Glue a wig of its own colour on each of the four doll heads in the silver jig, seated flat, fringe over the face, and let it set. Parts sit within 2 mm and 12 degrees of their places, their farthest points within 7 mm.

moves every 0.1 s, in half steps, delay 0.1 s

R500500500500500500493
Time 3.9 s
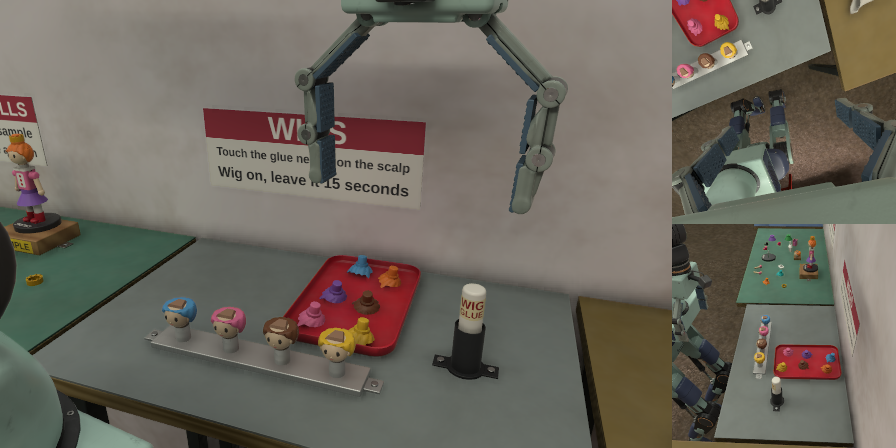C522 R513530339500600500590500456138e436438303

R503504505
R508510514500500500470
R519524535500498500500
R531542556500496500460
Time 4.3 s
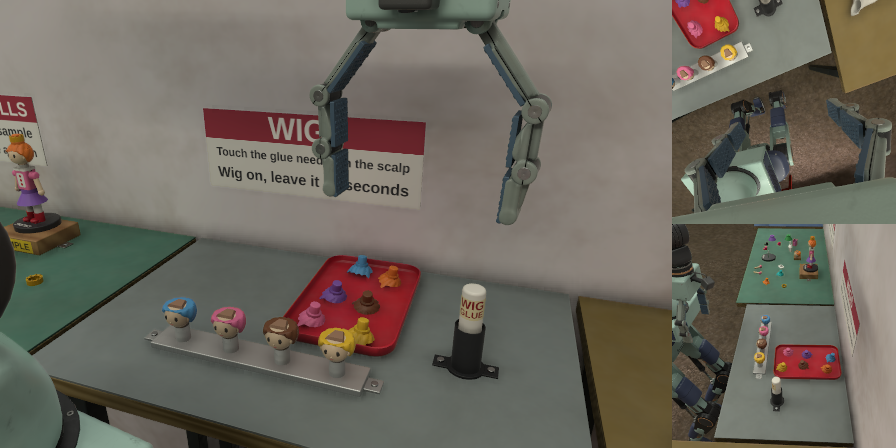C522 R514531341500600500590500456114e437438304

R544558576500496500469
R551564588500494500460
R551568593502494499471
R550568594502494499481
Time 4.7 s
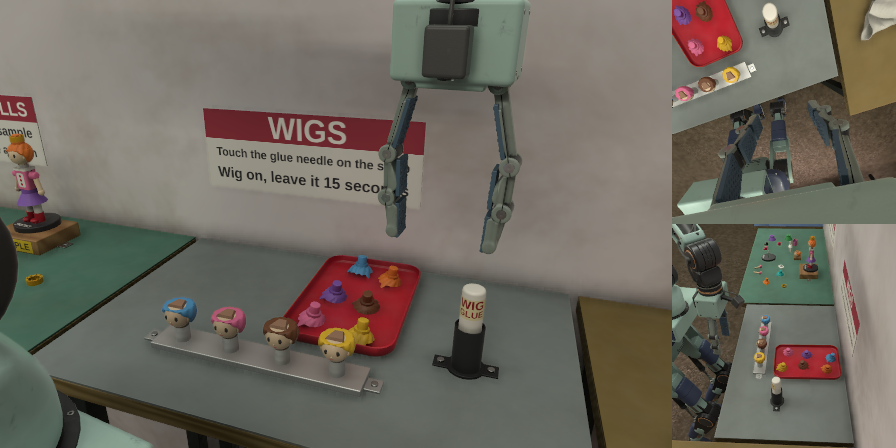C522 R524544358499600499591501460065e450439321

R552570595501494497500
R552568595503494496500
R550568591504496498500
R545564582502496499500
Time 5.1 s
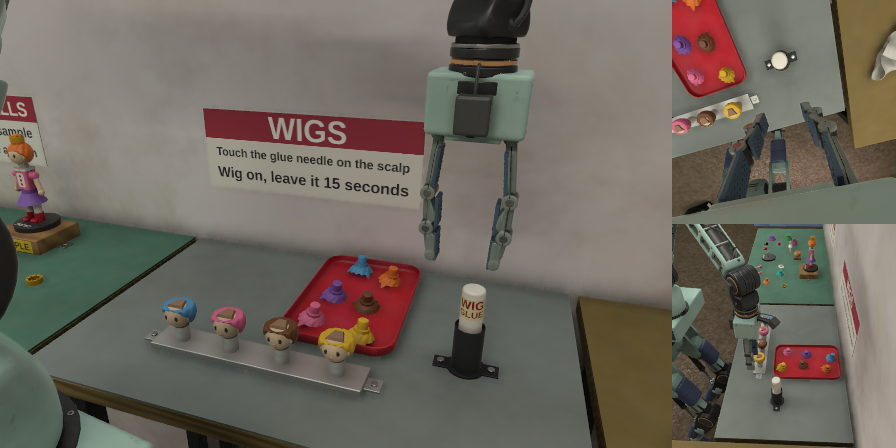C522 R535559379499600499593500463054e465447341

R538554568502496499500
R527538549504496498500
R516520525
R506508511
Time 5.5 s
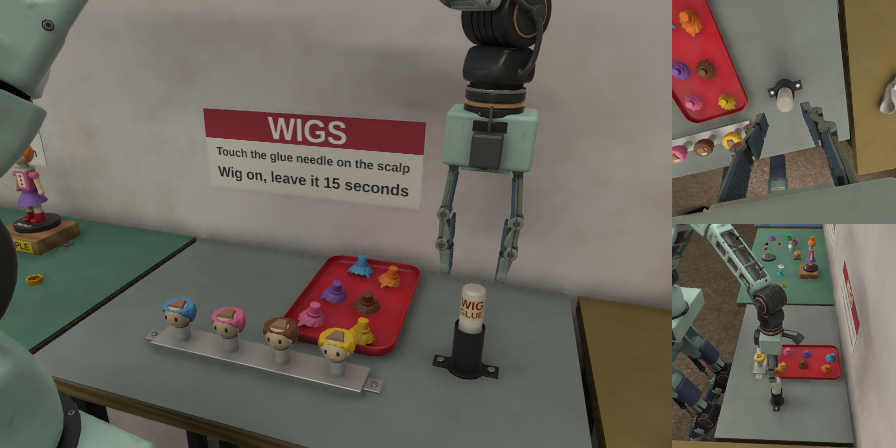C522 R542569392499600500594501466054e475458354

hold
R500500500
hold
hold
hold
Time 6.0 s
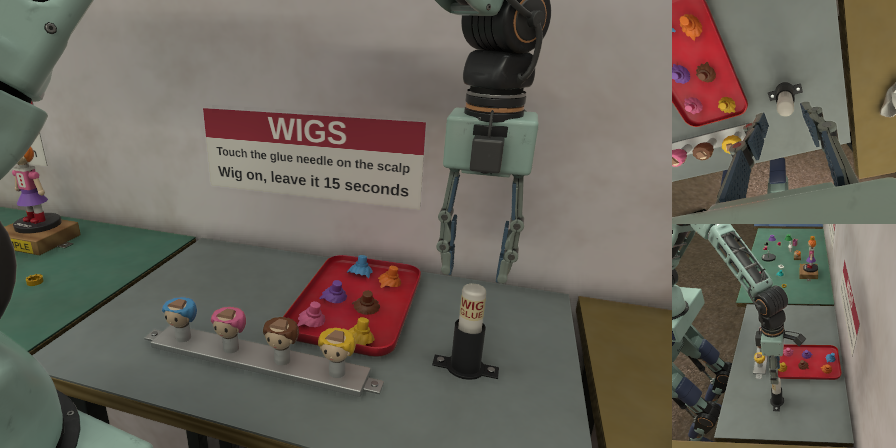C522 R543570392500600500594500466054e476459354

R503506501
R503516501
R503532501
R503542501
R503542501
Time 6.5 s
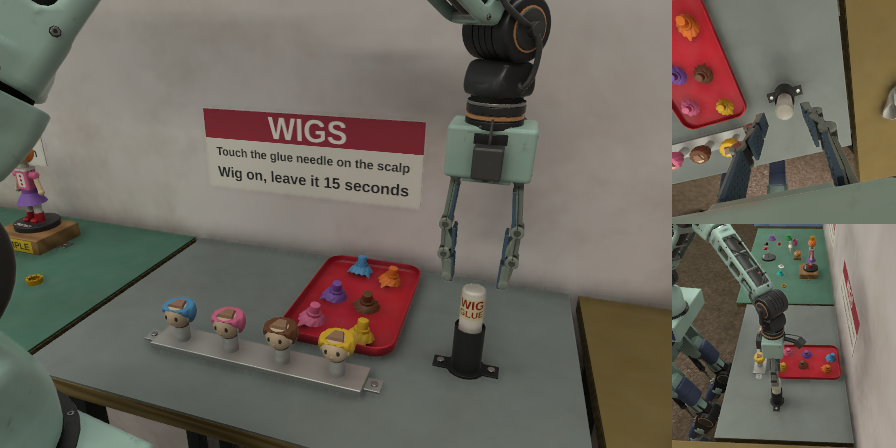C522 R543574392500600500594500466054e477460355

R500534500
R500522500499500498500
R499510498499500498471
R499502498500500500500
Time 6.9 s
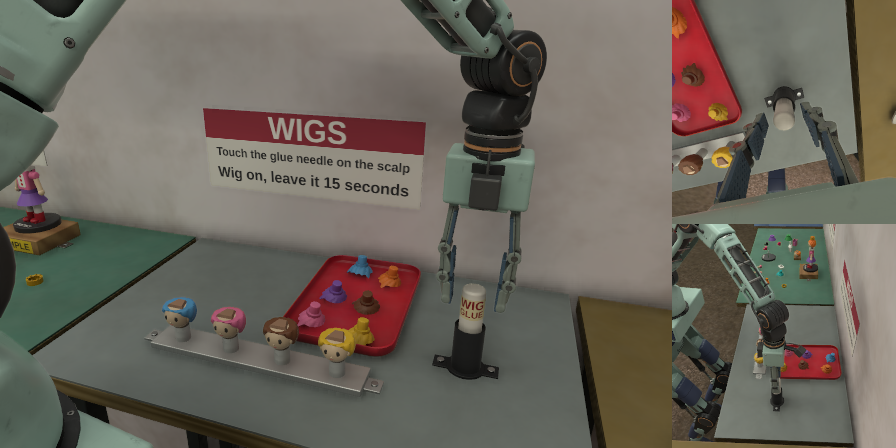C522 R543581393500600500594500466054e479463357

hold
hold
R501500502
hold
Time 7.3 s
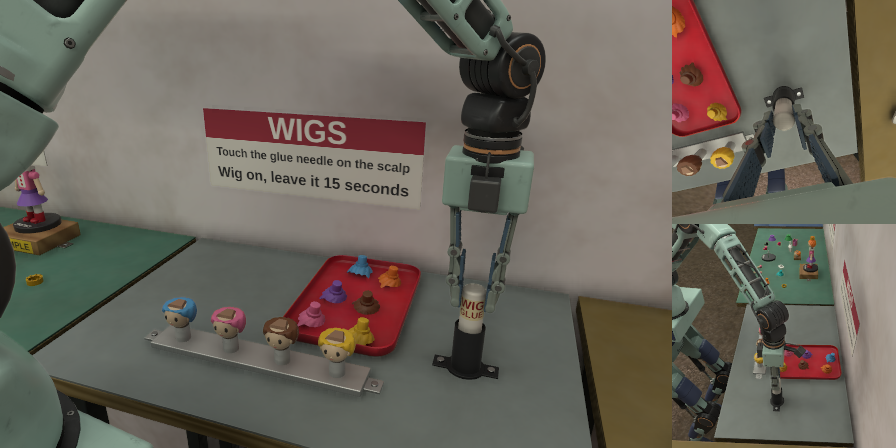C522 R543581392500600500594500466029e479463357

hold
R500492500
R500478500
R499452498
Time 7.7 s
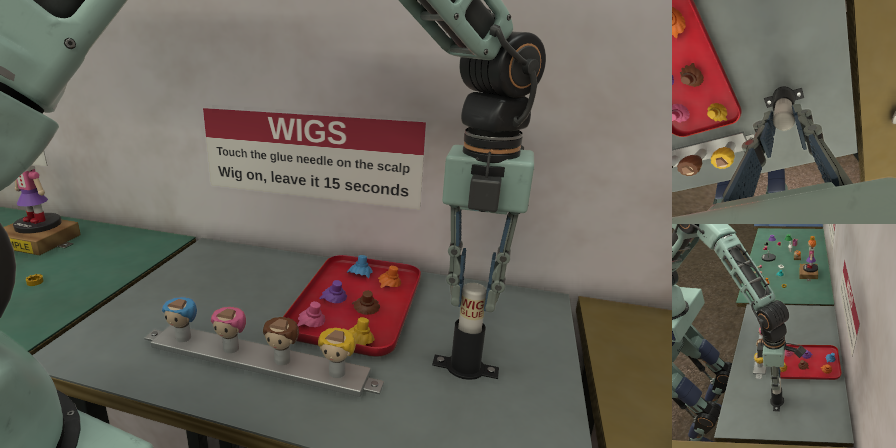C522 R543581393500600500594500466029e479463357

R495432498
R483424498
R466430496
R434454493
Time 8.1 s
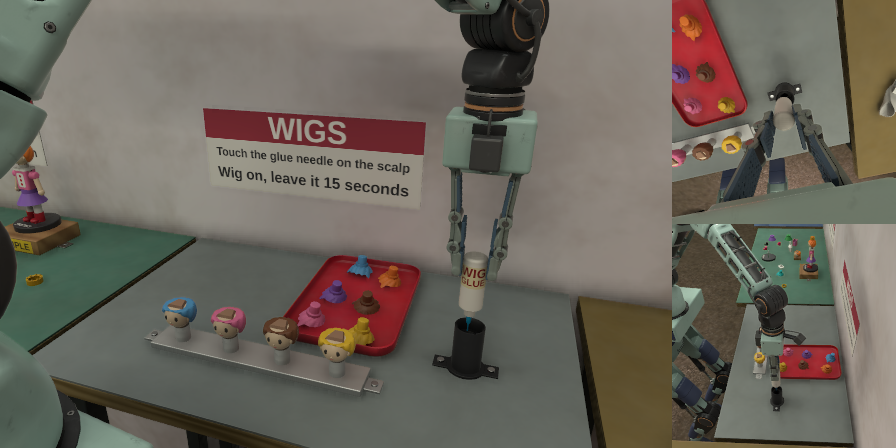C522 R542568392500600500594500466029e474457353

R402474488
R383490487
R378498485
R388506487
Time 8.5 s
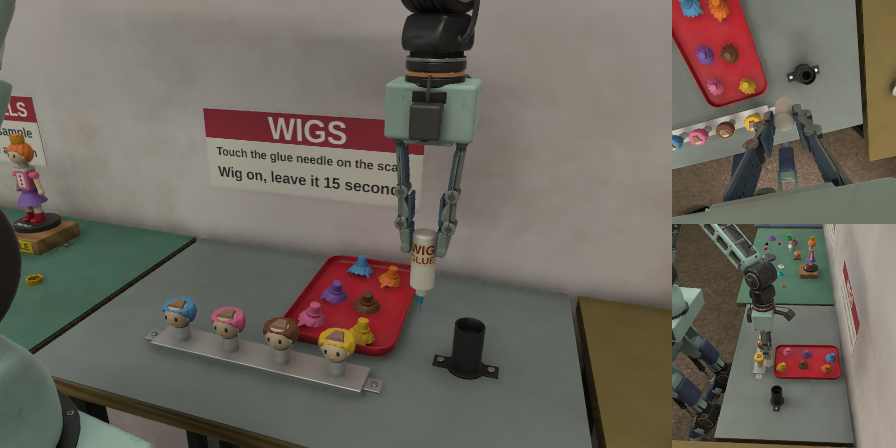C522 R522561390501600500594499466029e461447344

R405512489
R434518493
R461518496
R483512498
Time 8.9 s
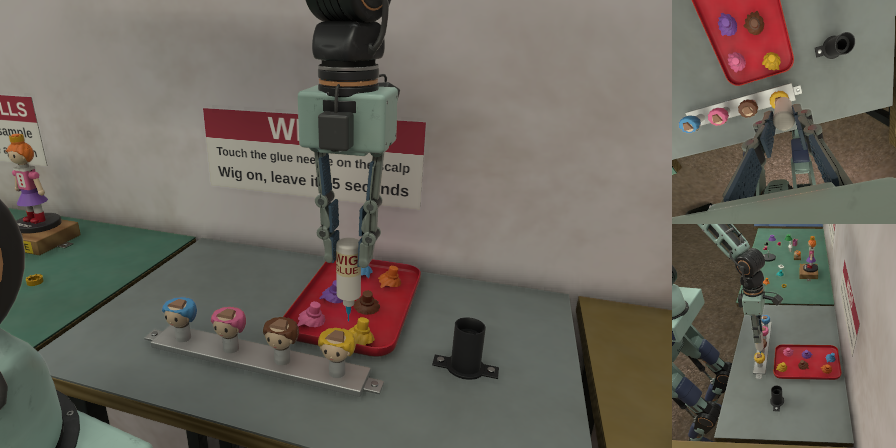C522 R501563387501600500594499466029e451442336

R493504499
hold
hold
hold
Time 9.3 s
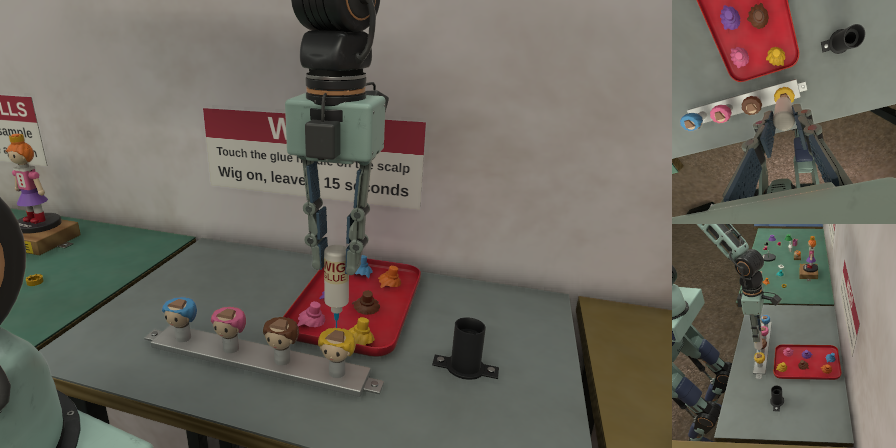C522 R499565387500600500594500466029e451442336

R501506497
R501510497
R501510497
R500508500
R500506500
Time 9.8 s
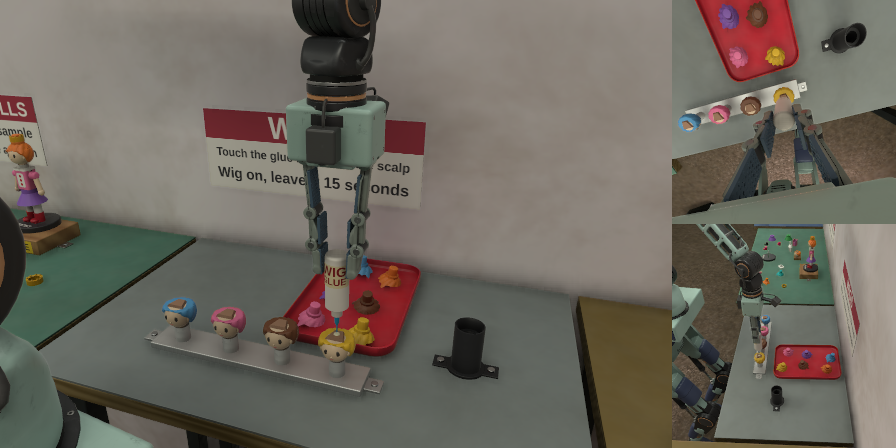C522 R499567387500600500594500466029e451443337

R500502500
R497494499
R492488502
R477482508
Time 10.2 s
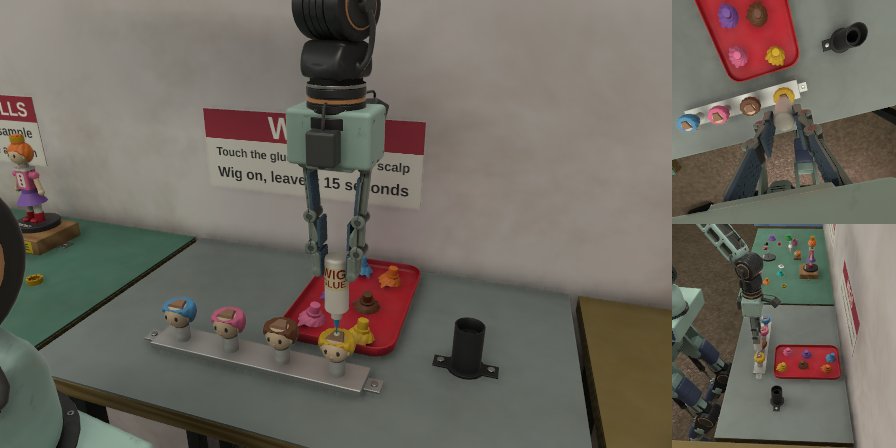C522 R499567387500600500594500466029e451443337

R460480515
R444486519
R438494520
R443502520
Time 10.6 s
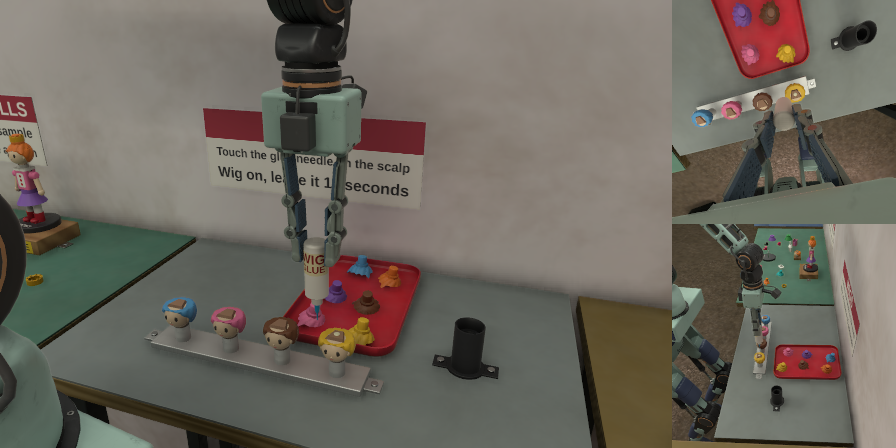C522 R491563390500600500594500466029e448441334

R452508517
R471514509
R487516505
R495514503
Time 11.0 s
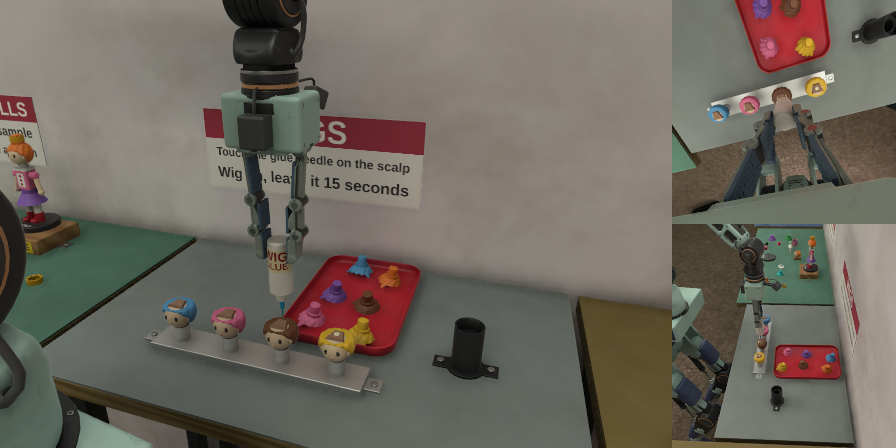C522 R481565393500600500594499466029e446441333

R498512501
hold
hold
R498494501
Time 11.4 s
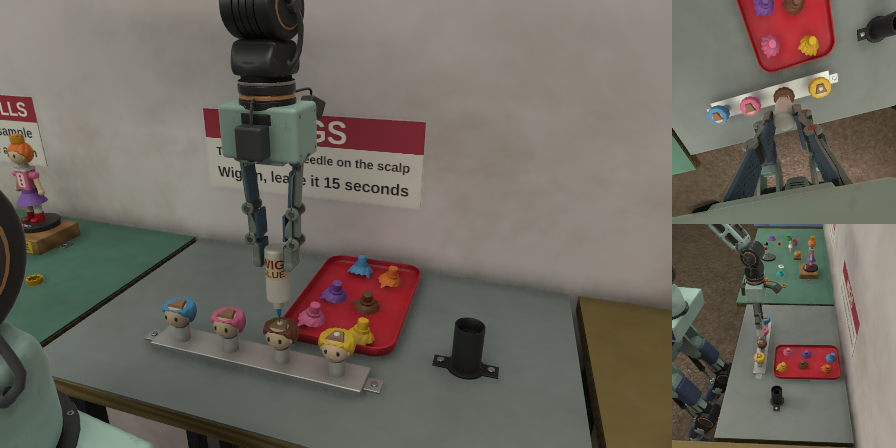C522 R480567393500600500594500466029e446441335

R492486502
R477482508
R460482515
R444486519
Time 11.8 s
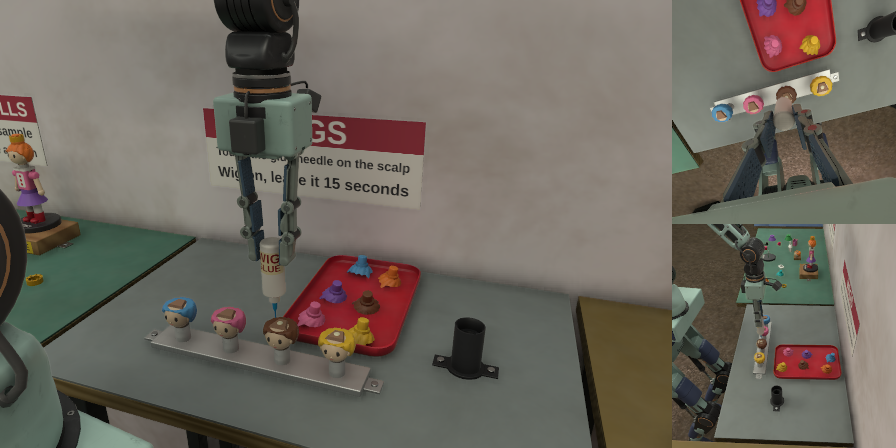C522 R478565394500600500594500466029e445441333

R438492520
R443502520
R454510516499500503500
R470514512
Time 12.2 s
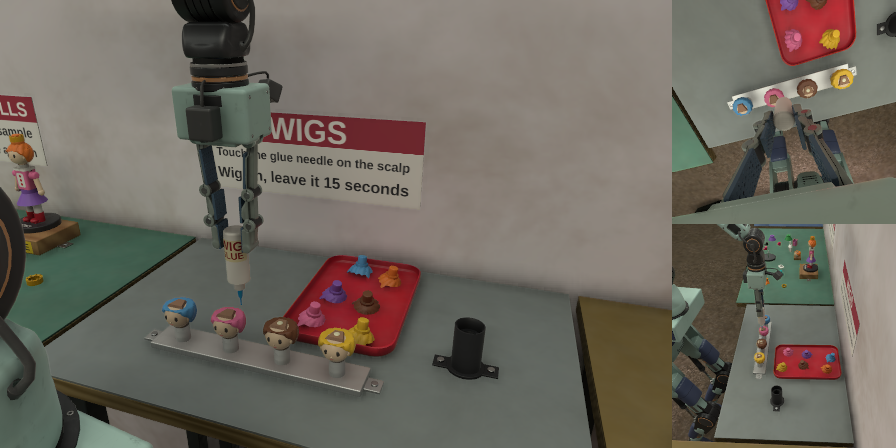C522 R466563398501600500594499466029e442441333

R487516505
R496514500
R498512501
hold
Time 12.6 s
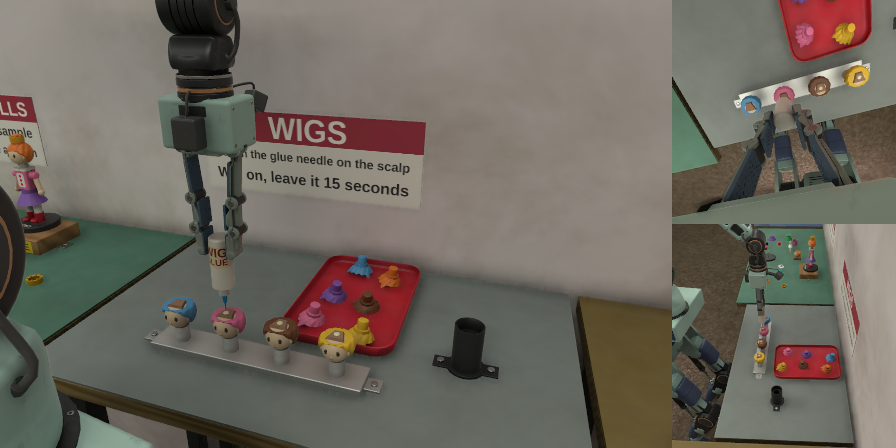C522 R461566400499600499594500466029e442441335

hold
R500494500
R494486501
R477482508
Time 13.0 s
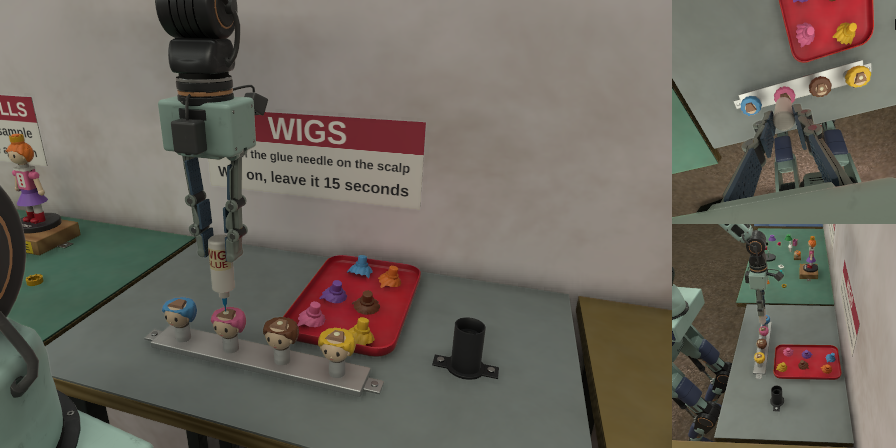C522 R461567400499600500594500466029e442441336

R458482514
R444486519
R438492520
R443502518
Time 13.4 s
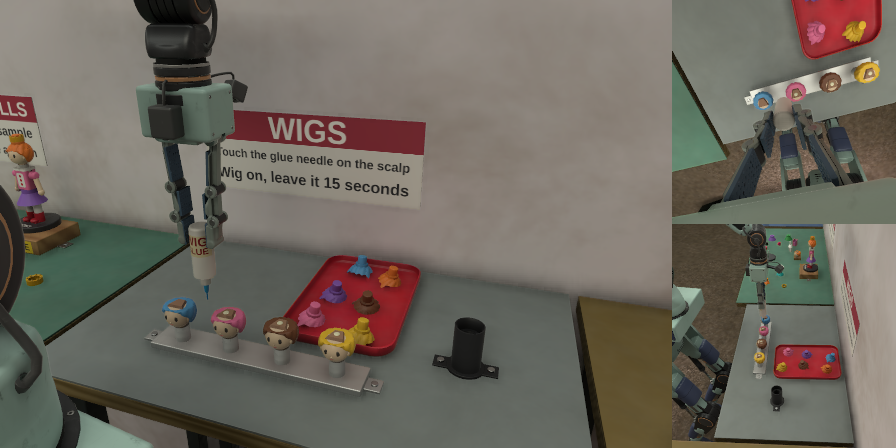C522 R453563403500600500594500466029e440441334

R452510517
R470516512
R487516505
R496514500
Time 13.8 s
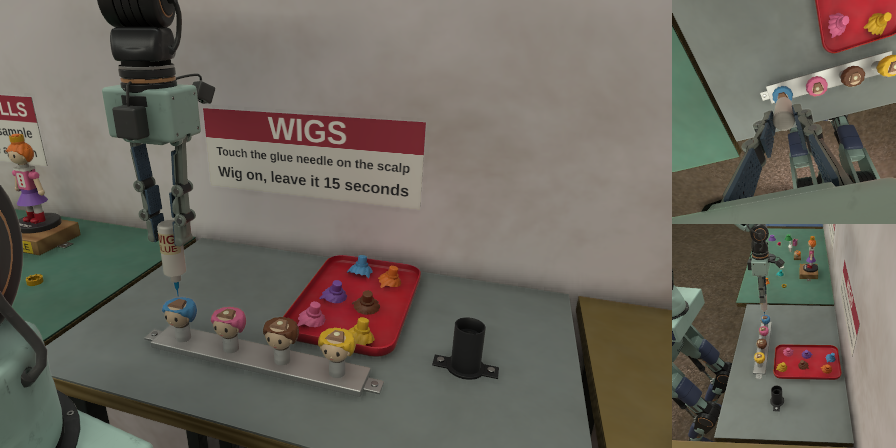C522 R443565406500600499594500466029e438442337

R498512501
R500506500
hold
hold
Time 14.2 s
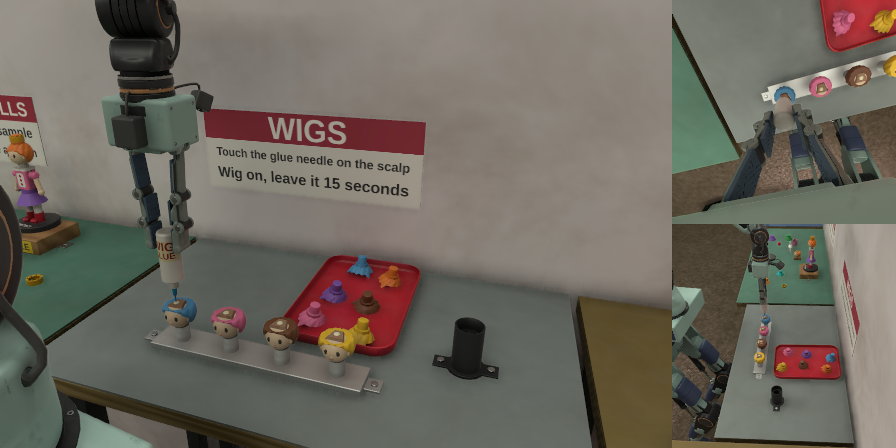C522 R442567407500600500594500466029e438442339

R502494499
R504488500
R518476499
R537470496
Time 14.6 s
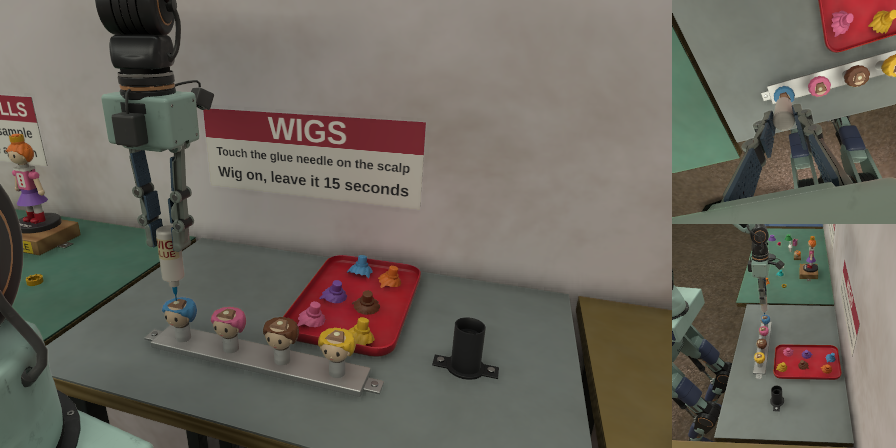C522 R443566406500600500594500466029e438442338

R566474491
R595484486
R617492484
R623498482
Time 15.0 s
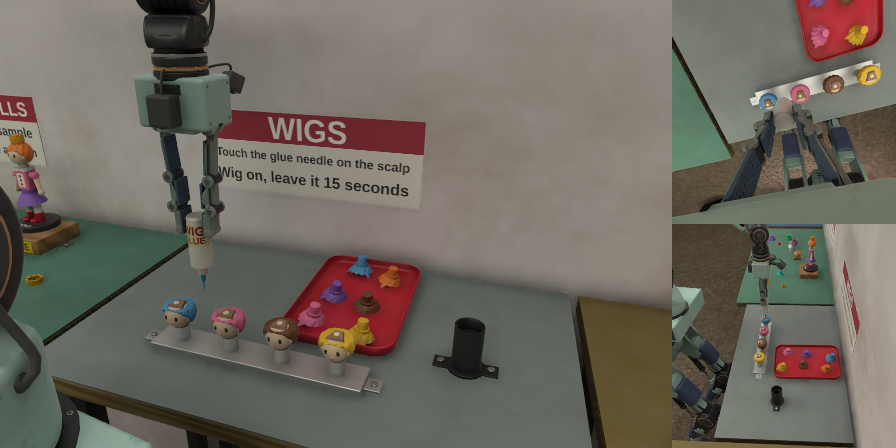C522 R457561405499600500594501466029e441441335

R627500482e522508520
R627500482
R626500483
R629500481
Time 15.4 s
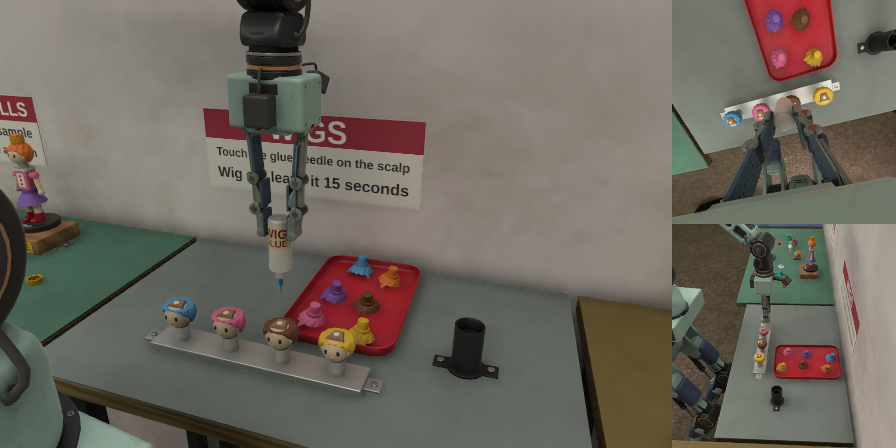C522 R484560401498600500594501466029e447443338

R629502481501500497500
R627500482
R626500483
R626502483
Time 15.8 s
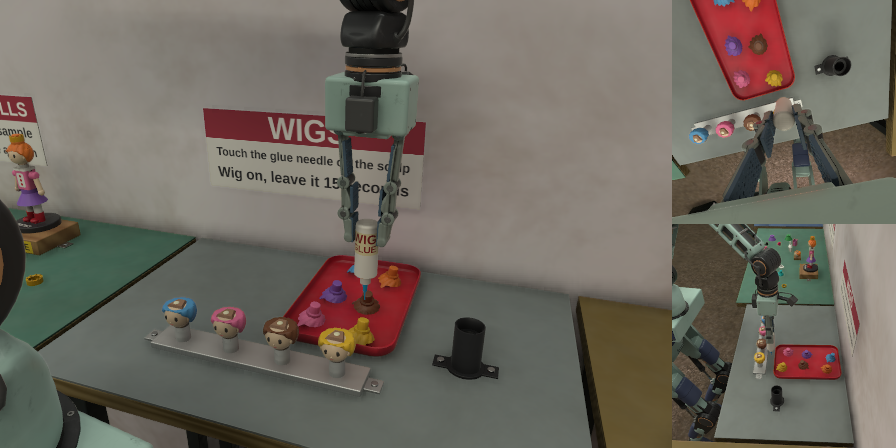C522 R512560397499600500594501466029e457447345

R615508485
R601516485
R570534491
R541550496
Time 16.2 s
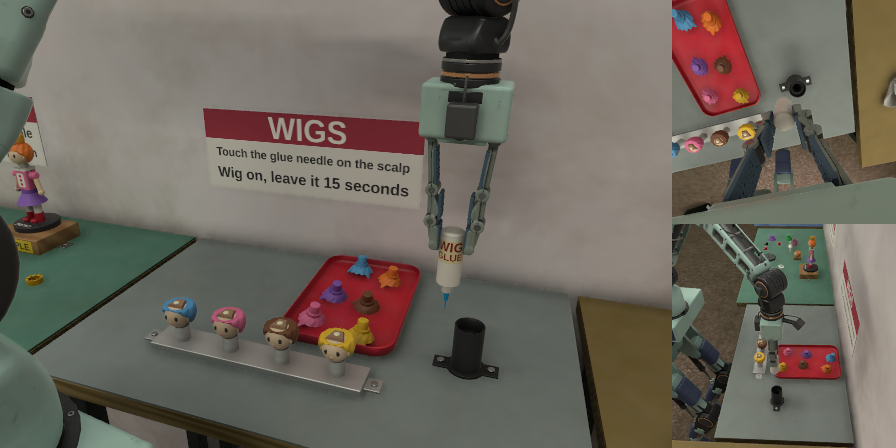C522 R537562393499600500594501466029e471455351

R518556499
R506556499
R500548500
R498538501
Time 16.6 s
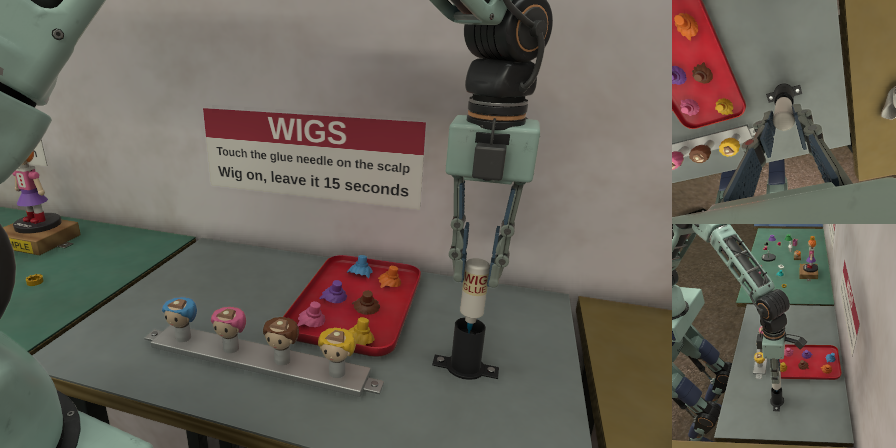C522 R544574392500600500594500466029e478461355

R500528500
R500522500
R500512500
hold
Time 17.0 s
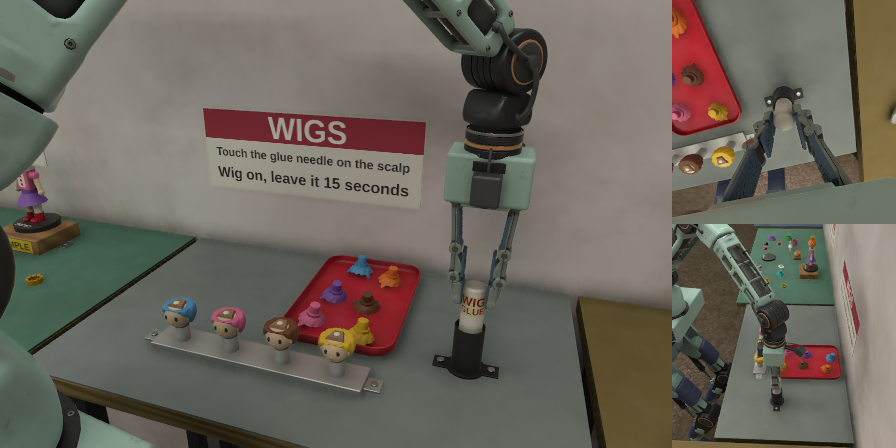C522 R544581393500600500594500466029e480463357

hold
R500500500500500500519
hold
hold
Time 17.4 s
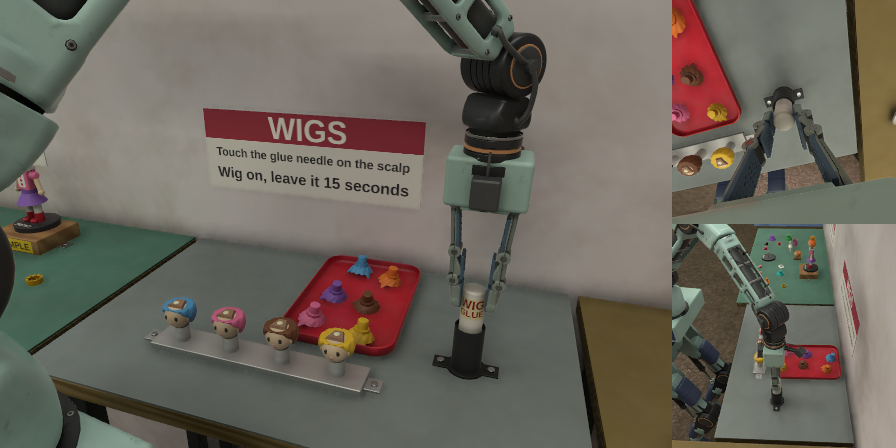C522 R543581393500600500594500466033e480463357

hold
hold
R499492498
R497480499
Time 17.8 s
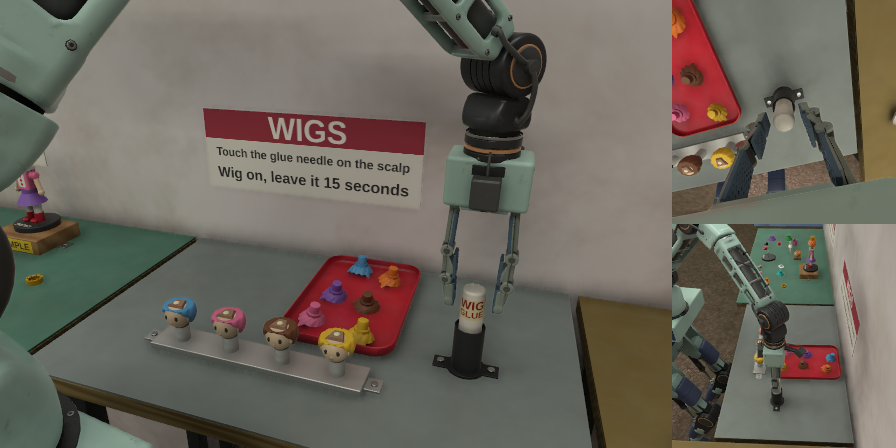C522 R543581393500600500594500466048e480463357

R495464503498504501500
R488454507496510502488
R468472517494520506500
R444502531493530508500
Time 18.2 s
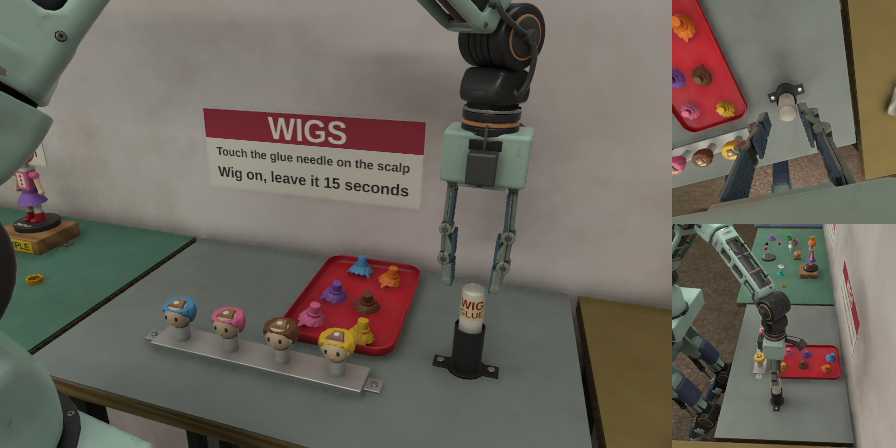C522 R541573393499600498592501461040e477461356

R423538543490538510500e475518546
R410560548488540511500e473530558
R409568550487540509500
R415566545486538508500
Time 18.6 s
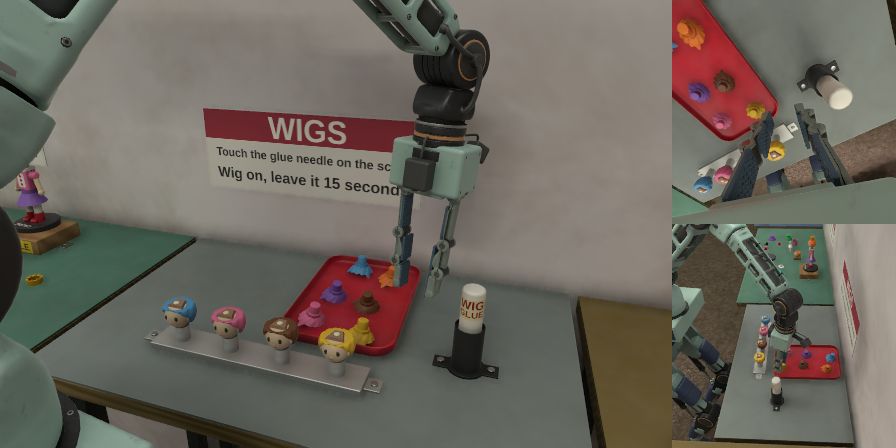C522 R524583403490599492577503436036e472464365

R436554533489532506500
R455540522491524505500
R477520513497514504500
R491508505
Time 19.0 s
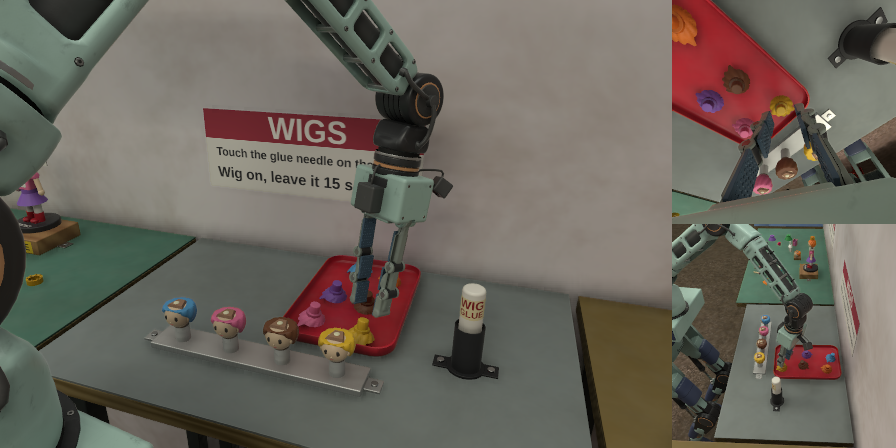C522 R511593409484598486561499421036e468472375

R498502501501502502500
hold
R503500501
hold
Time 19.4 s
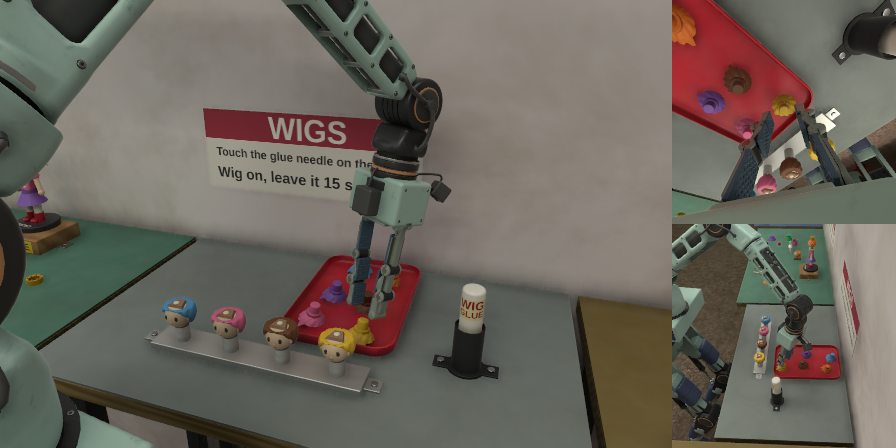C522 R511594410482598487560500420036e469473375

R500500500
R499508498
R496516497
R495524496
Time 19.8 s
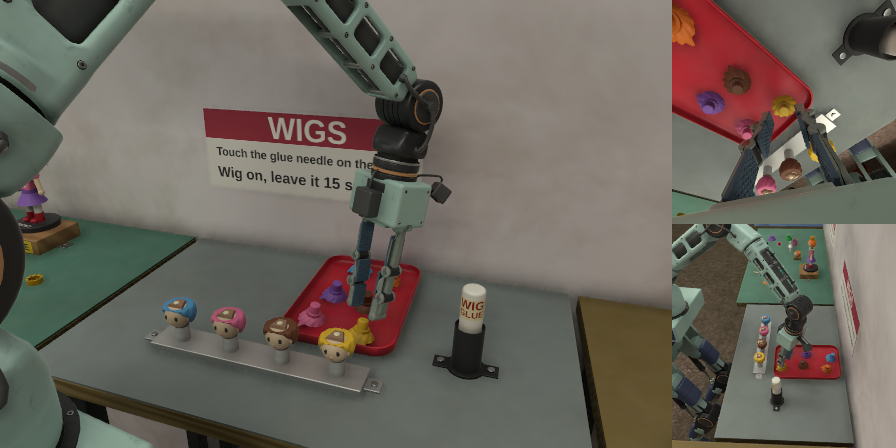C522 R511595410482598487560500420036e469473375

R495528496499500498500
R497522495
R497510499500500500475
R500504500
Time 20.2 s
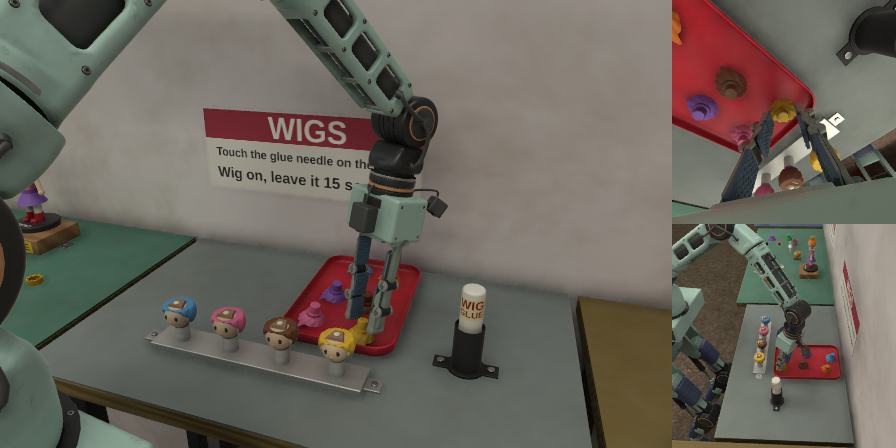C522 R510600409483598487560499420036e469475377

R500502500
hold
hold
hold
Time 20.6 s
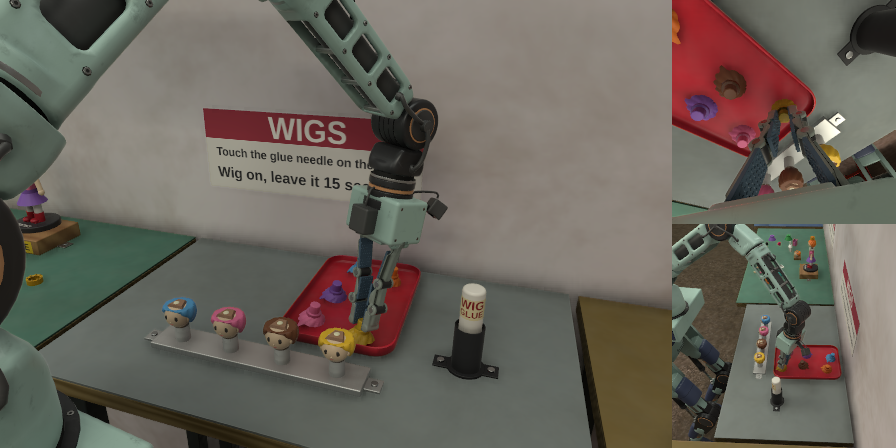C522 R510600409483598487560500420015e470475377

R500498500
R500490500
R500480500500498500500
R498460496502494499500
R495440491505488497500
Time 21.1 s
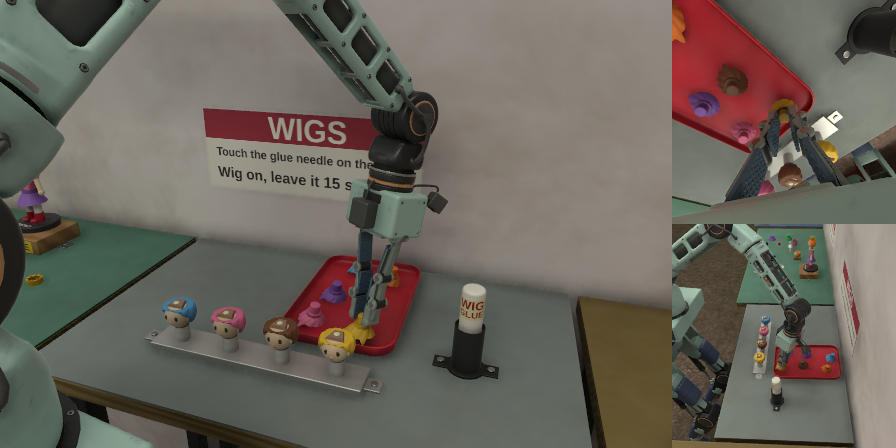C522 R510597409483598487561500421015e469474376

R490422478511474494500
R484416463514458492500
R477426451515448490500
R475444447514446488500
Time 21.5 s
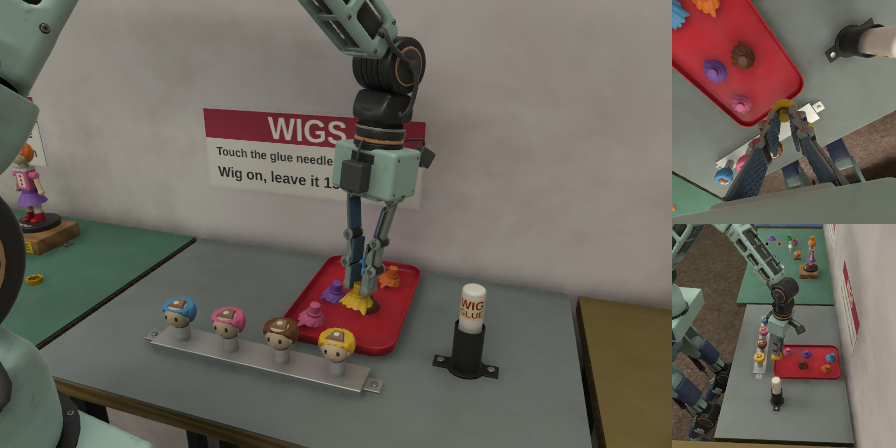C522 R507580403491599493578503438015e463460364

R478470455510454490500
R484490468505466493500
R493500483503482496500
R497500495502492499500
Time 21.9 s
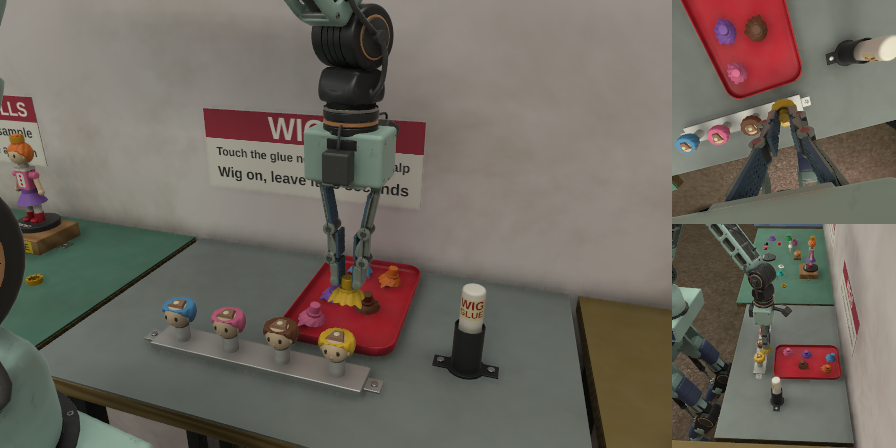C522 R503575394500600499594500465015e456448349

hold
hold
R498506492
R494514485
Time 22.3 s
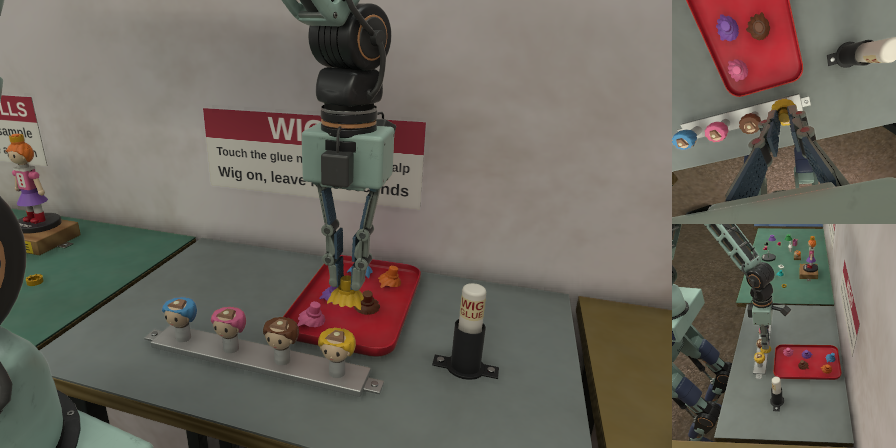C522 R502575394500600500594500467015e455447347

R489524476
R485532469
R488532475
R492528486
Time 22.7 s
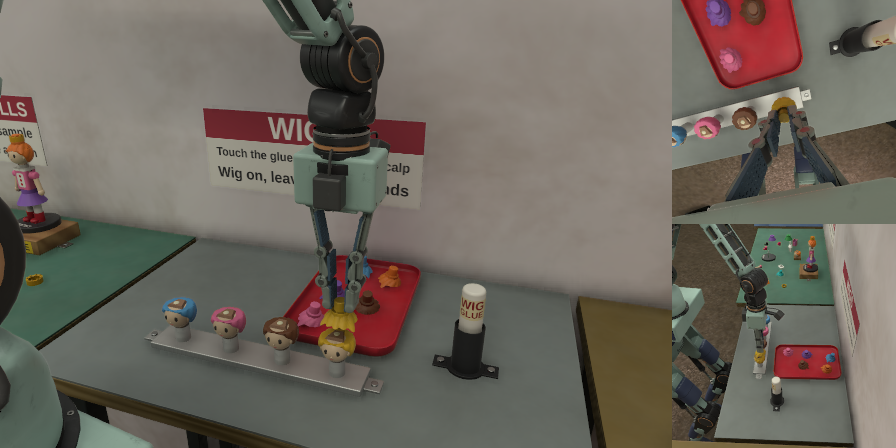C522 R500581388500600500594500467015e456447347

R498524496
R499522498
R500514500500498500500
R500506500
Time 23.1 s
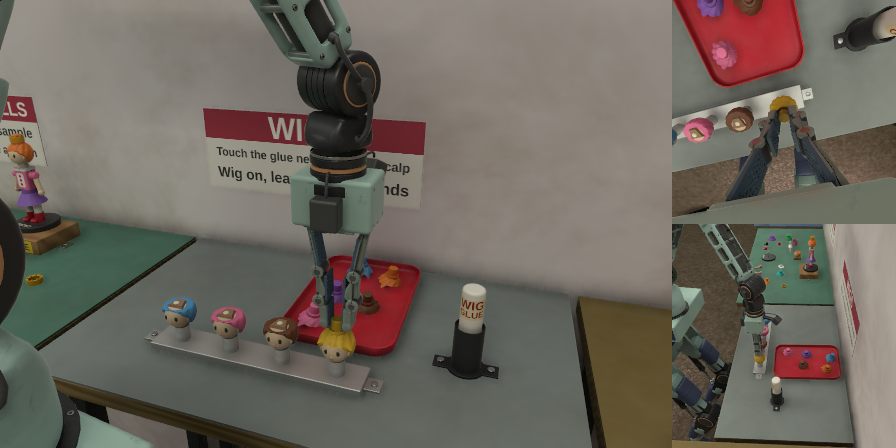C522 R499585387500600500594500467015e457449349

hold
hold
R500500500
hold
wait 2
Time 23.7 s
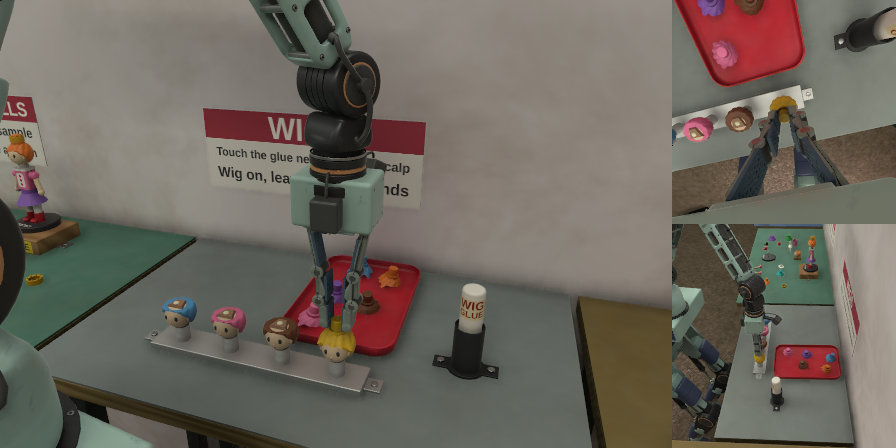C522 R499585387500600500595500468015e457449349

R501500502500500500520
hold
hold
hold
hold
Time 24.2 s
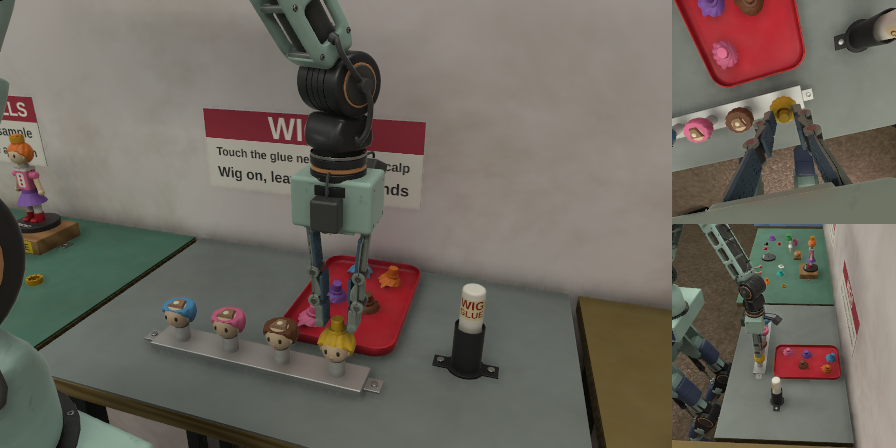C522 R499585387500600500595500468034e457449349

hold
R499498498
R499492498
R501482502500504500500
R503468510500512500500
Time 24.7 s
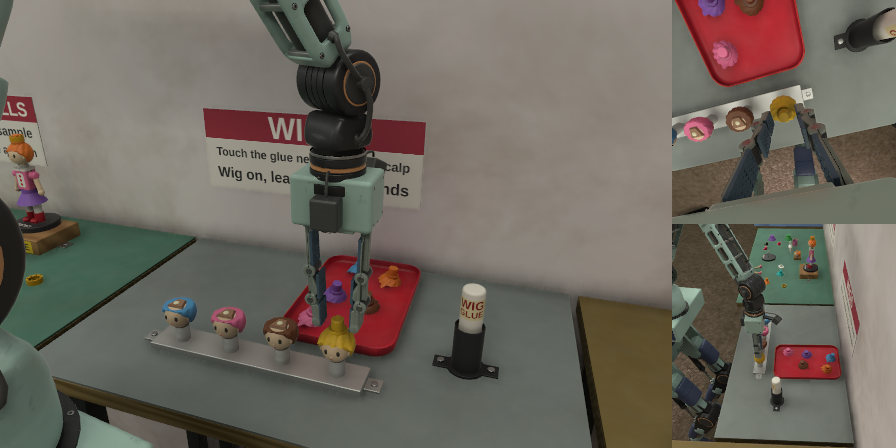C522 R499585387500600500595500468035e457448349

R507466521503526501500
R513482541505546502500
R521502559508566502500
R525520575510582506500
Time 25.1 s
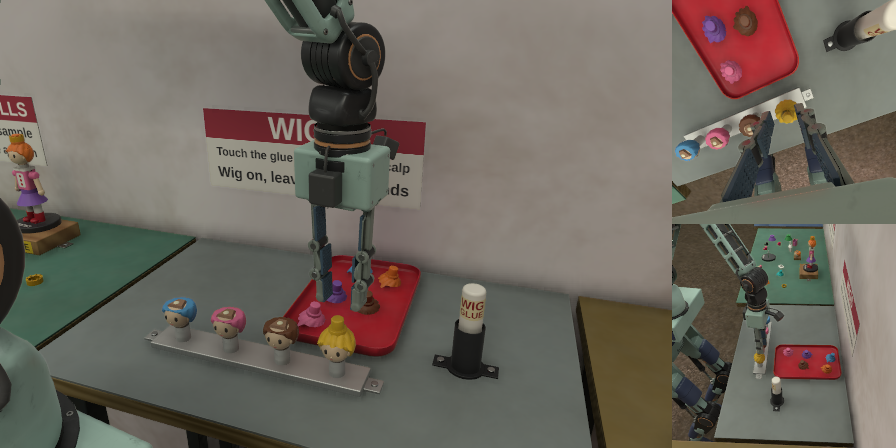C522 R501579392499600502586502449036e455448348

R527528581511588508500
R527530581512588509500
R528532580512588509500
R525536575513588511500
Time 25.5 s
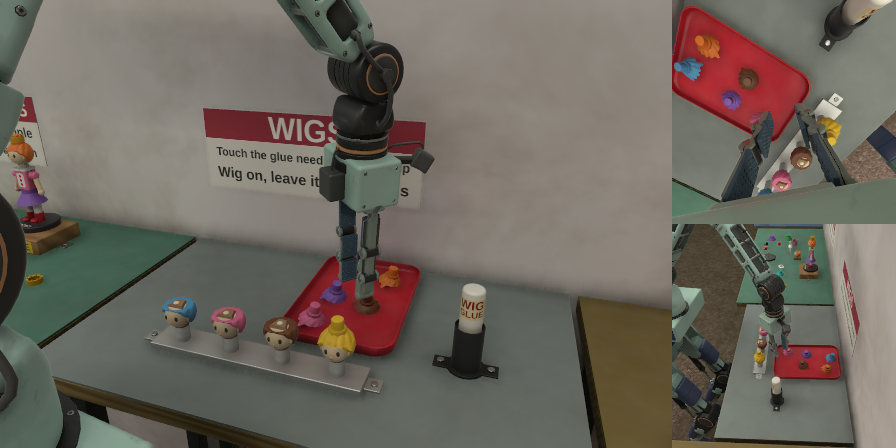C522 R507584409498599510537510408035e458455360

R523538567511580512500
R519534551509562511500
R511526533507544508500
R506514515505524504500
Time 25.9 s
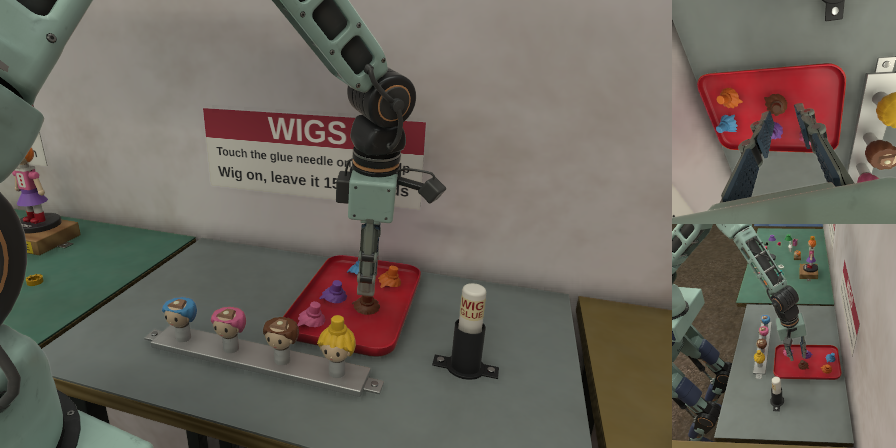C522 R512592423497598518480517404036e461465371

R501504506503508501500
R501500502502502499500
hold
hold
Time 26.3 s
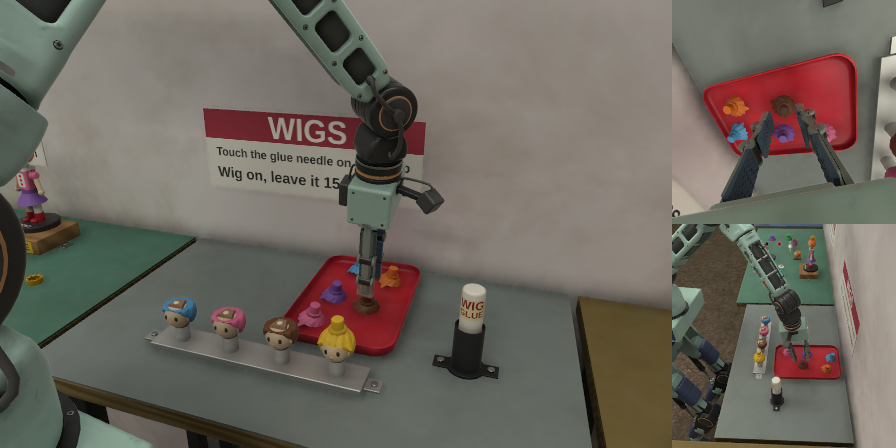C522 R512594425498598520468518407036e462467373

R500508500
R498518501
R497528504501500502500
R496530505
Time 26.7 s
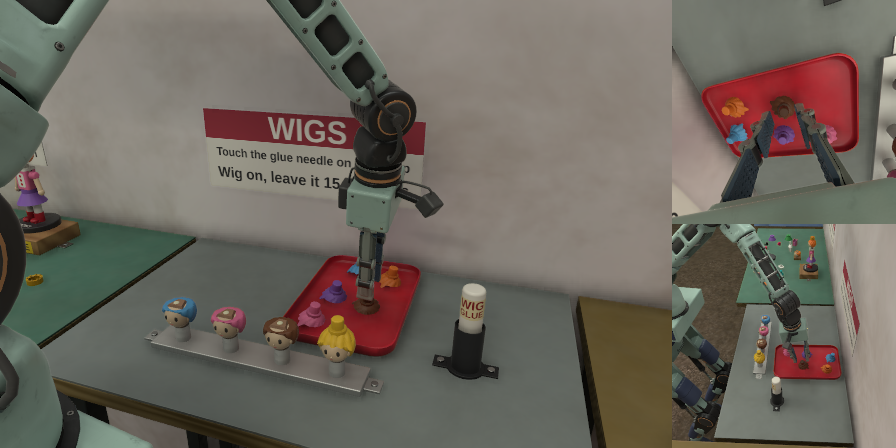C522 R512595426498598520468519407036e462467373

R497522504
R499510503502500499475
R501502502
R500500500500500500500
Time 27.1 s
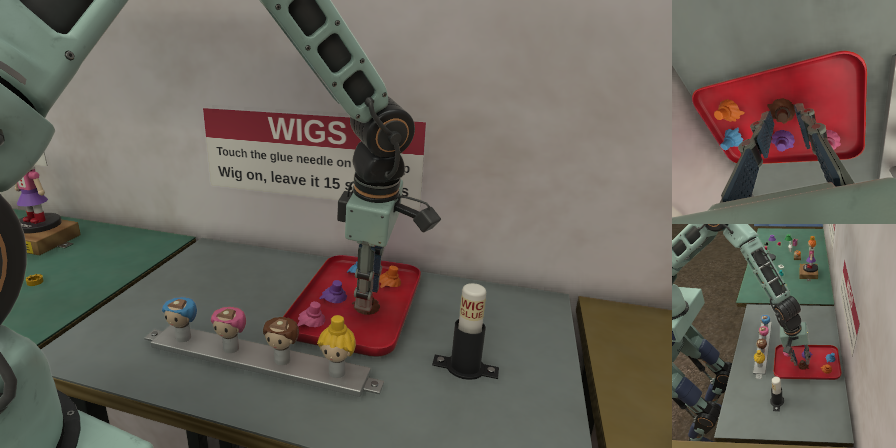C522 R512600426497598521468519407035e464470375

hold
hold
hold
hold
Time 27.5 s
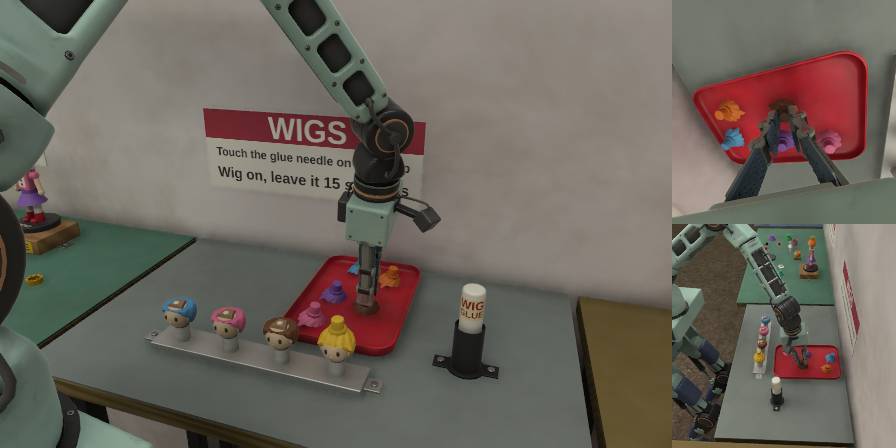C522 R512600426497598521468519407015e464470375

R500492500
R500482500
R499464498499494498500e482484492
R496450497498484496500e478476485
R489446492499466494500e480470477
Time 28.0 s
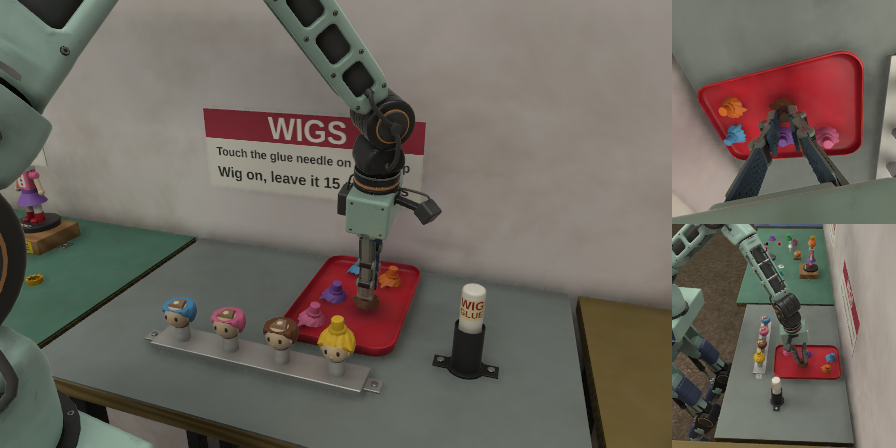C522 R512596426498598521470519406015e462468373

R485452485497448490500e485468472
R479466479495434487500
R475476475494422485500
R472480474494418485500
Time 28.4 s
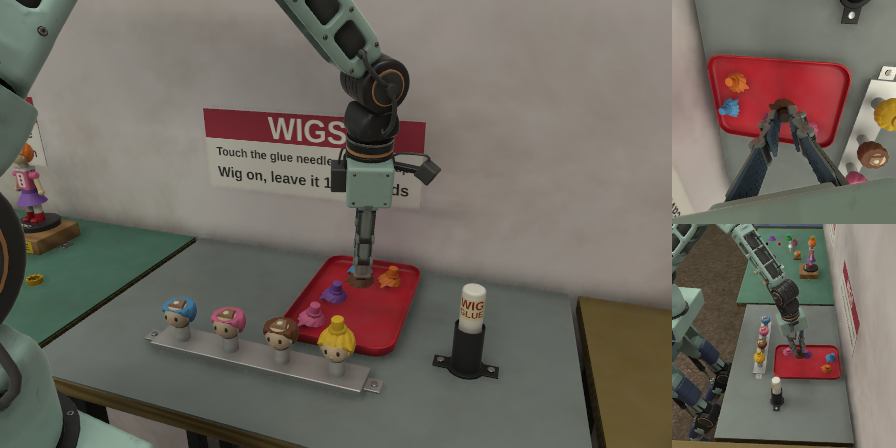C522 R508586423498598518507518402015e459461367

R472482474495416487500
R471482473493416488500
R471482473494416489500
R469482474494416489500
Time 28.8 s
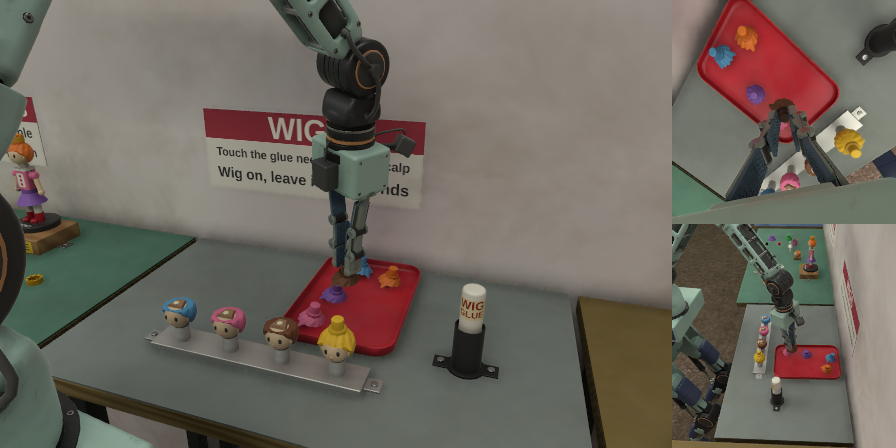C522 R502581417499599513566511426015e457455360

R470482475493416492500
R469482474493414492500
R471482473493414492500
R471482473493416495500
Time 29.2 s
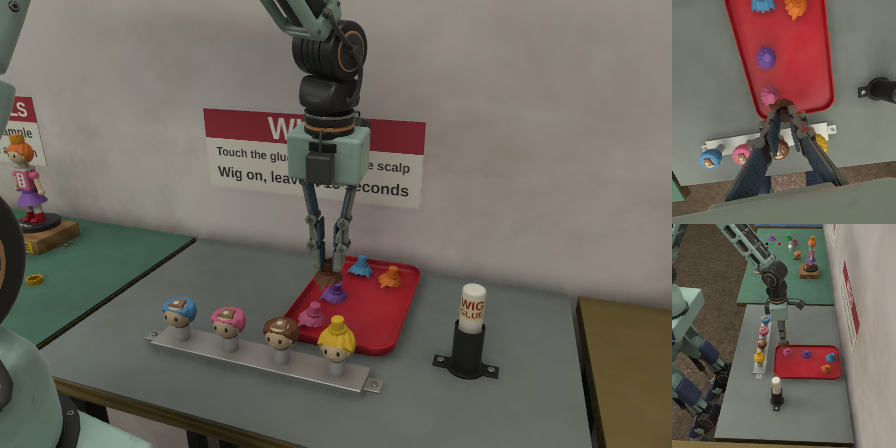C522 R496577412499600508598502481015e456450353

R469484474494416497500
R468490472494418497500
R467496470494424497500
R472500474495438498500
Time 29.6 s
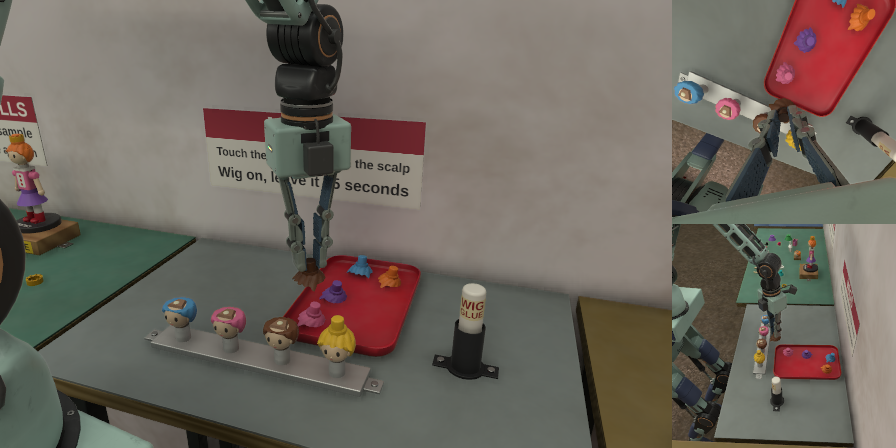C522 R489574405500600503590499543015e455447347

R479504479496456500500
R487506489498476501500
R494504497498490501500
hold
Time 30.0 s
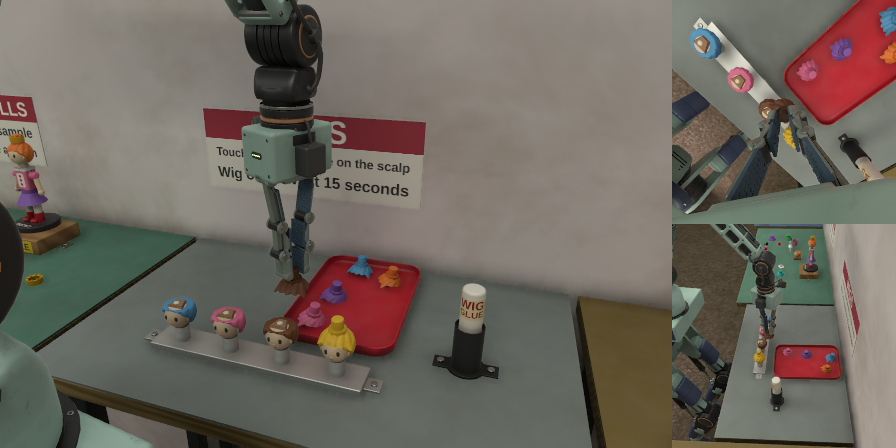C522 R484575401500600500570500572015e454446344

hold
R496504493
R493512483
R487522473
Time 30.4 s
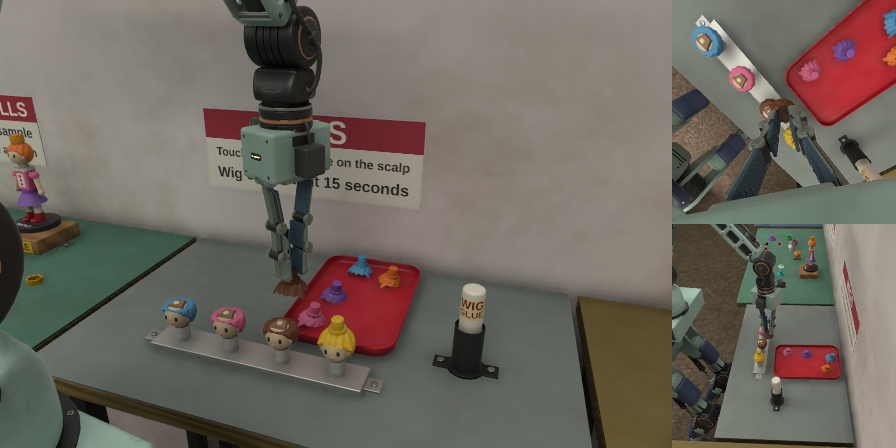C522 R484575400500600499569501572015e454446344

R484530468
R487532473
R491530484
R496526493
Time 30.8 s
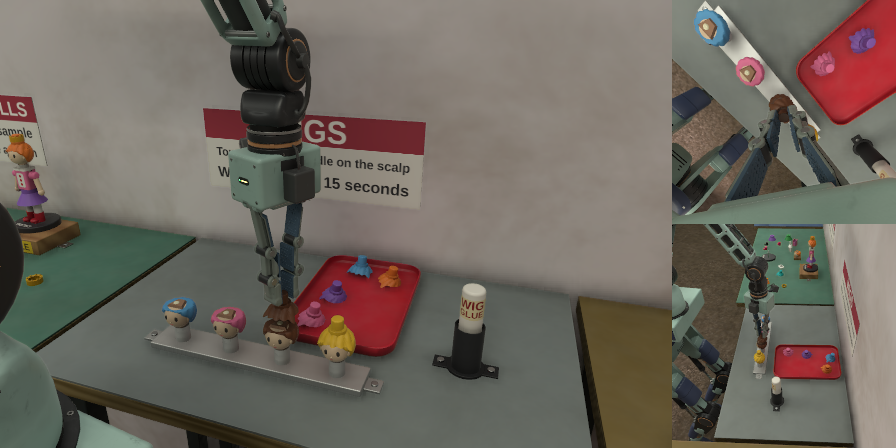C522 R481581394500600499569501572015e454446344

R499520498
R500512500
R500506500
hold
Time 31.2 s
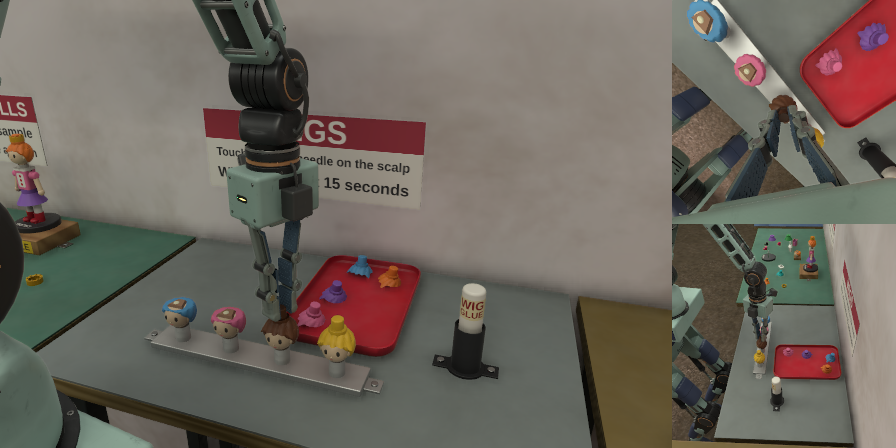C522 R480585394500600499569501572015e456447346

hold
R500500500
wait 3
R500500500500500500520
hold
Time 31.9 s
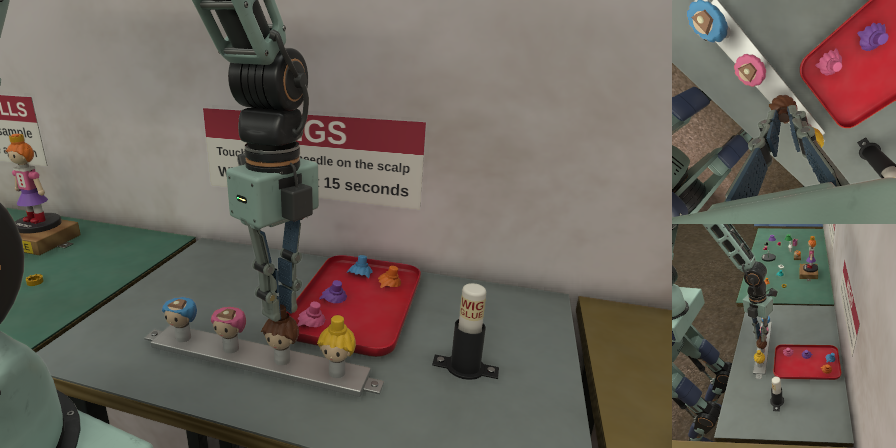C522 R480585394500600499569501572015e456447346

hold
hold
hold
hold
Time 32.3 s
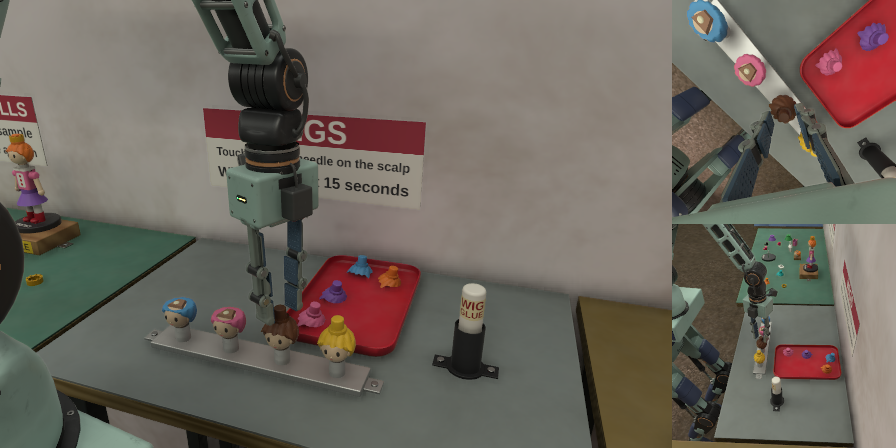C522 R480585394500600499569501572036e455447346

hold
R500494500
R500484500500504500500
R501470502502510499500
R504464507501520502500
R507472512500540504500
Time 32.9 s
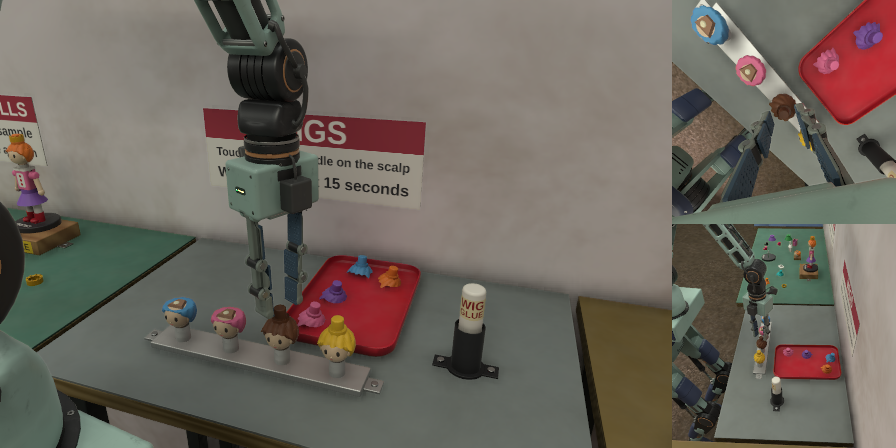C522 R480582394500600500572500570036e454445343

R512488521500560504500
R512506525499574507500
R513516527499582507500
R515518528498586508500
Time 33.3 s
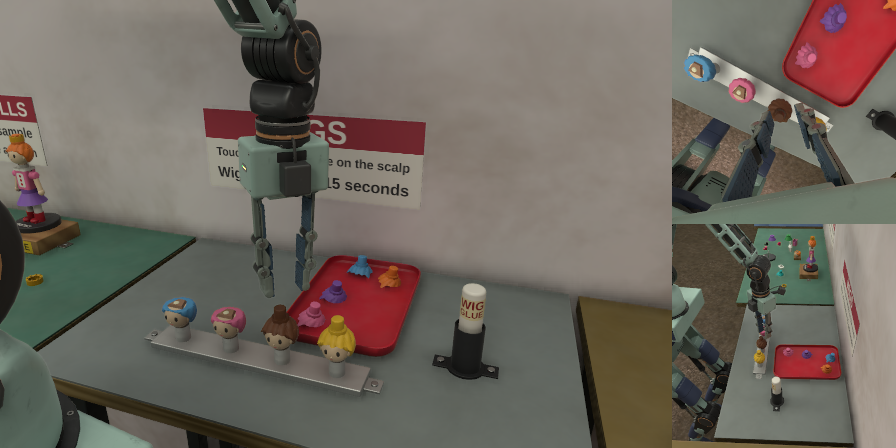C522 R482579398496600501594503534036e454446345

R514518529498586508500
R514518529496586509500
R514518529496584509500
R515518528494586510500
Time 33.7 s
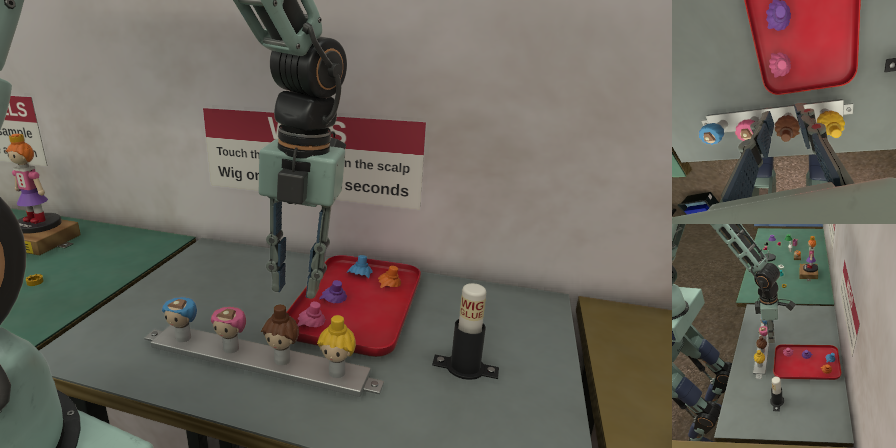C522 R486583404491600502595510469036e456450353

R515518528492586511500
R514520529492584511500
R514522529491584509500
R517524532490582510500
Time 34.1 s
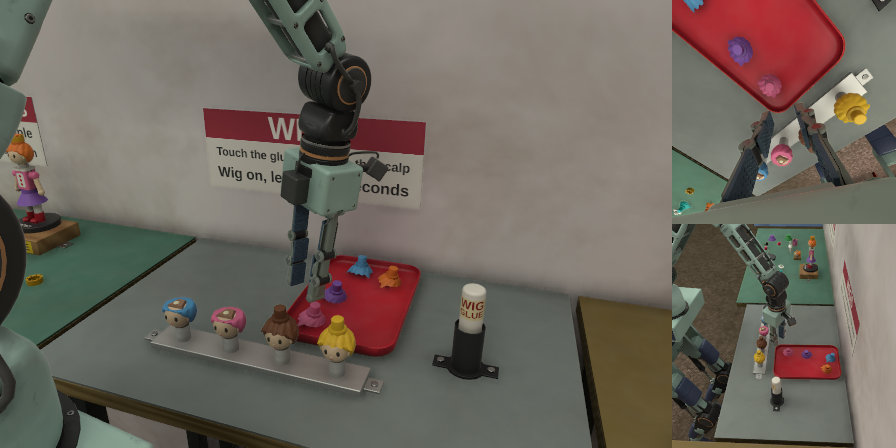C522 R489587410485599505556512418036e458456361

R517526532490574510500
R513526527491556509500e504532537
R509520520496538505500e501524527
R506512511498520501500
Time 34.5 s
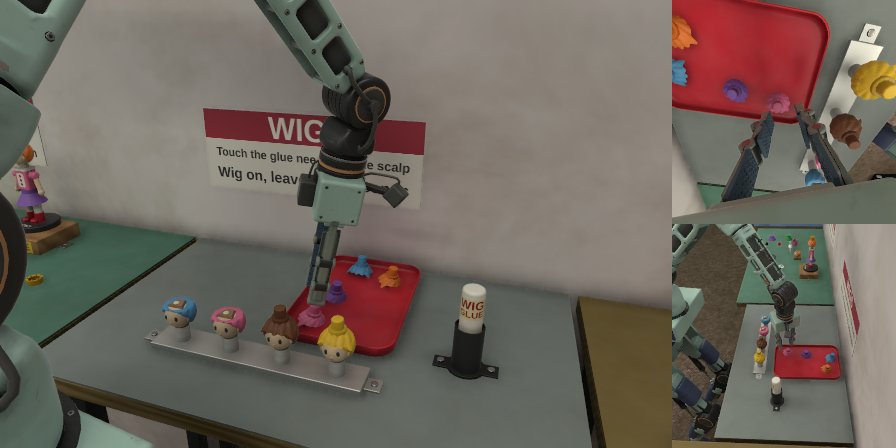C522 R492592417480598506504507400036e460463370

R502504504
hold
R500500500500500500500
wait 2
R498508501
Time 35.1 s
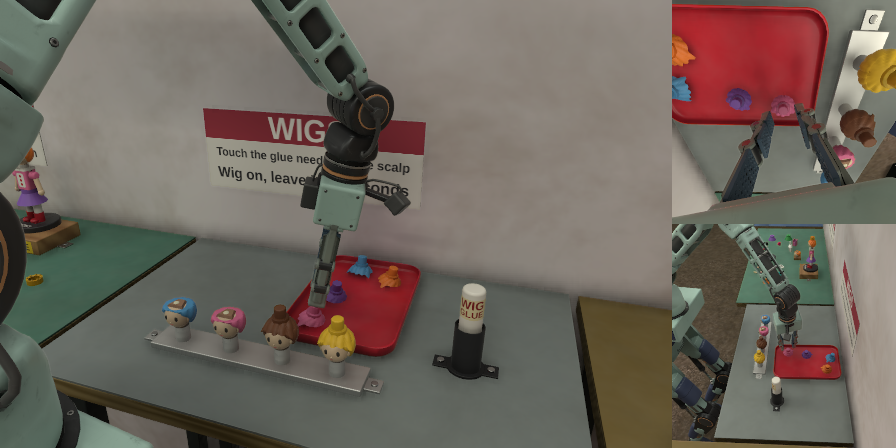C522 R493594418480598507495506400036e460465371

R496516500
R494526501
R495530503501500502500
R495522503
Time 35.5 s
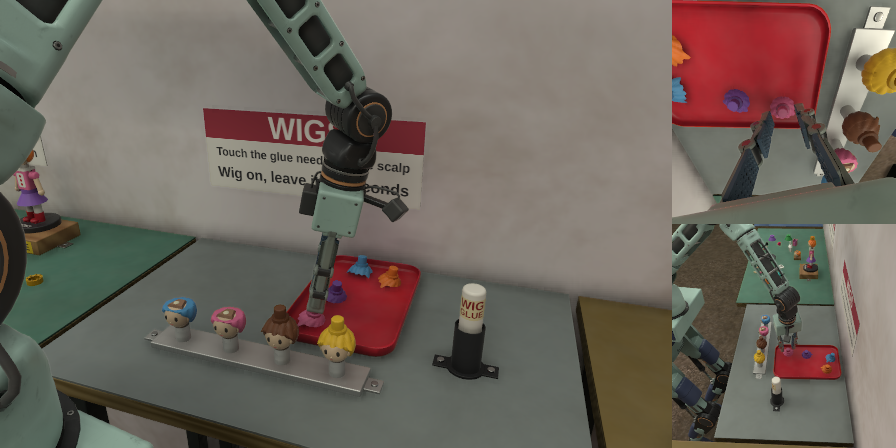C522 R492597418480598507495506400036e460466373

R498510501500500500475
hold
hold
hold
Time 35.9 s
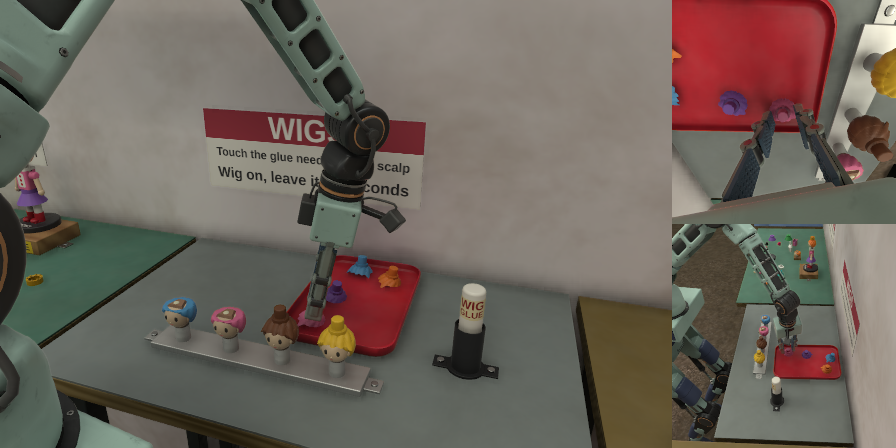C522 R491600419480598507495506400028e461468374

hold
hold
hold
R500492500
R500478500
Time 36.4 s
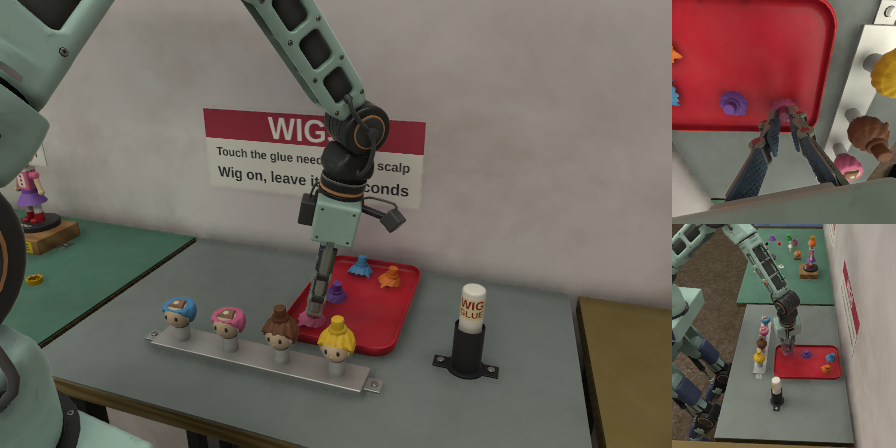C522 R492600419480598507495506400015e461468374

R496458497502492499500
R493442495503480496500
R483438489505458493500
R471444484508436489500
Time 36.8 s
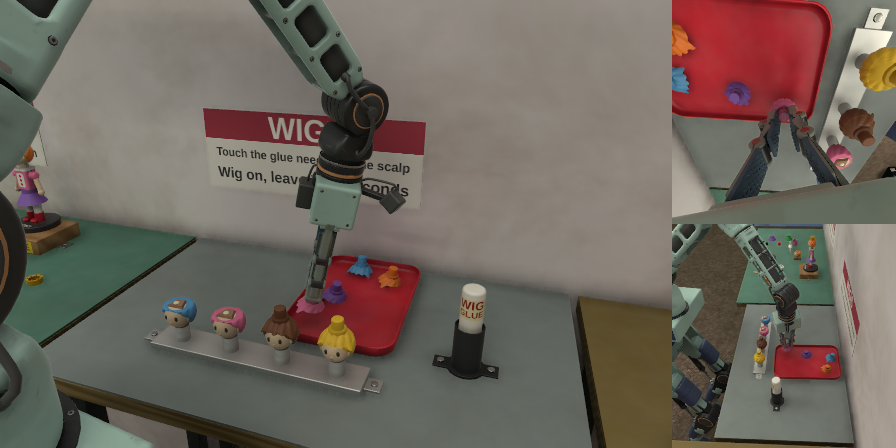C522 R491592418481598507502507400015e459463370

R462454477508422486500
R459460475507416484500
R453462473506410485500
R452464472503408485500
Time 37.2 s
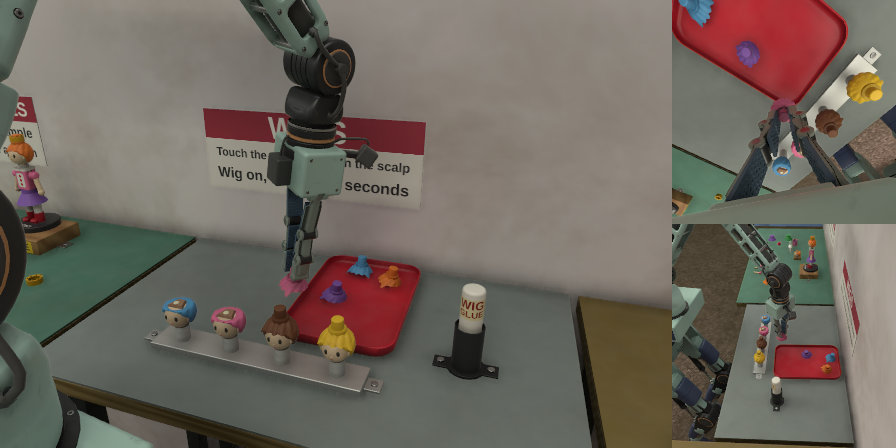C522 R483581414488599504555510417015e453453359

R452472472501410486500
R455482472499416489500
R460492477498430492500
R470500482497450495500
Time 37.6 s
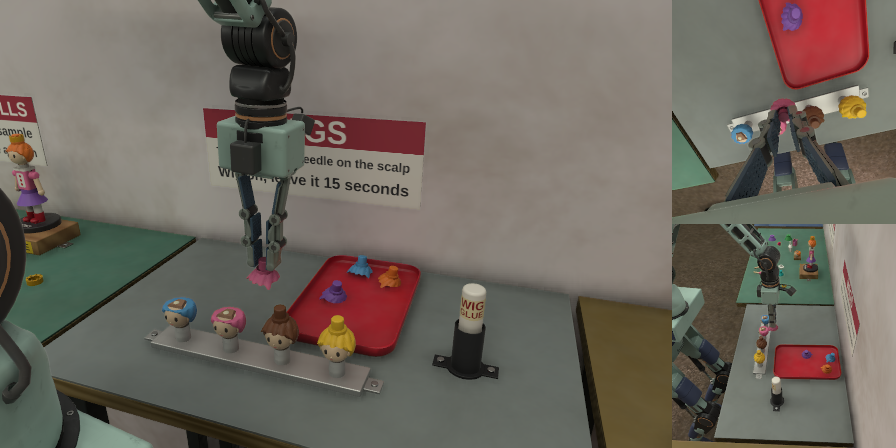C522 R473575407497600501596503472015e447446348

R481504490498470496500
R492502498
R499500498500498500500
hold
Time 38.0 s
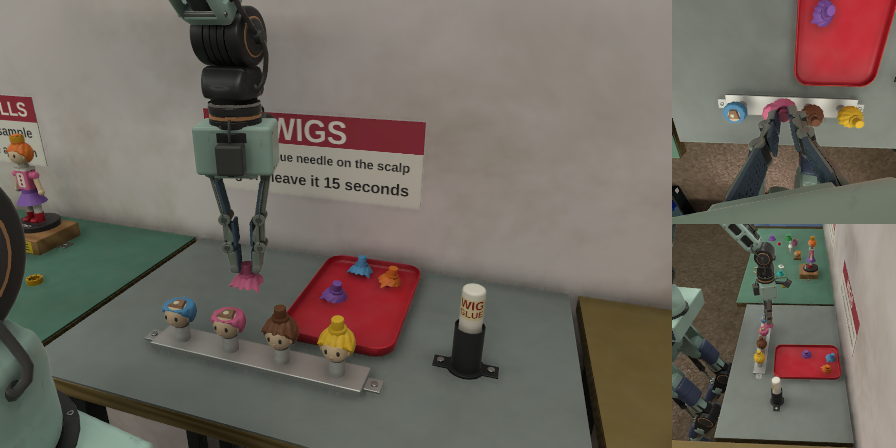C522 R469575405500600500600500497015e445445346

hold
hold
R493506495
R485514490
R475522484
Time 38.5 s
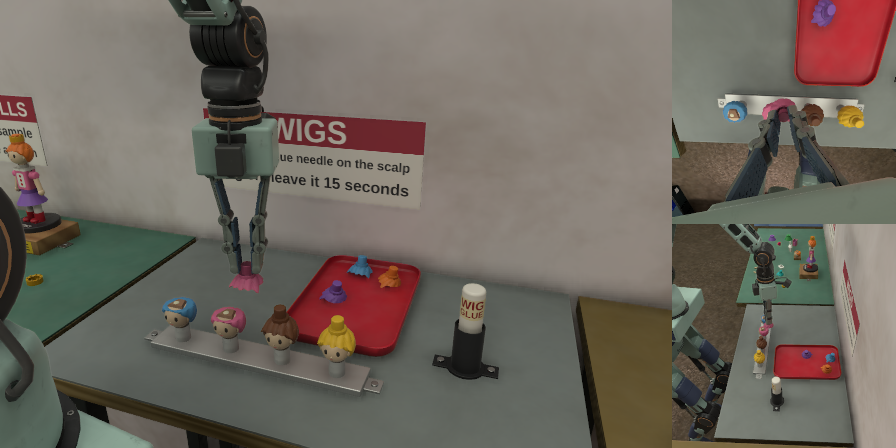C522 R468575404500600499600500497015e445445346

R468530479500498500500
R471532481
R483528489
R493526495
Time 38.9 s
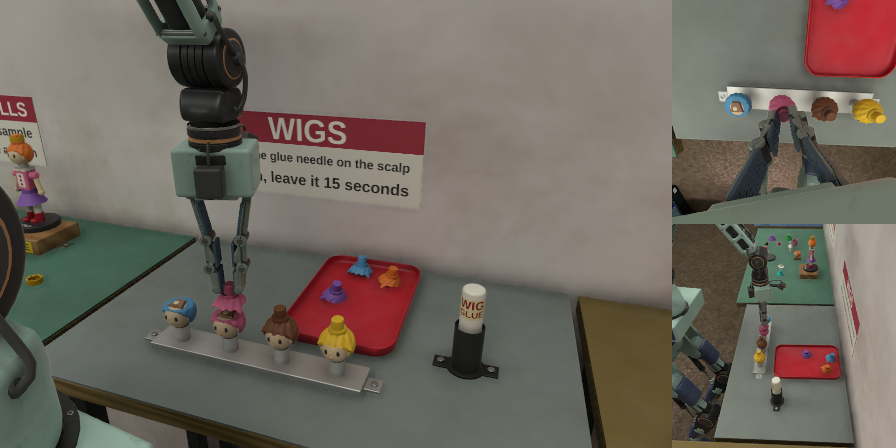C522 R462581400500600500600500498015e444445346

R499522498500498500500
R502514499
hold
R501506502
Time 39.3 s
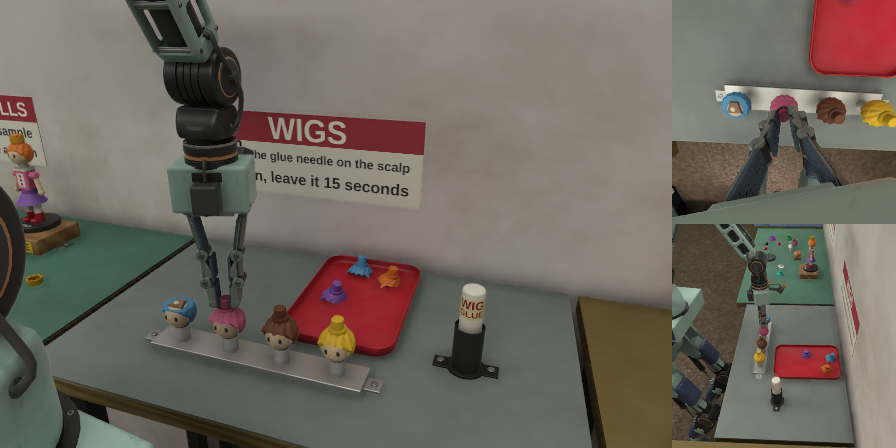C522 R461585400500600500600500498015e444446349

hold
hold
R500500500
hold
hold
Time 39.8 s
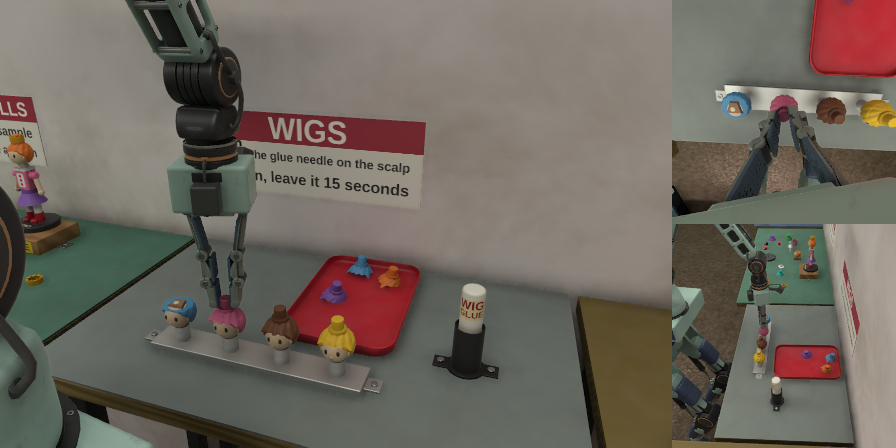C522 R461585400500600500600500498015e444446349

hold
R501500502500500500520
hold
hold
R500500500
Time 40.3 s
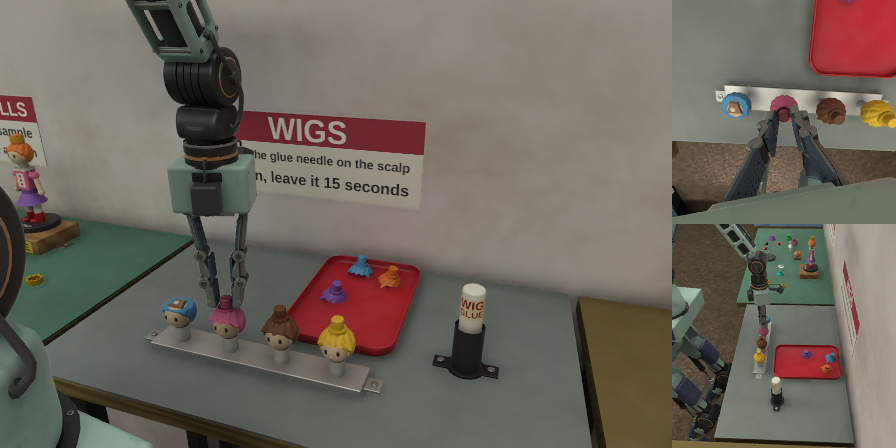C522 R461585400500600500600500499025e444446349

hold
hold
R500498500
R500494500
R501484502
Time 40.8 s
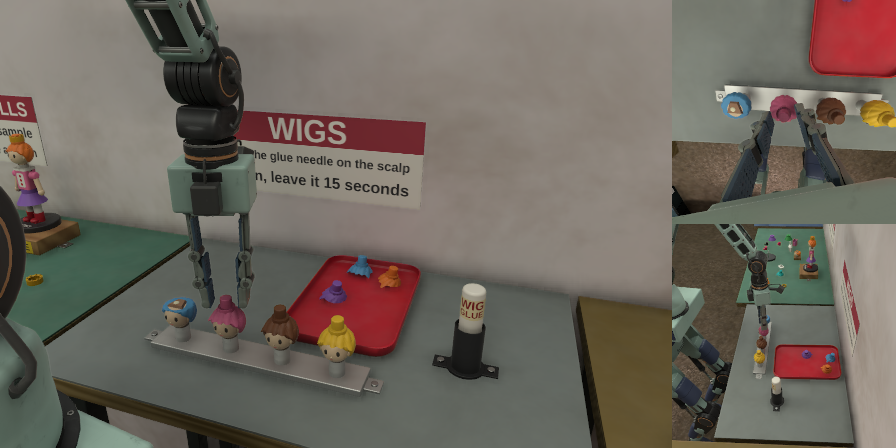C522 R461585400500600500600500498035e444446349

R507470508500502500500
R518464520500506500500
R536474540502510499500
R553490562504514498500
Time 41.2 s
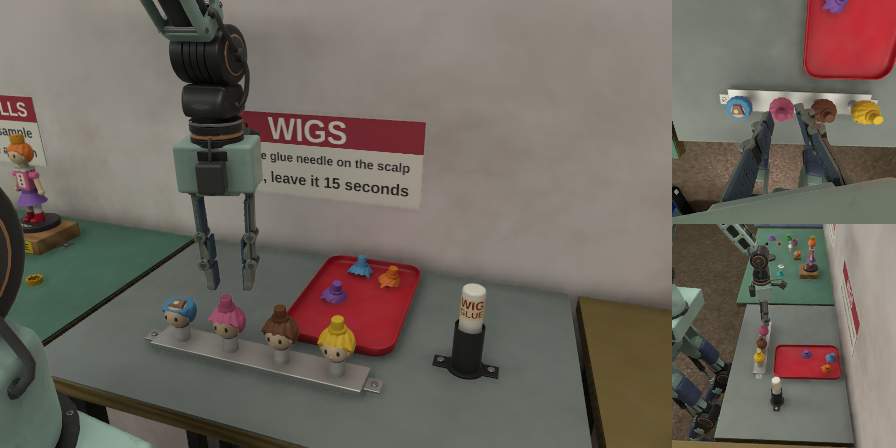C522 R464579403500600500600500495035e444445346

R564506579504516498500
R572516586506518499500
R579520593508520498500
R578520592507520496500
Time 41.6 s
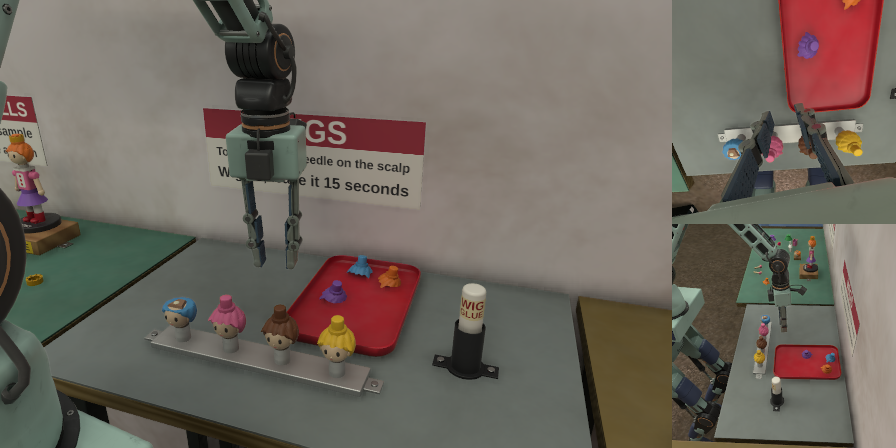C522 R479580421501600503598499482035e449451357

R576520593507520496500
R576520593508520498500
R575520591508520498500
R573522587508520498500
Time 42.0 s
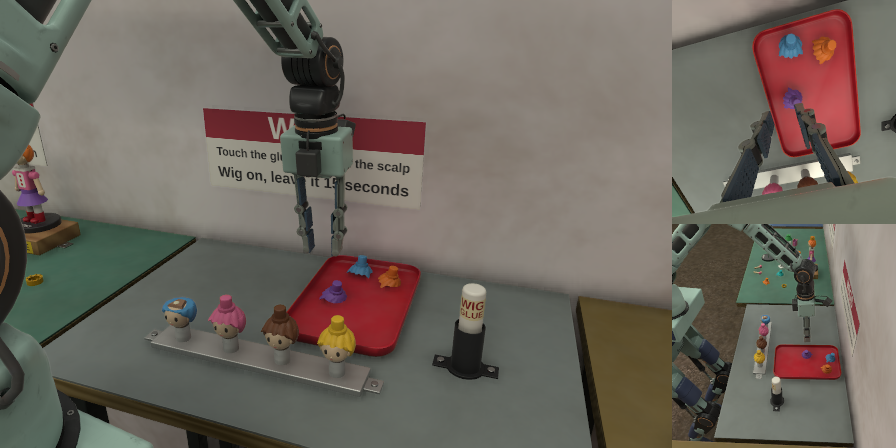C522 R496584441504600506595498468035e457464372

R563528577508520498500
R554532564508518498500
R537530546506514499500
R522522527506508499500
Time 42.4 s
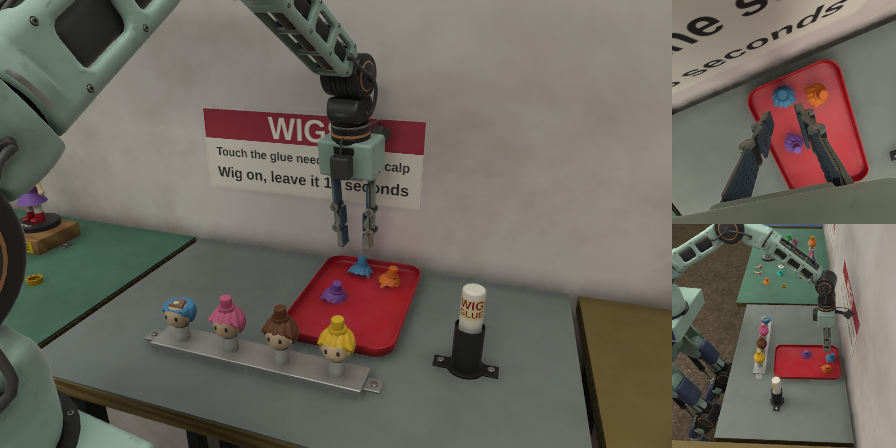C522 R509591457506599509589499455035e464480383

R509510513
R502502504502502499500
hold
hold
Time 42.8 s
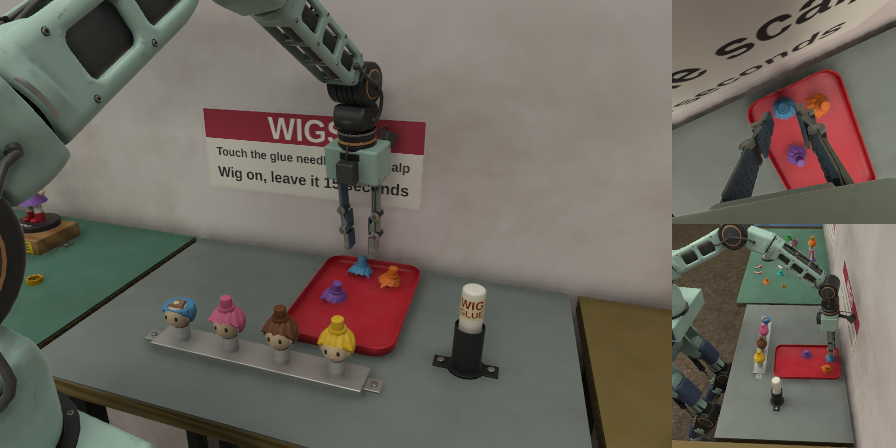C522 R511593459506599511588500452035e466484385

R501508502
R500518504
R501528506498500501500
R503530505
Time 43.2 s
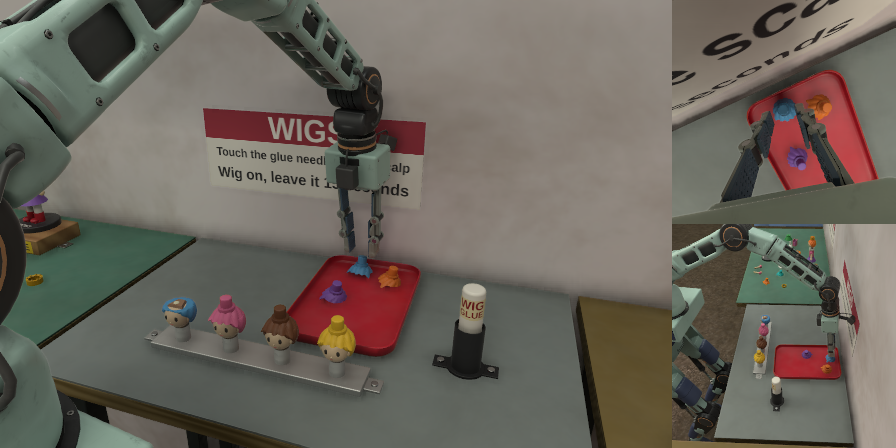C522 R511595460506599511588500452035e466485385

R502522504
R501510502500500500475
hold
hold
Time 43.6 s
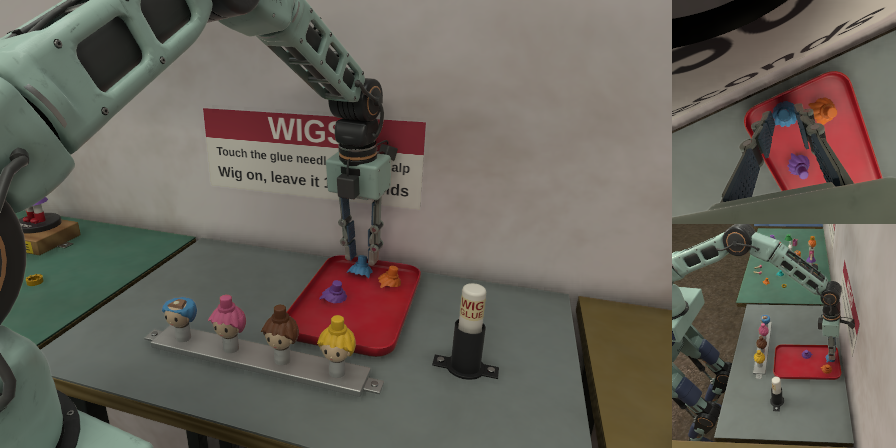C522 R511599461506599510588500452029e467489387

hold
hold
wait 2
R499492498
R499480498
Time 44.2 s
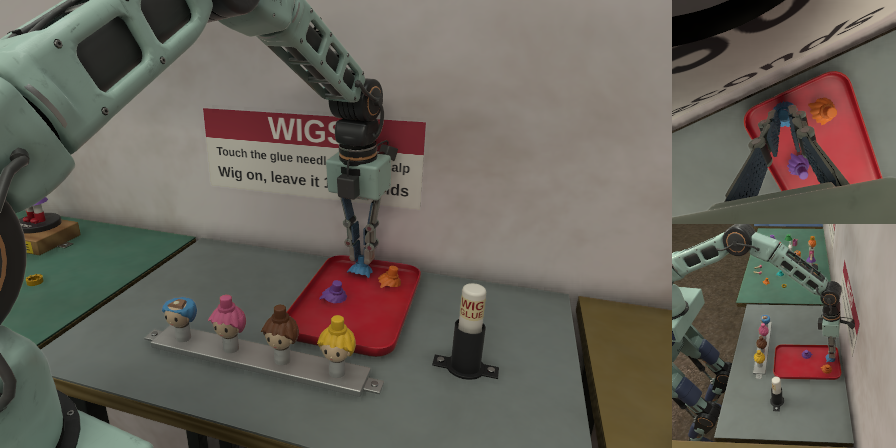C522 R511599460506599510588500452015e467489387

R495460496
R485446490500498500500
R465442474504496498500
R443450454506496499500
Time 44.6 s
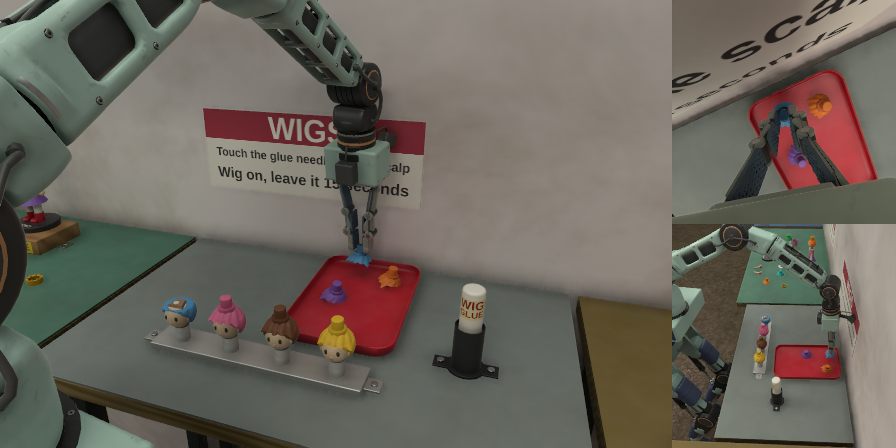C522 R510591459506599511588500452015e465483384

R422462438506496499500
R409472427505494497500e438414438
R405476422505494497500e438422434
R404476421505494497500
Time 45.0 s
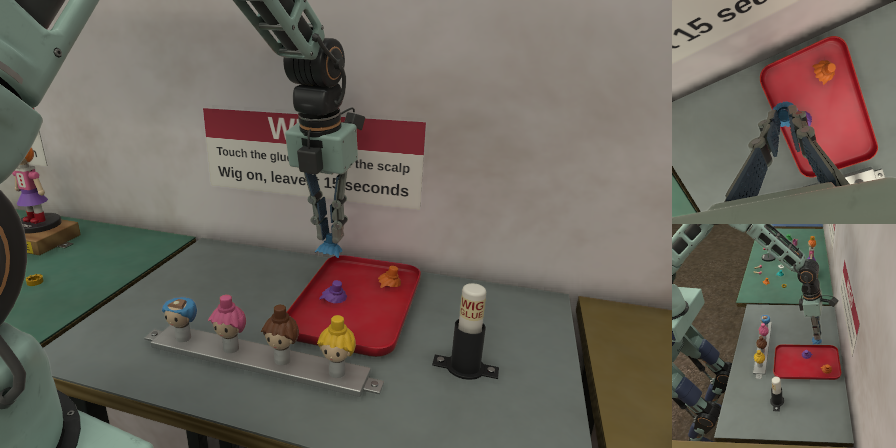C522 R494583447508598517590501456015e454464372

R403478419505494497500
R404480421505494497500
R402478422505494497500
R404478421504494498500
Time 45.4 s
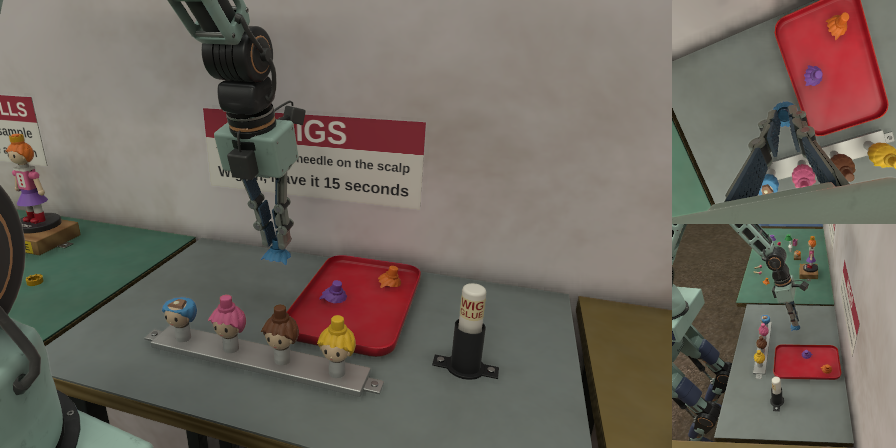C522 R473578429510597523592500460015e442449355

R412484428504494498500
R421492436505494497500
R440500453504494498500
R460504469502496499500
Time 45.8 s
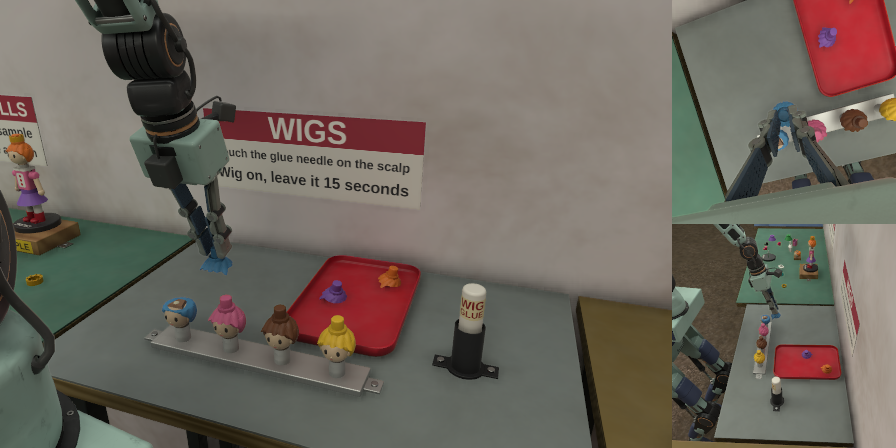C522 R453574413511595529594500465015e435441337

R481504486
R492502493500500500500
hold
hold
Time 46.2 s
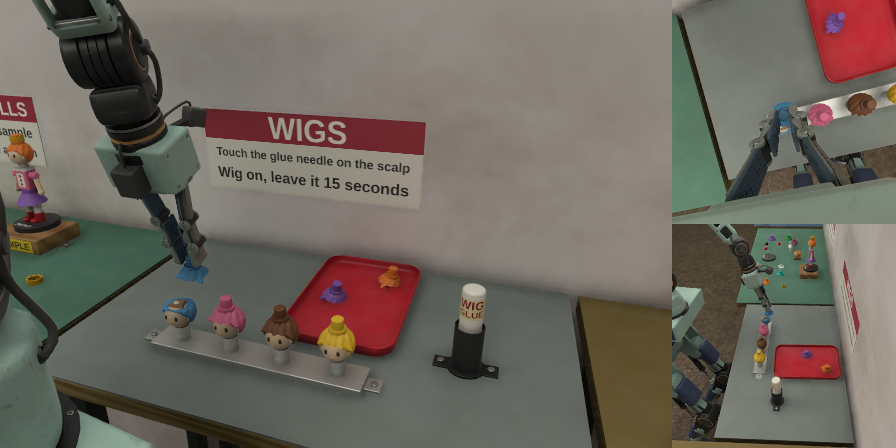C522 R448575409511595530594500466015e433440333

hold
R496506497
R489514492
R479524487502500499500
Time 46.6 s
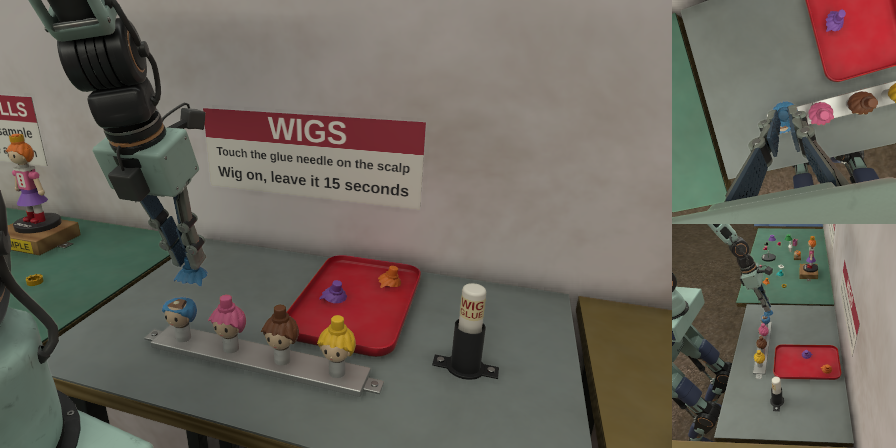C522 R447575408511595530594500466015e433441333

R474532482
R481532486
R489530492
R495526496
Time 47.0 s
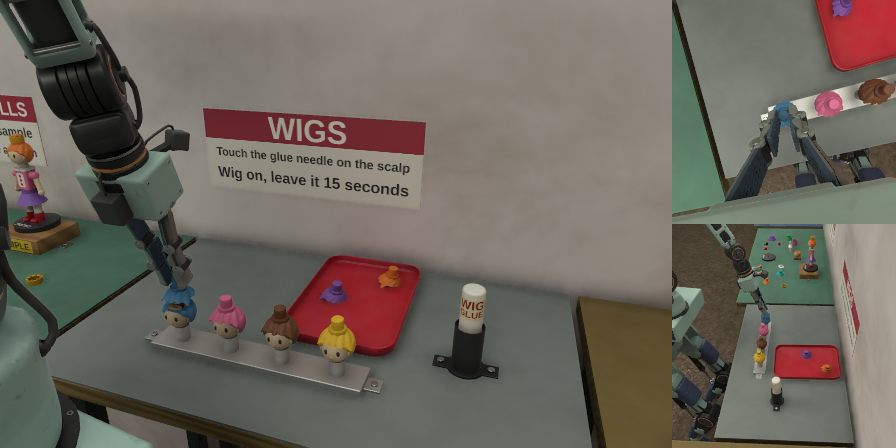C522 R443582405511595531594500466015e429442336

R497520499
R498512501
hold
R500506500
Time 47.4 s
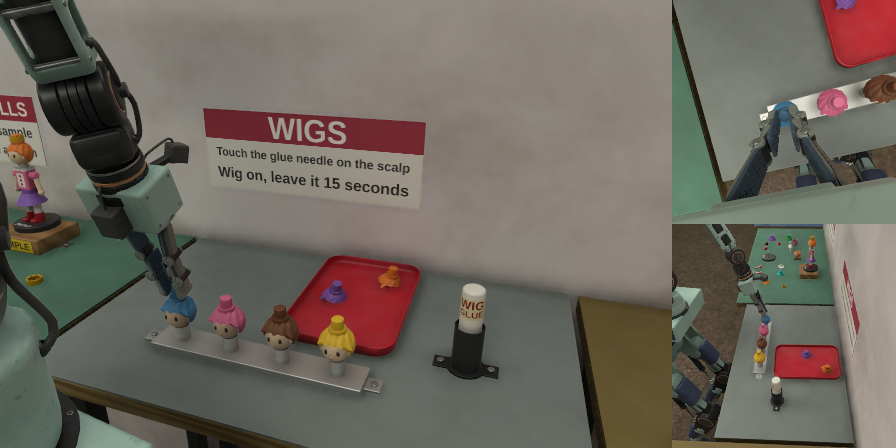C522 R442585405511594531594500466015e427443340

hold
hold
R500500500500500500500
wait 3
R500500500500500500520
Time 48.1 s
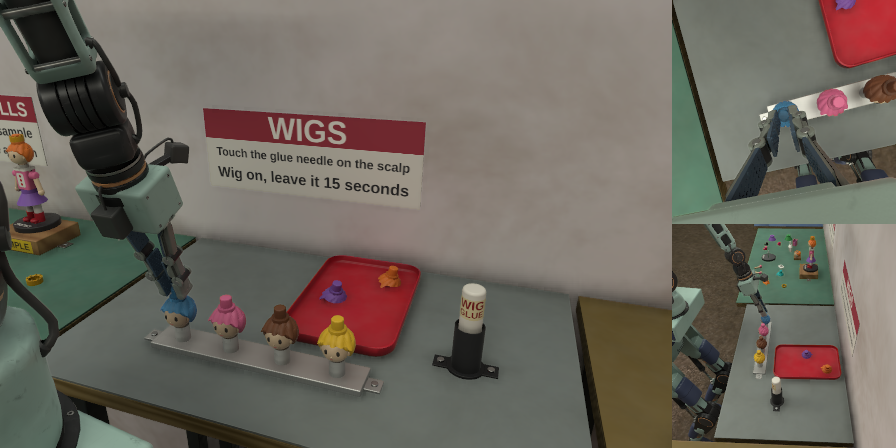C522 R442585405511594531594500466015e428443340

hold
hold
hold
hold
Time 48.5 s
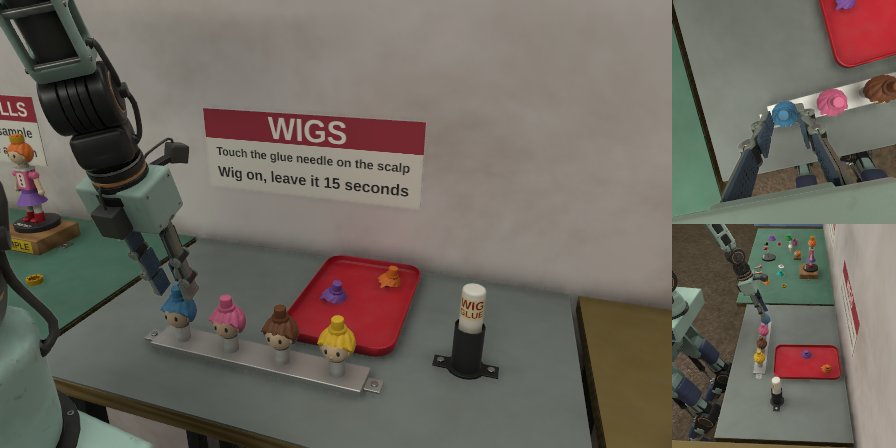C522 R442585405511594531594500466035e428443340

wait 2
R500494500
R500482500
R500460500
R500440500
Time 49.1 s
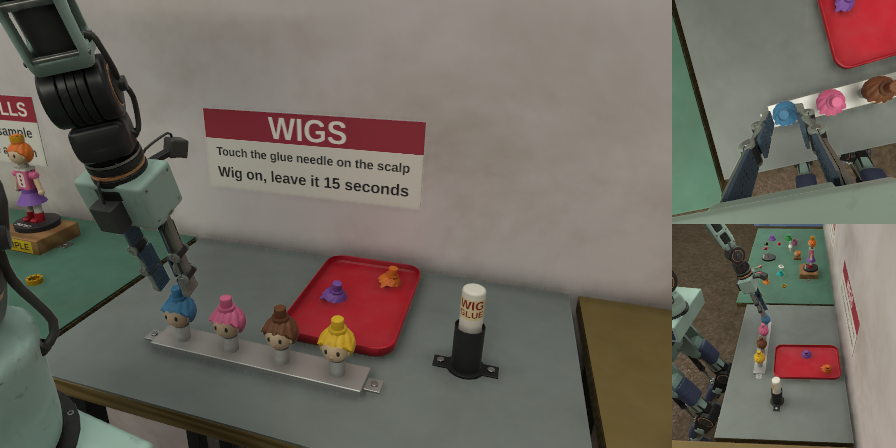C522 R442582405511594531594500466035e428442338

R500430500
R502432499
R500448500
R500466500
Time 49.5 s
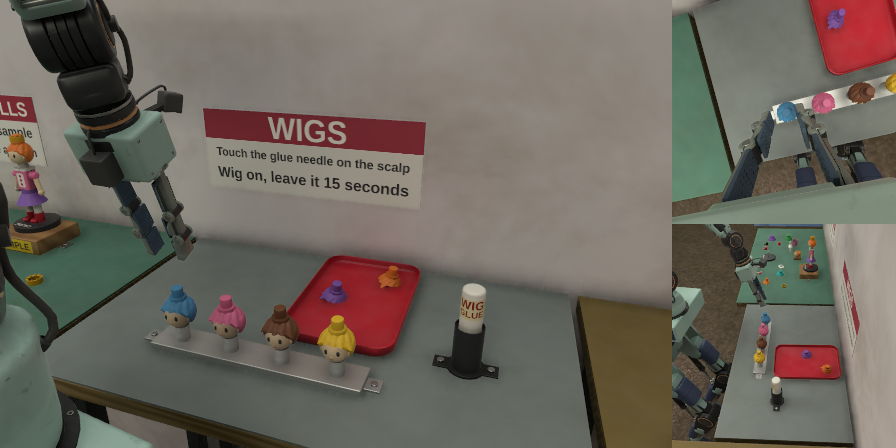C522 R442568405511594531594500466035e435439324

R500484500
R500496500
hold
hold
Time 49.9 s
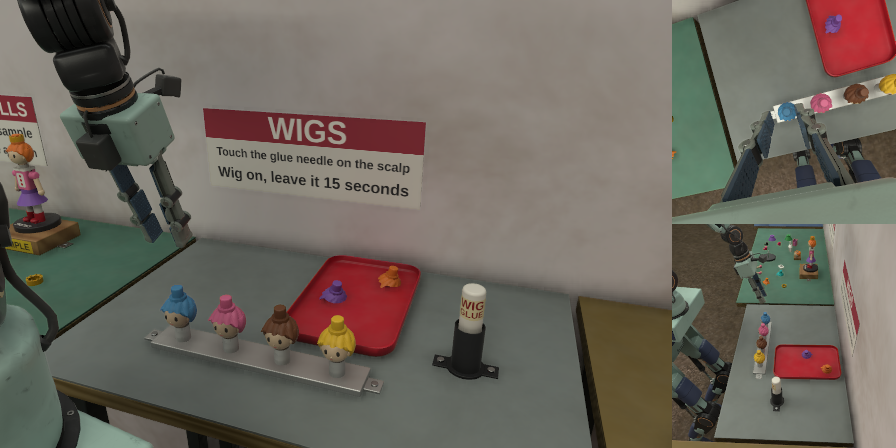C522 R442565405511594531594500466035e437438320

hold
hold
hold
hold
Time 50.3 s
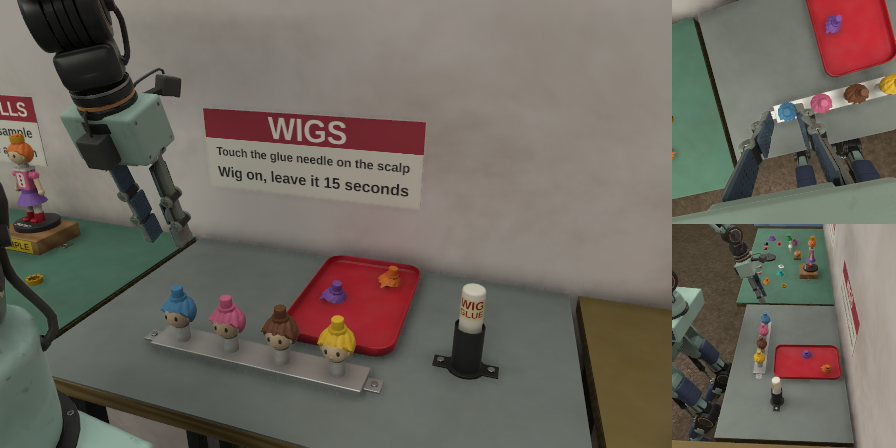C522 R442565405511594531594500466035e437438320

hold
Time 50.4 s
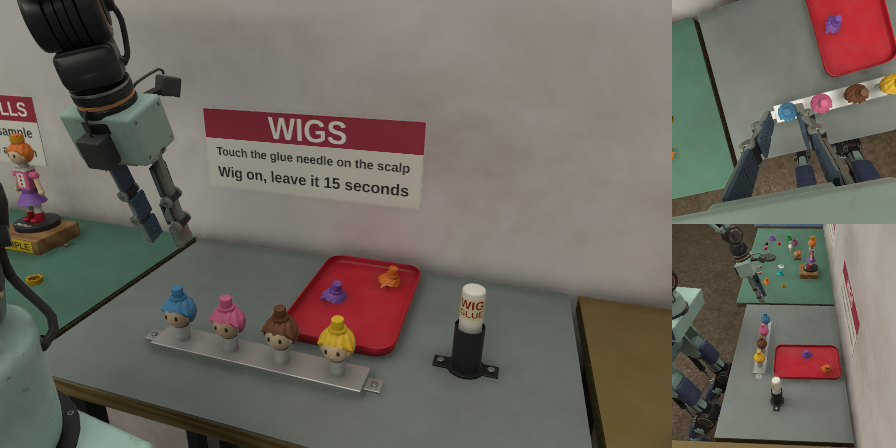C522 R442565405511594531594500466035e437438320

hold
hold
hold
hold
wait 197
done
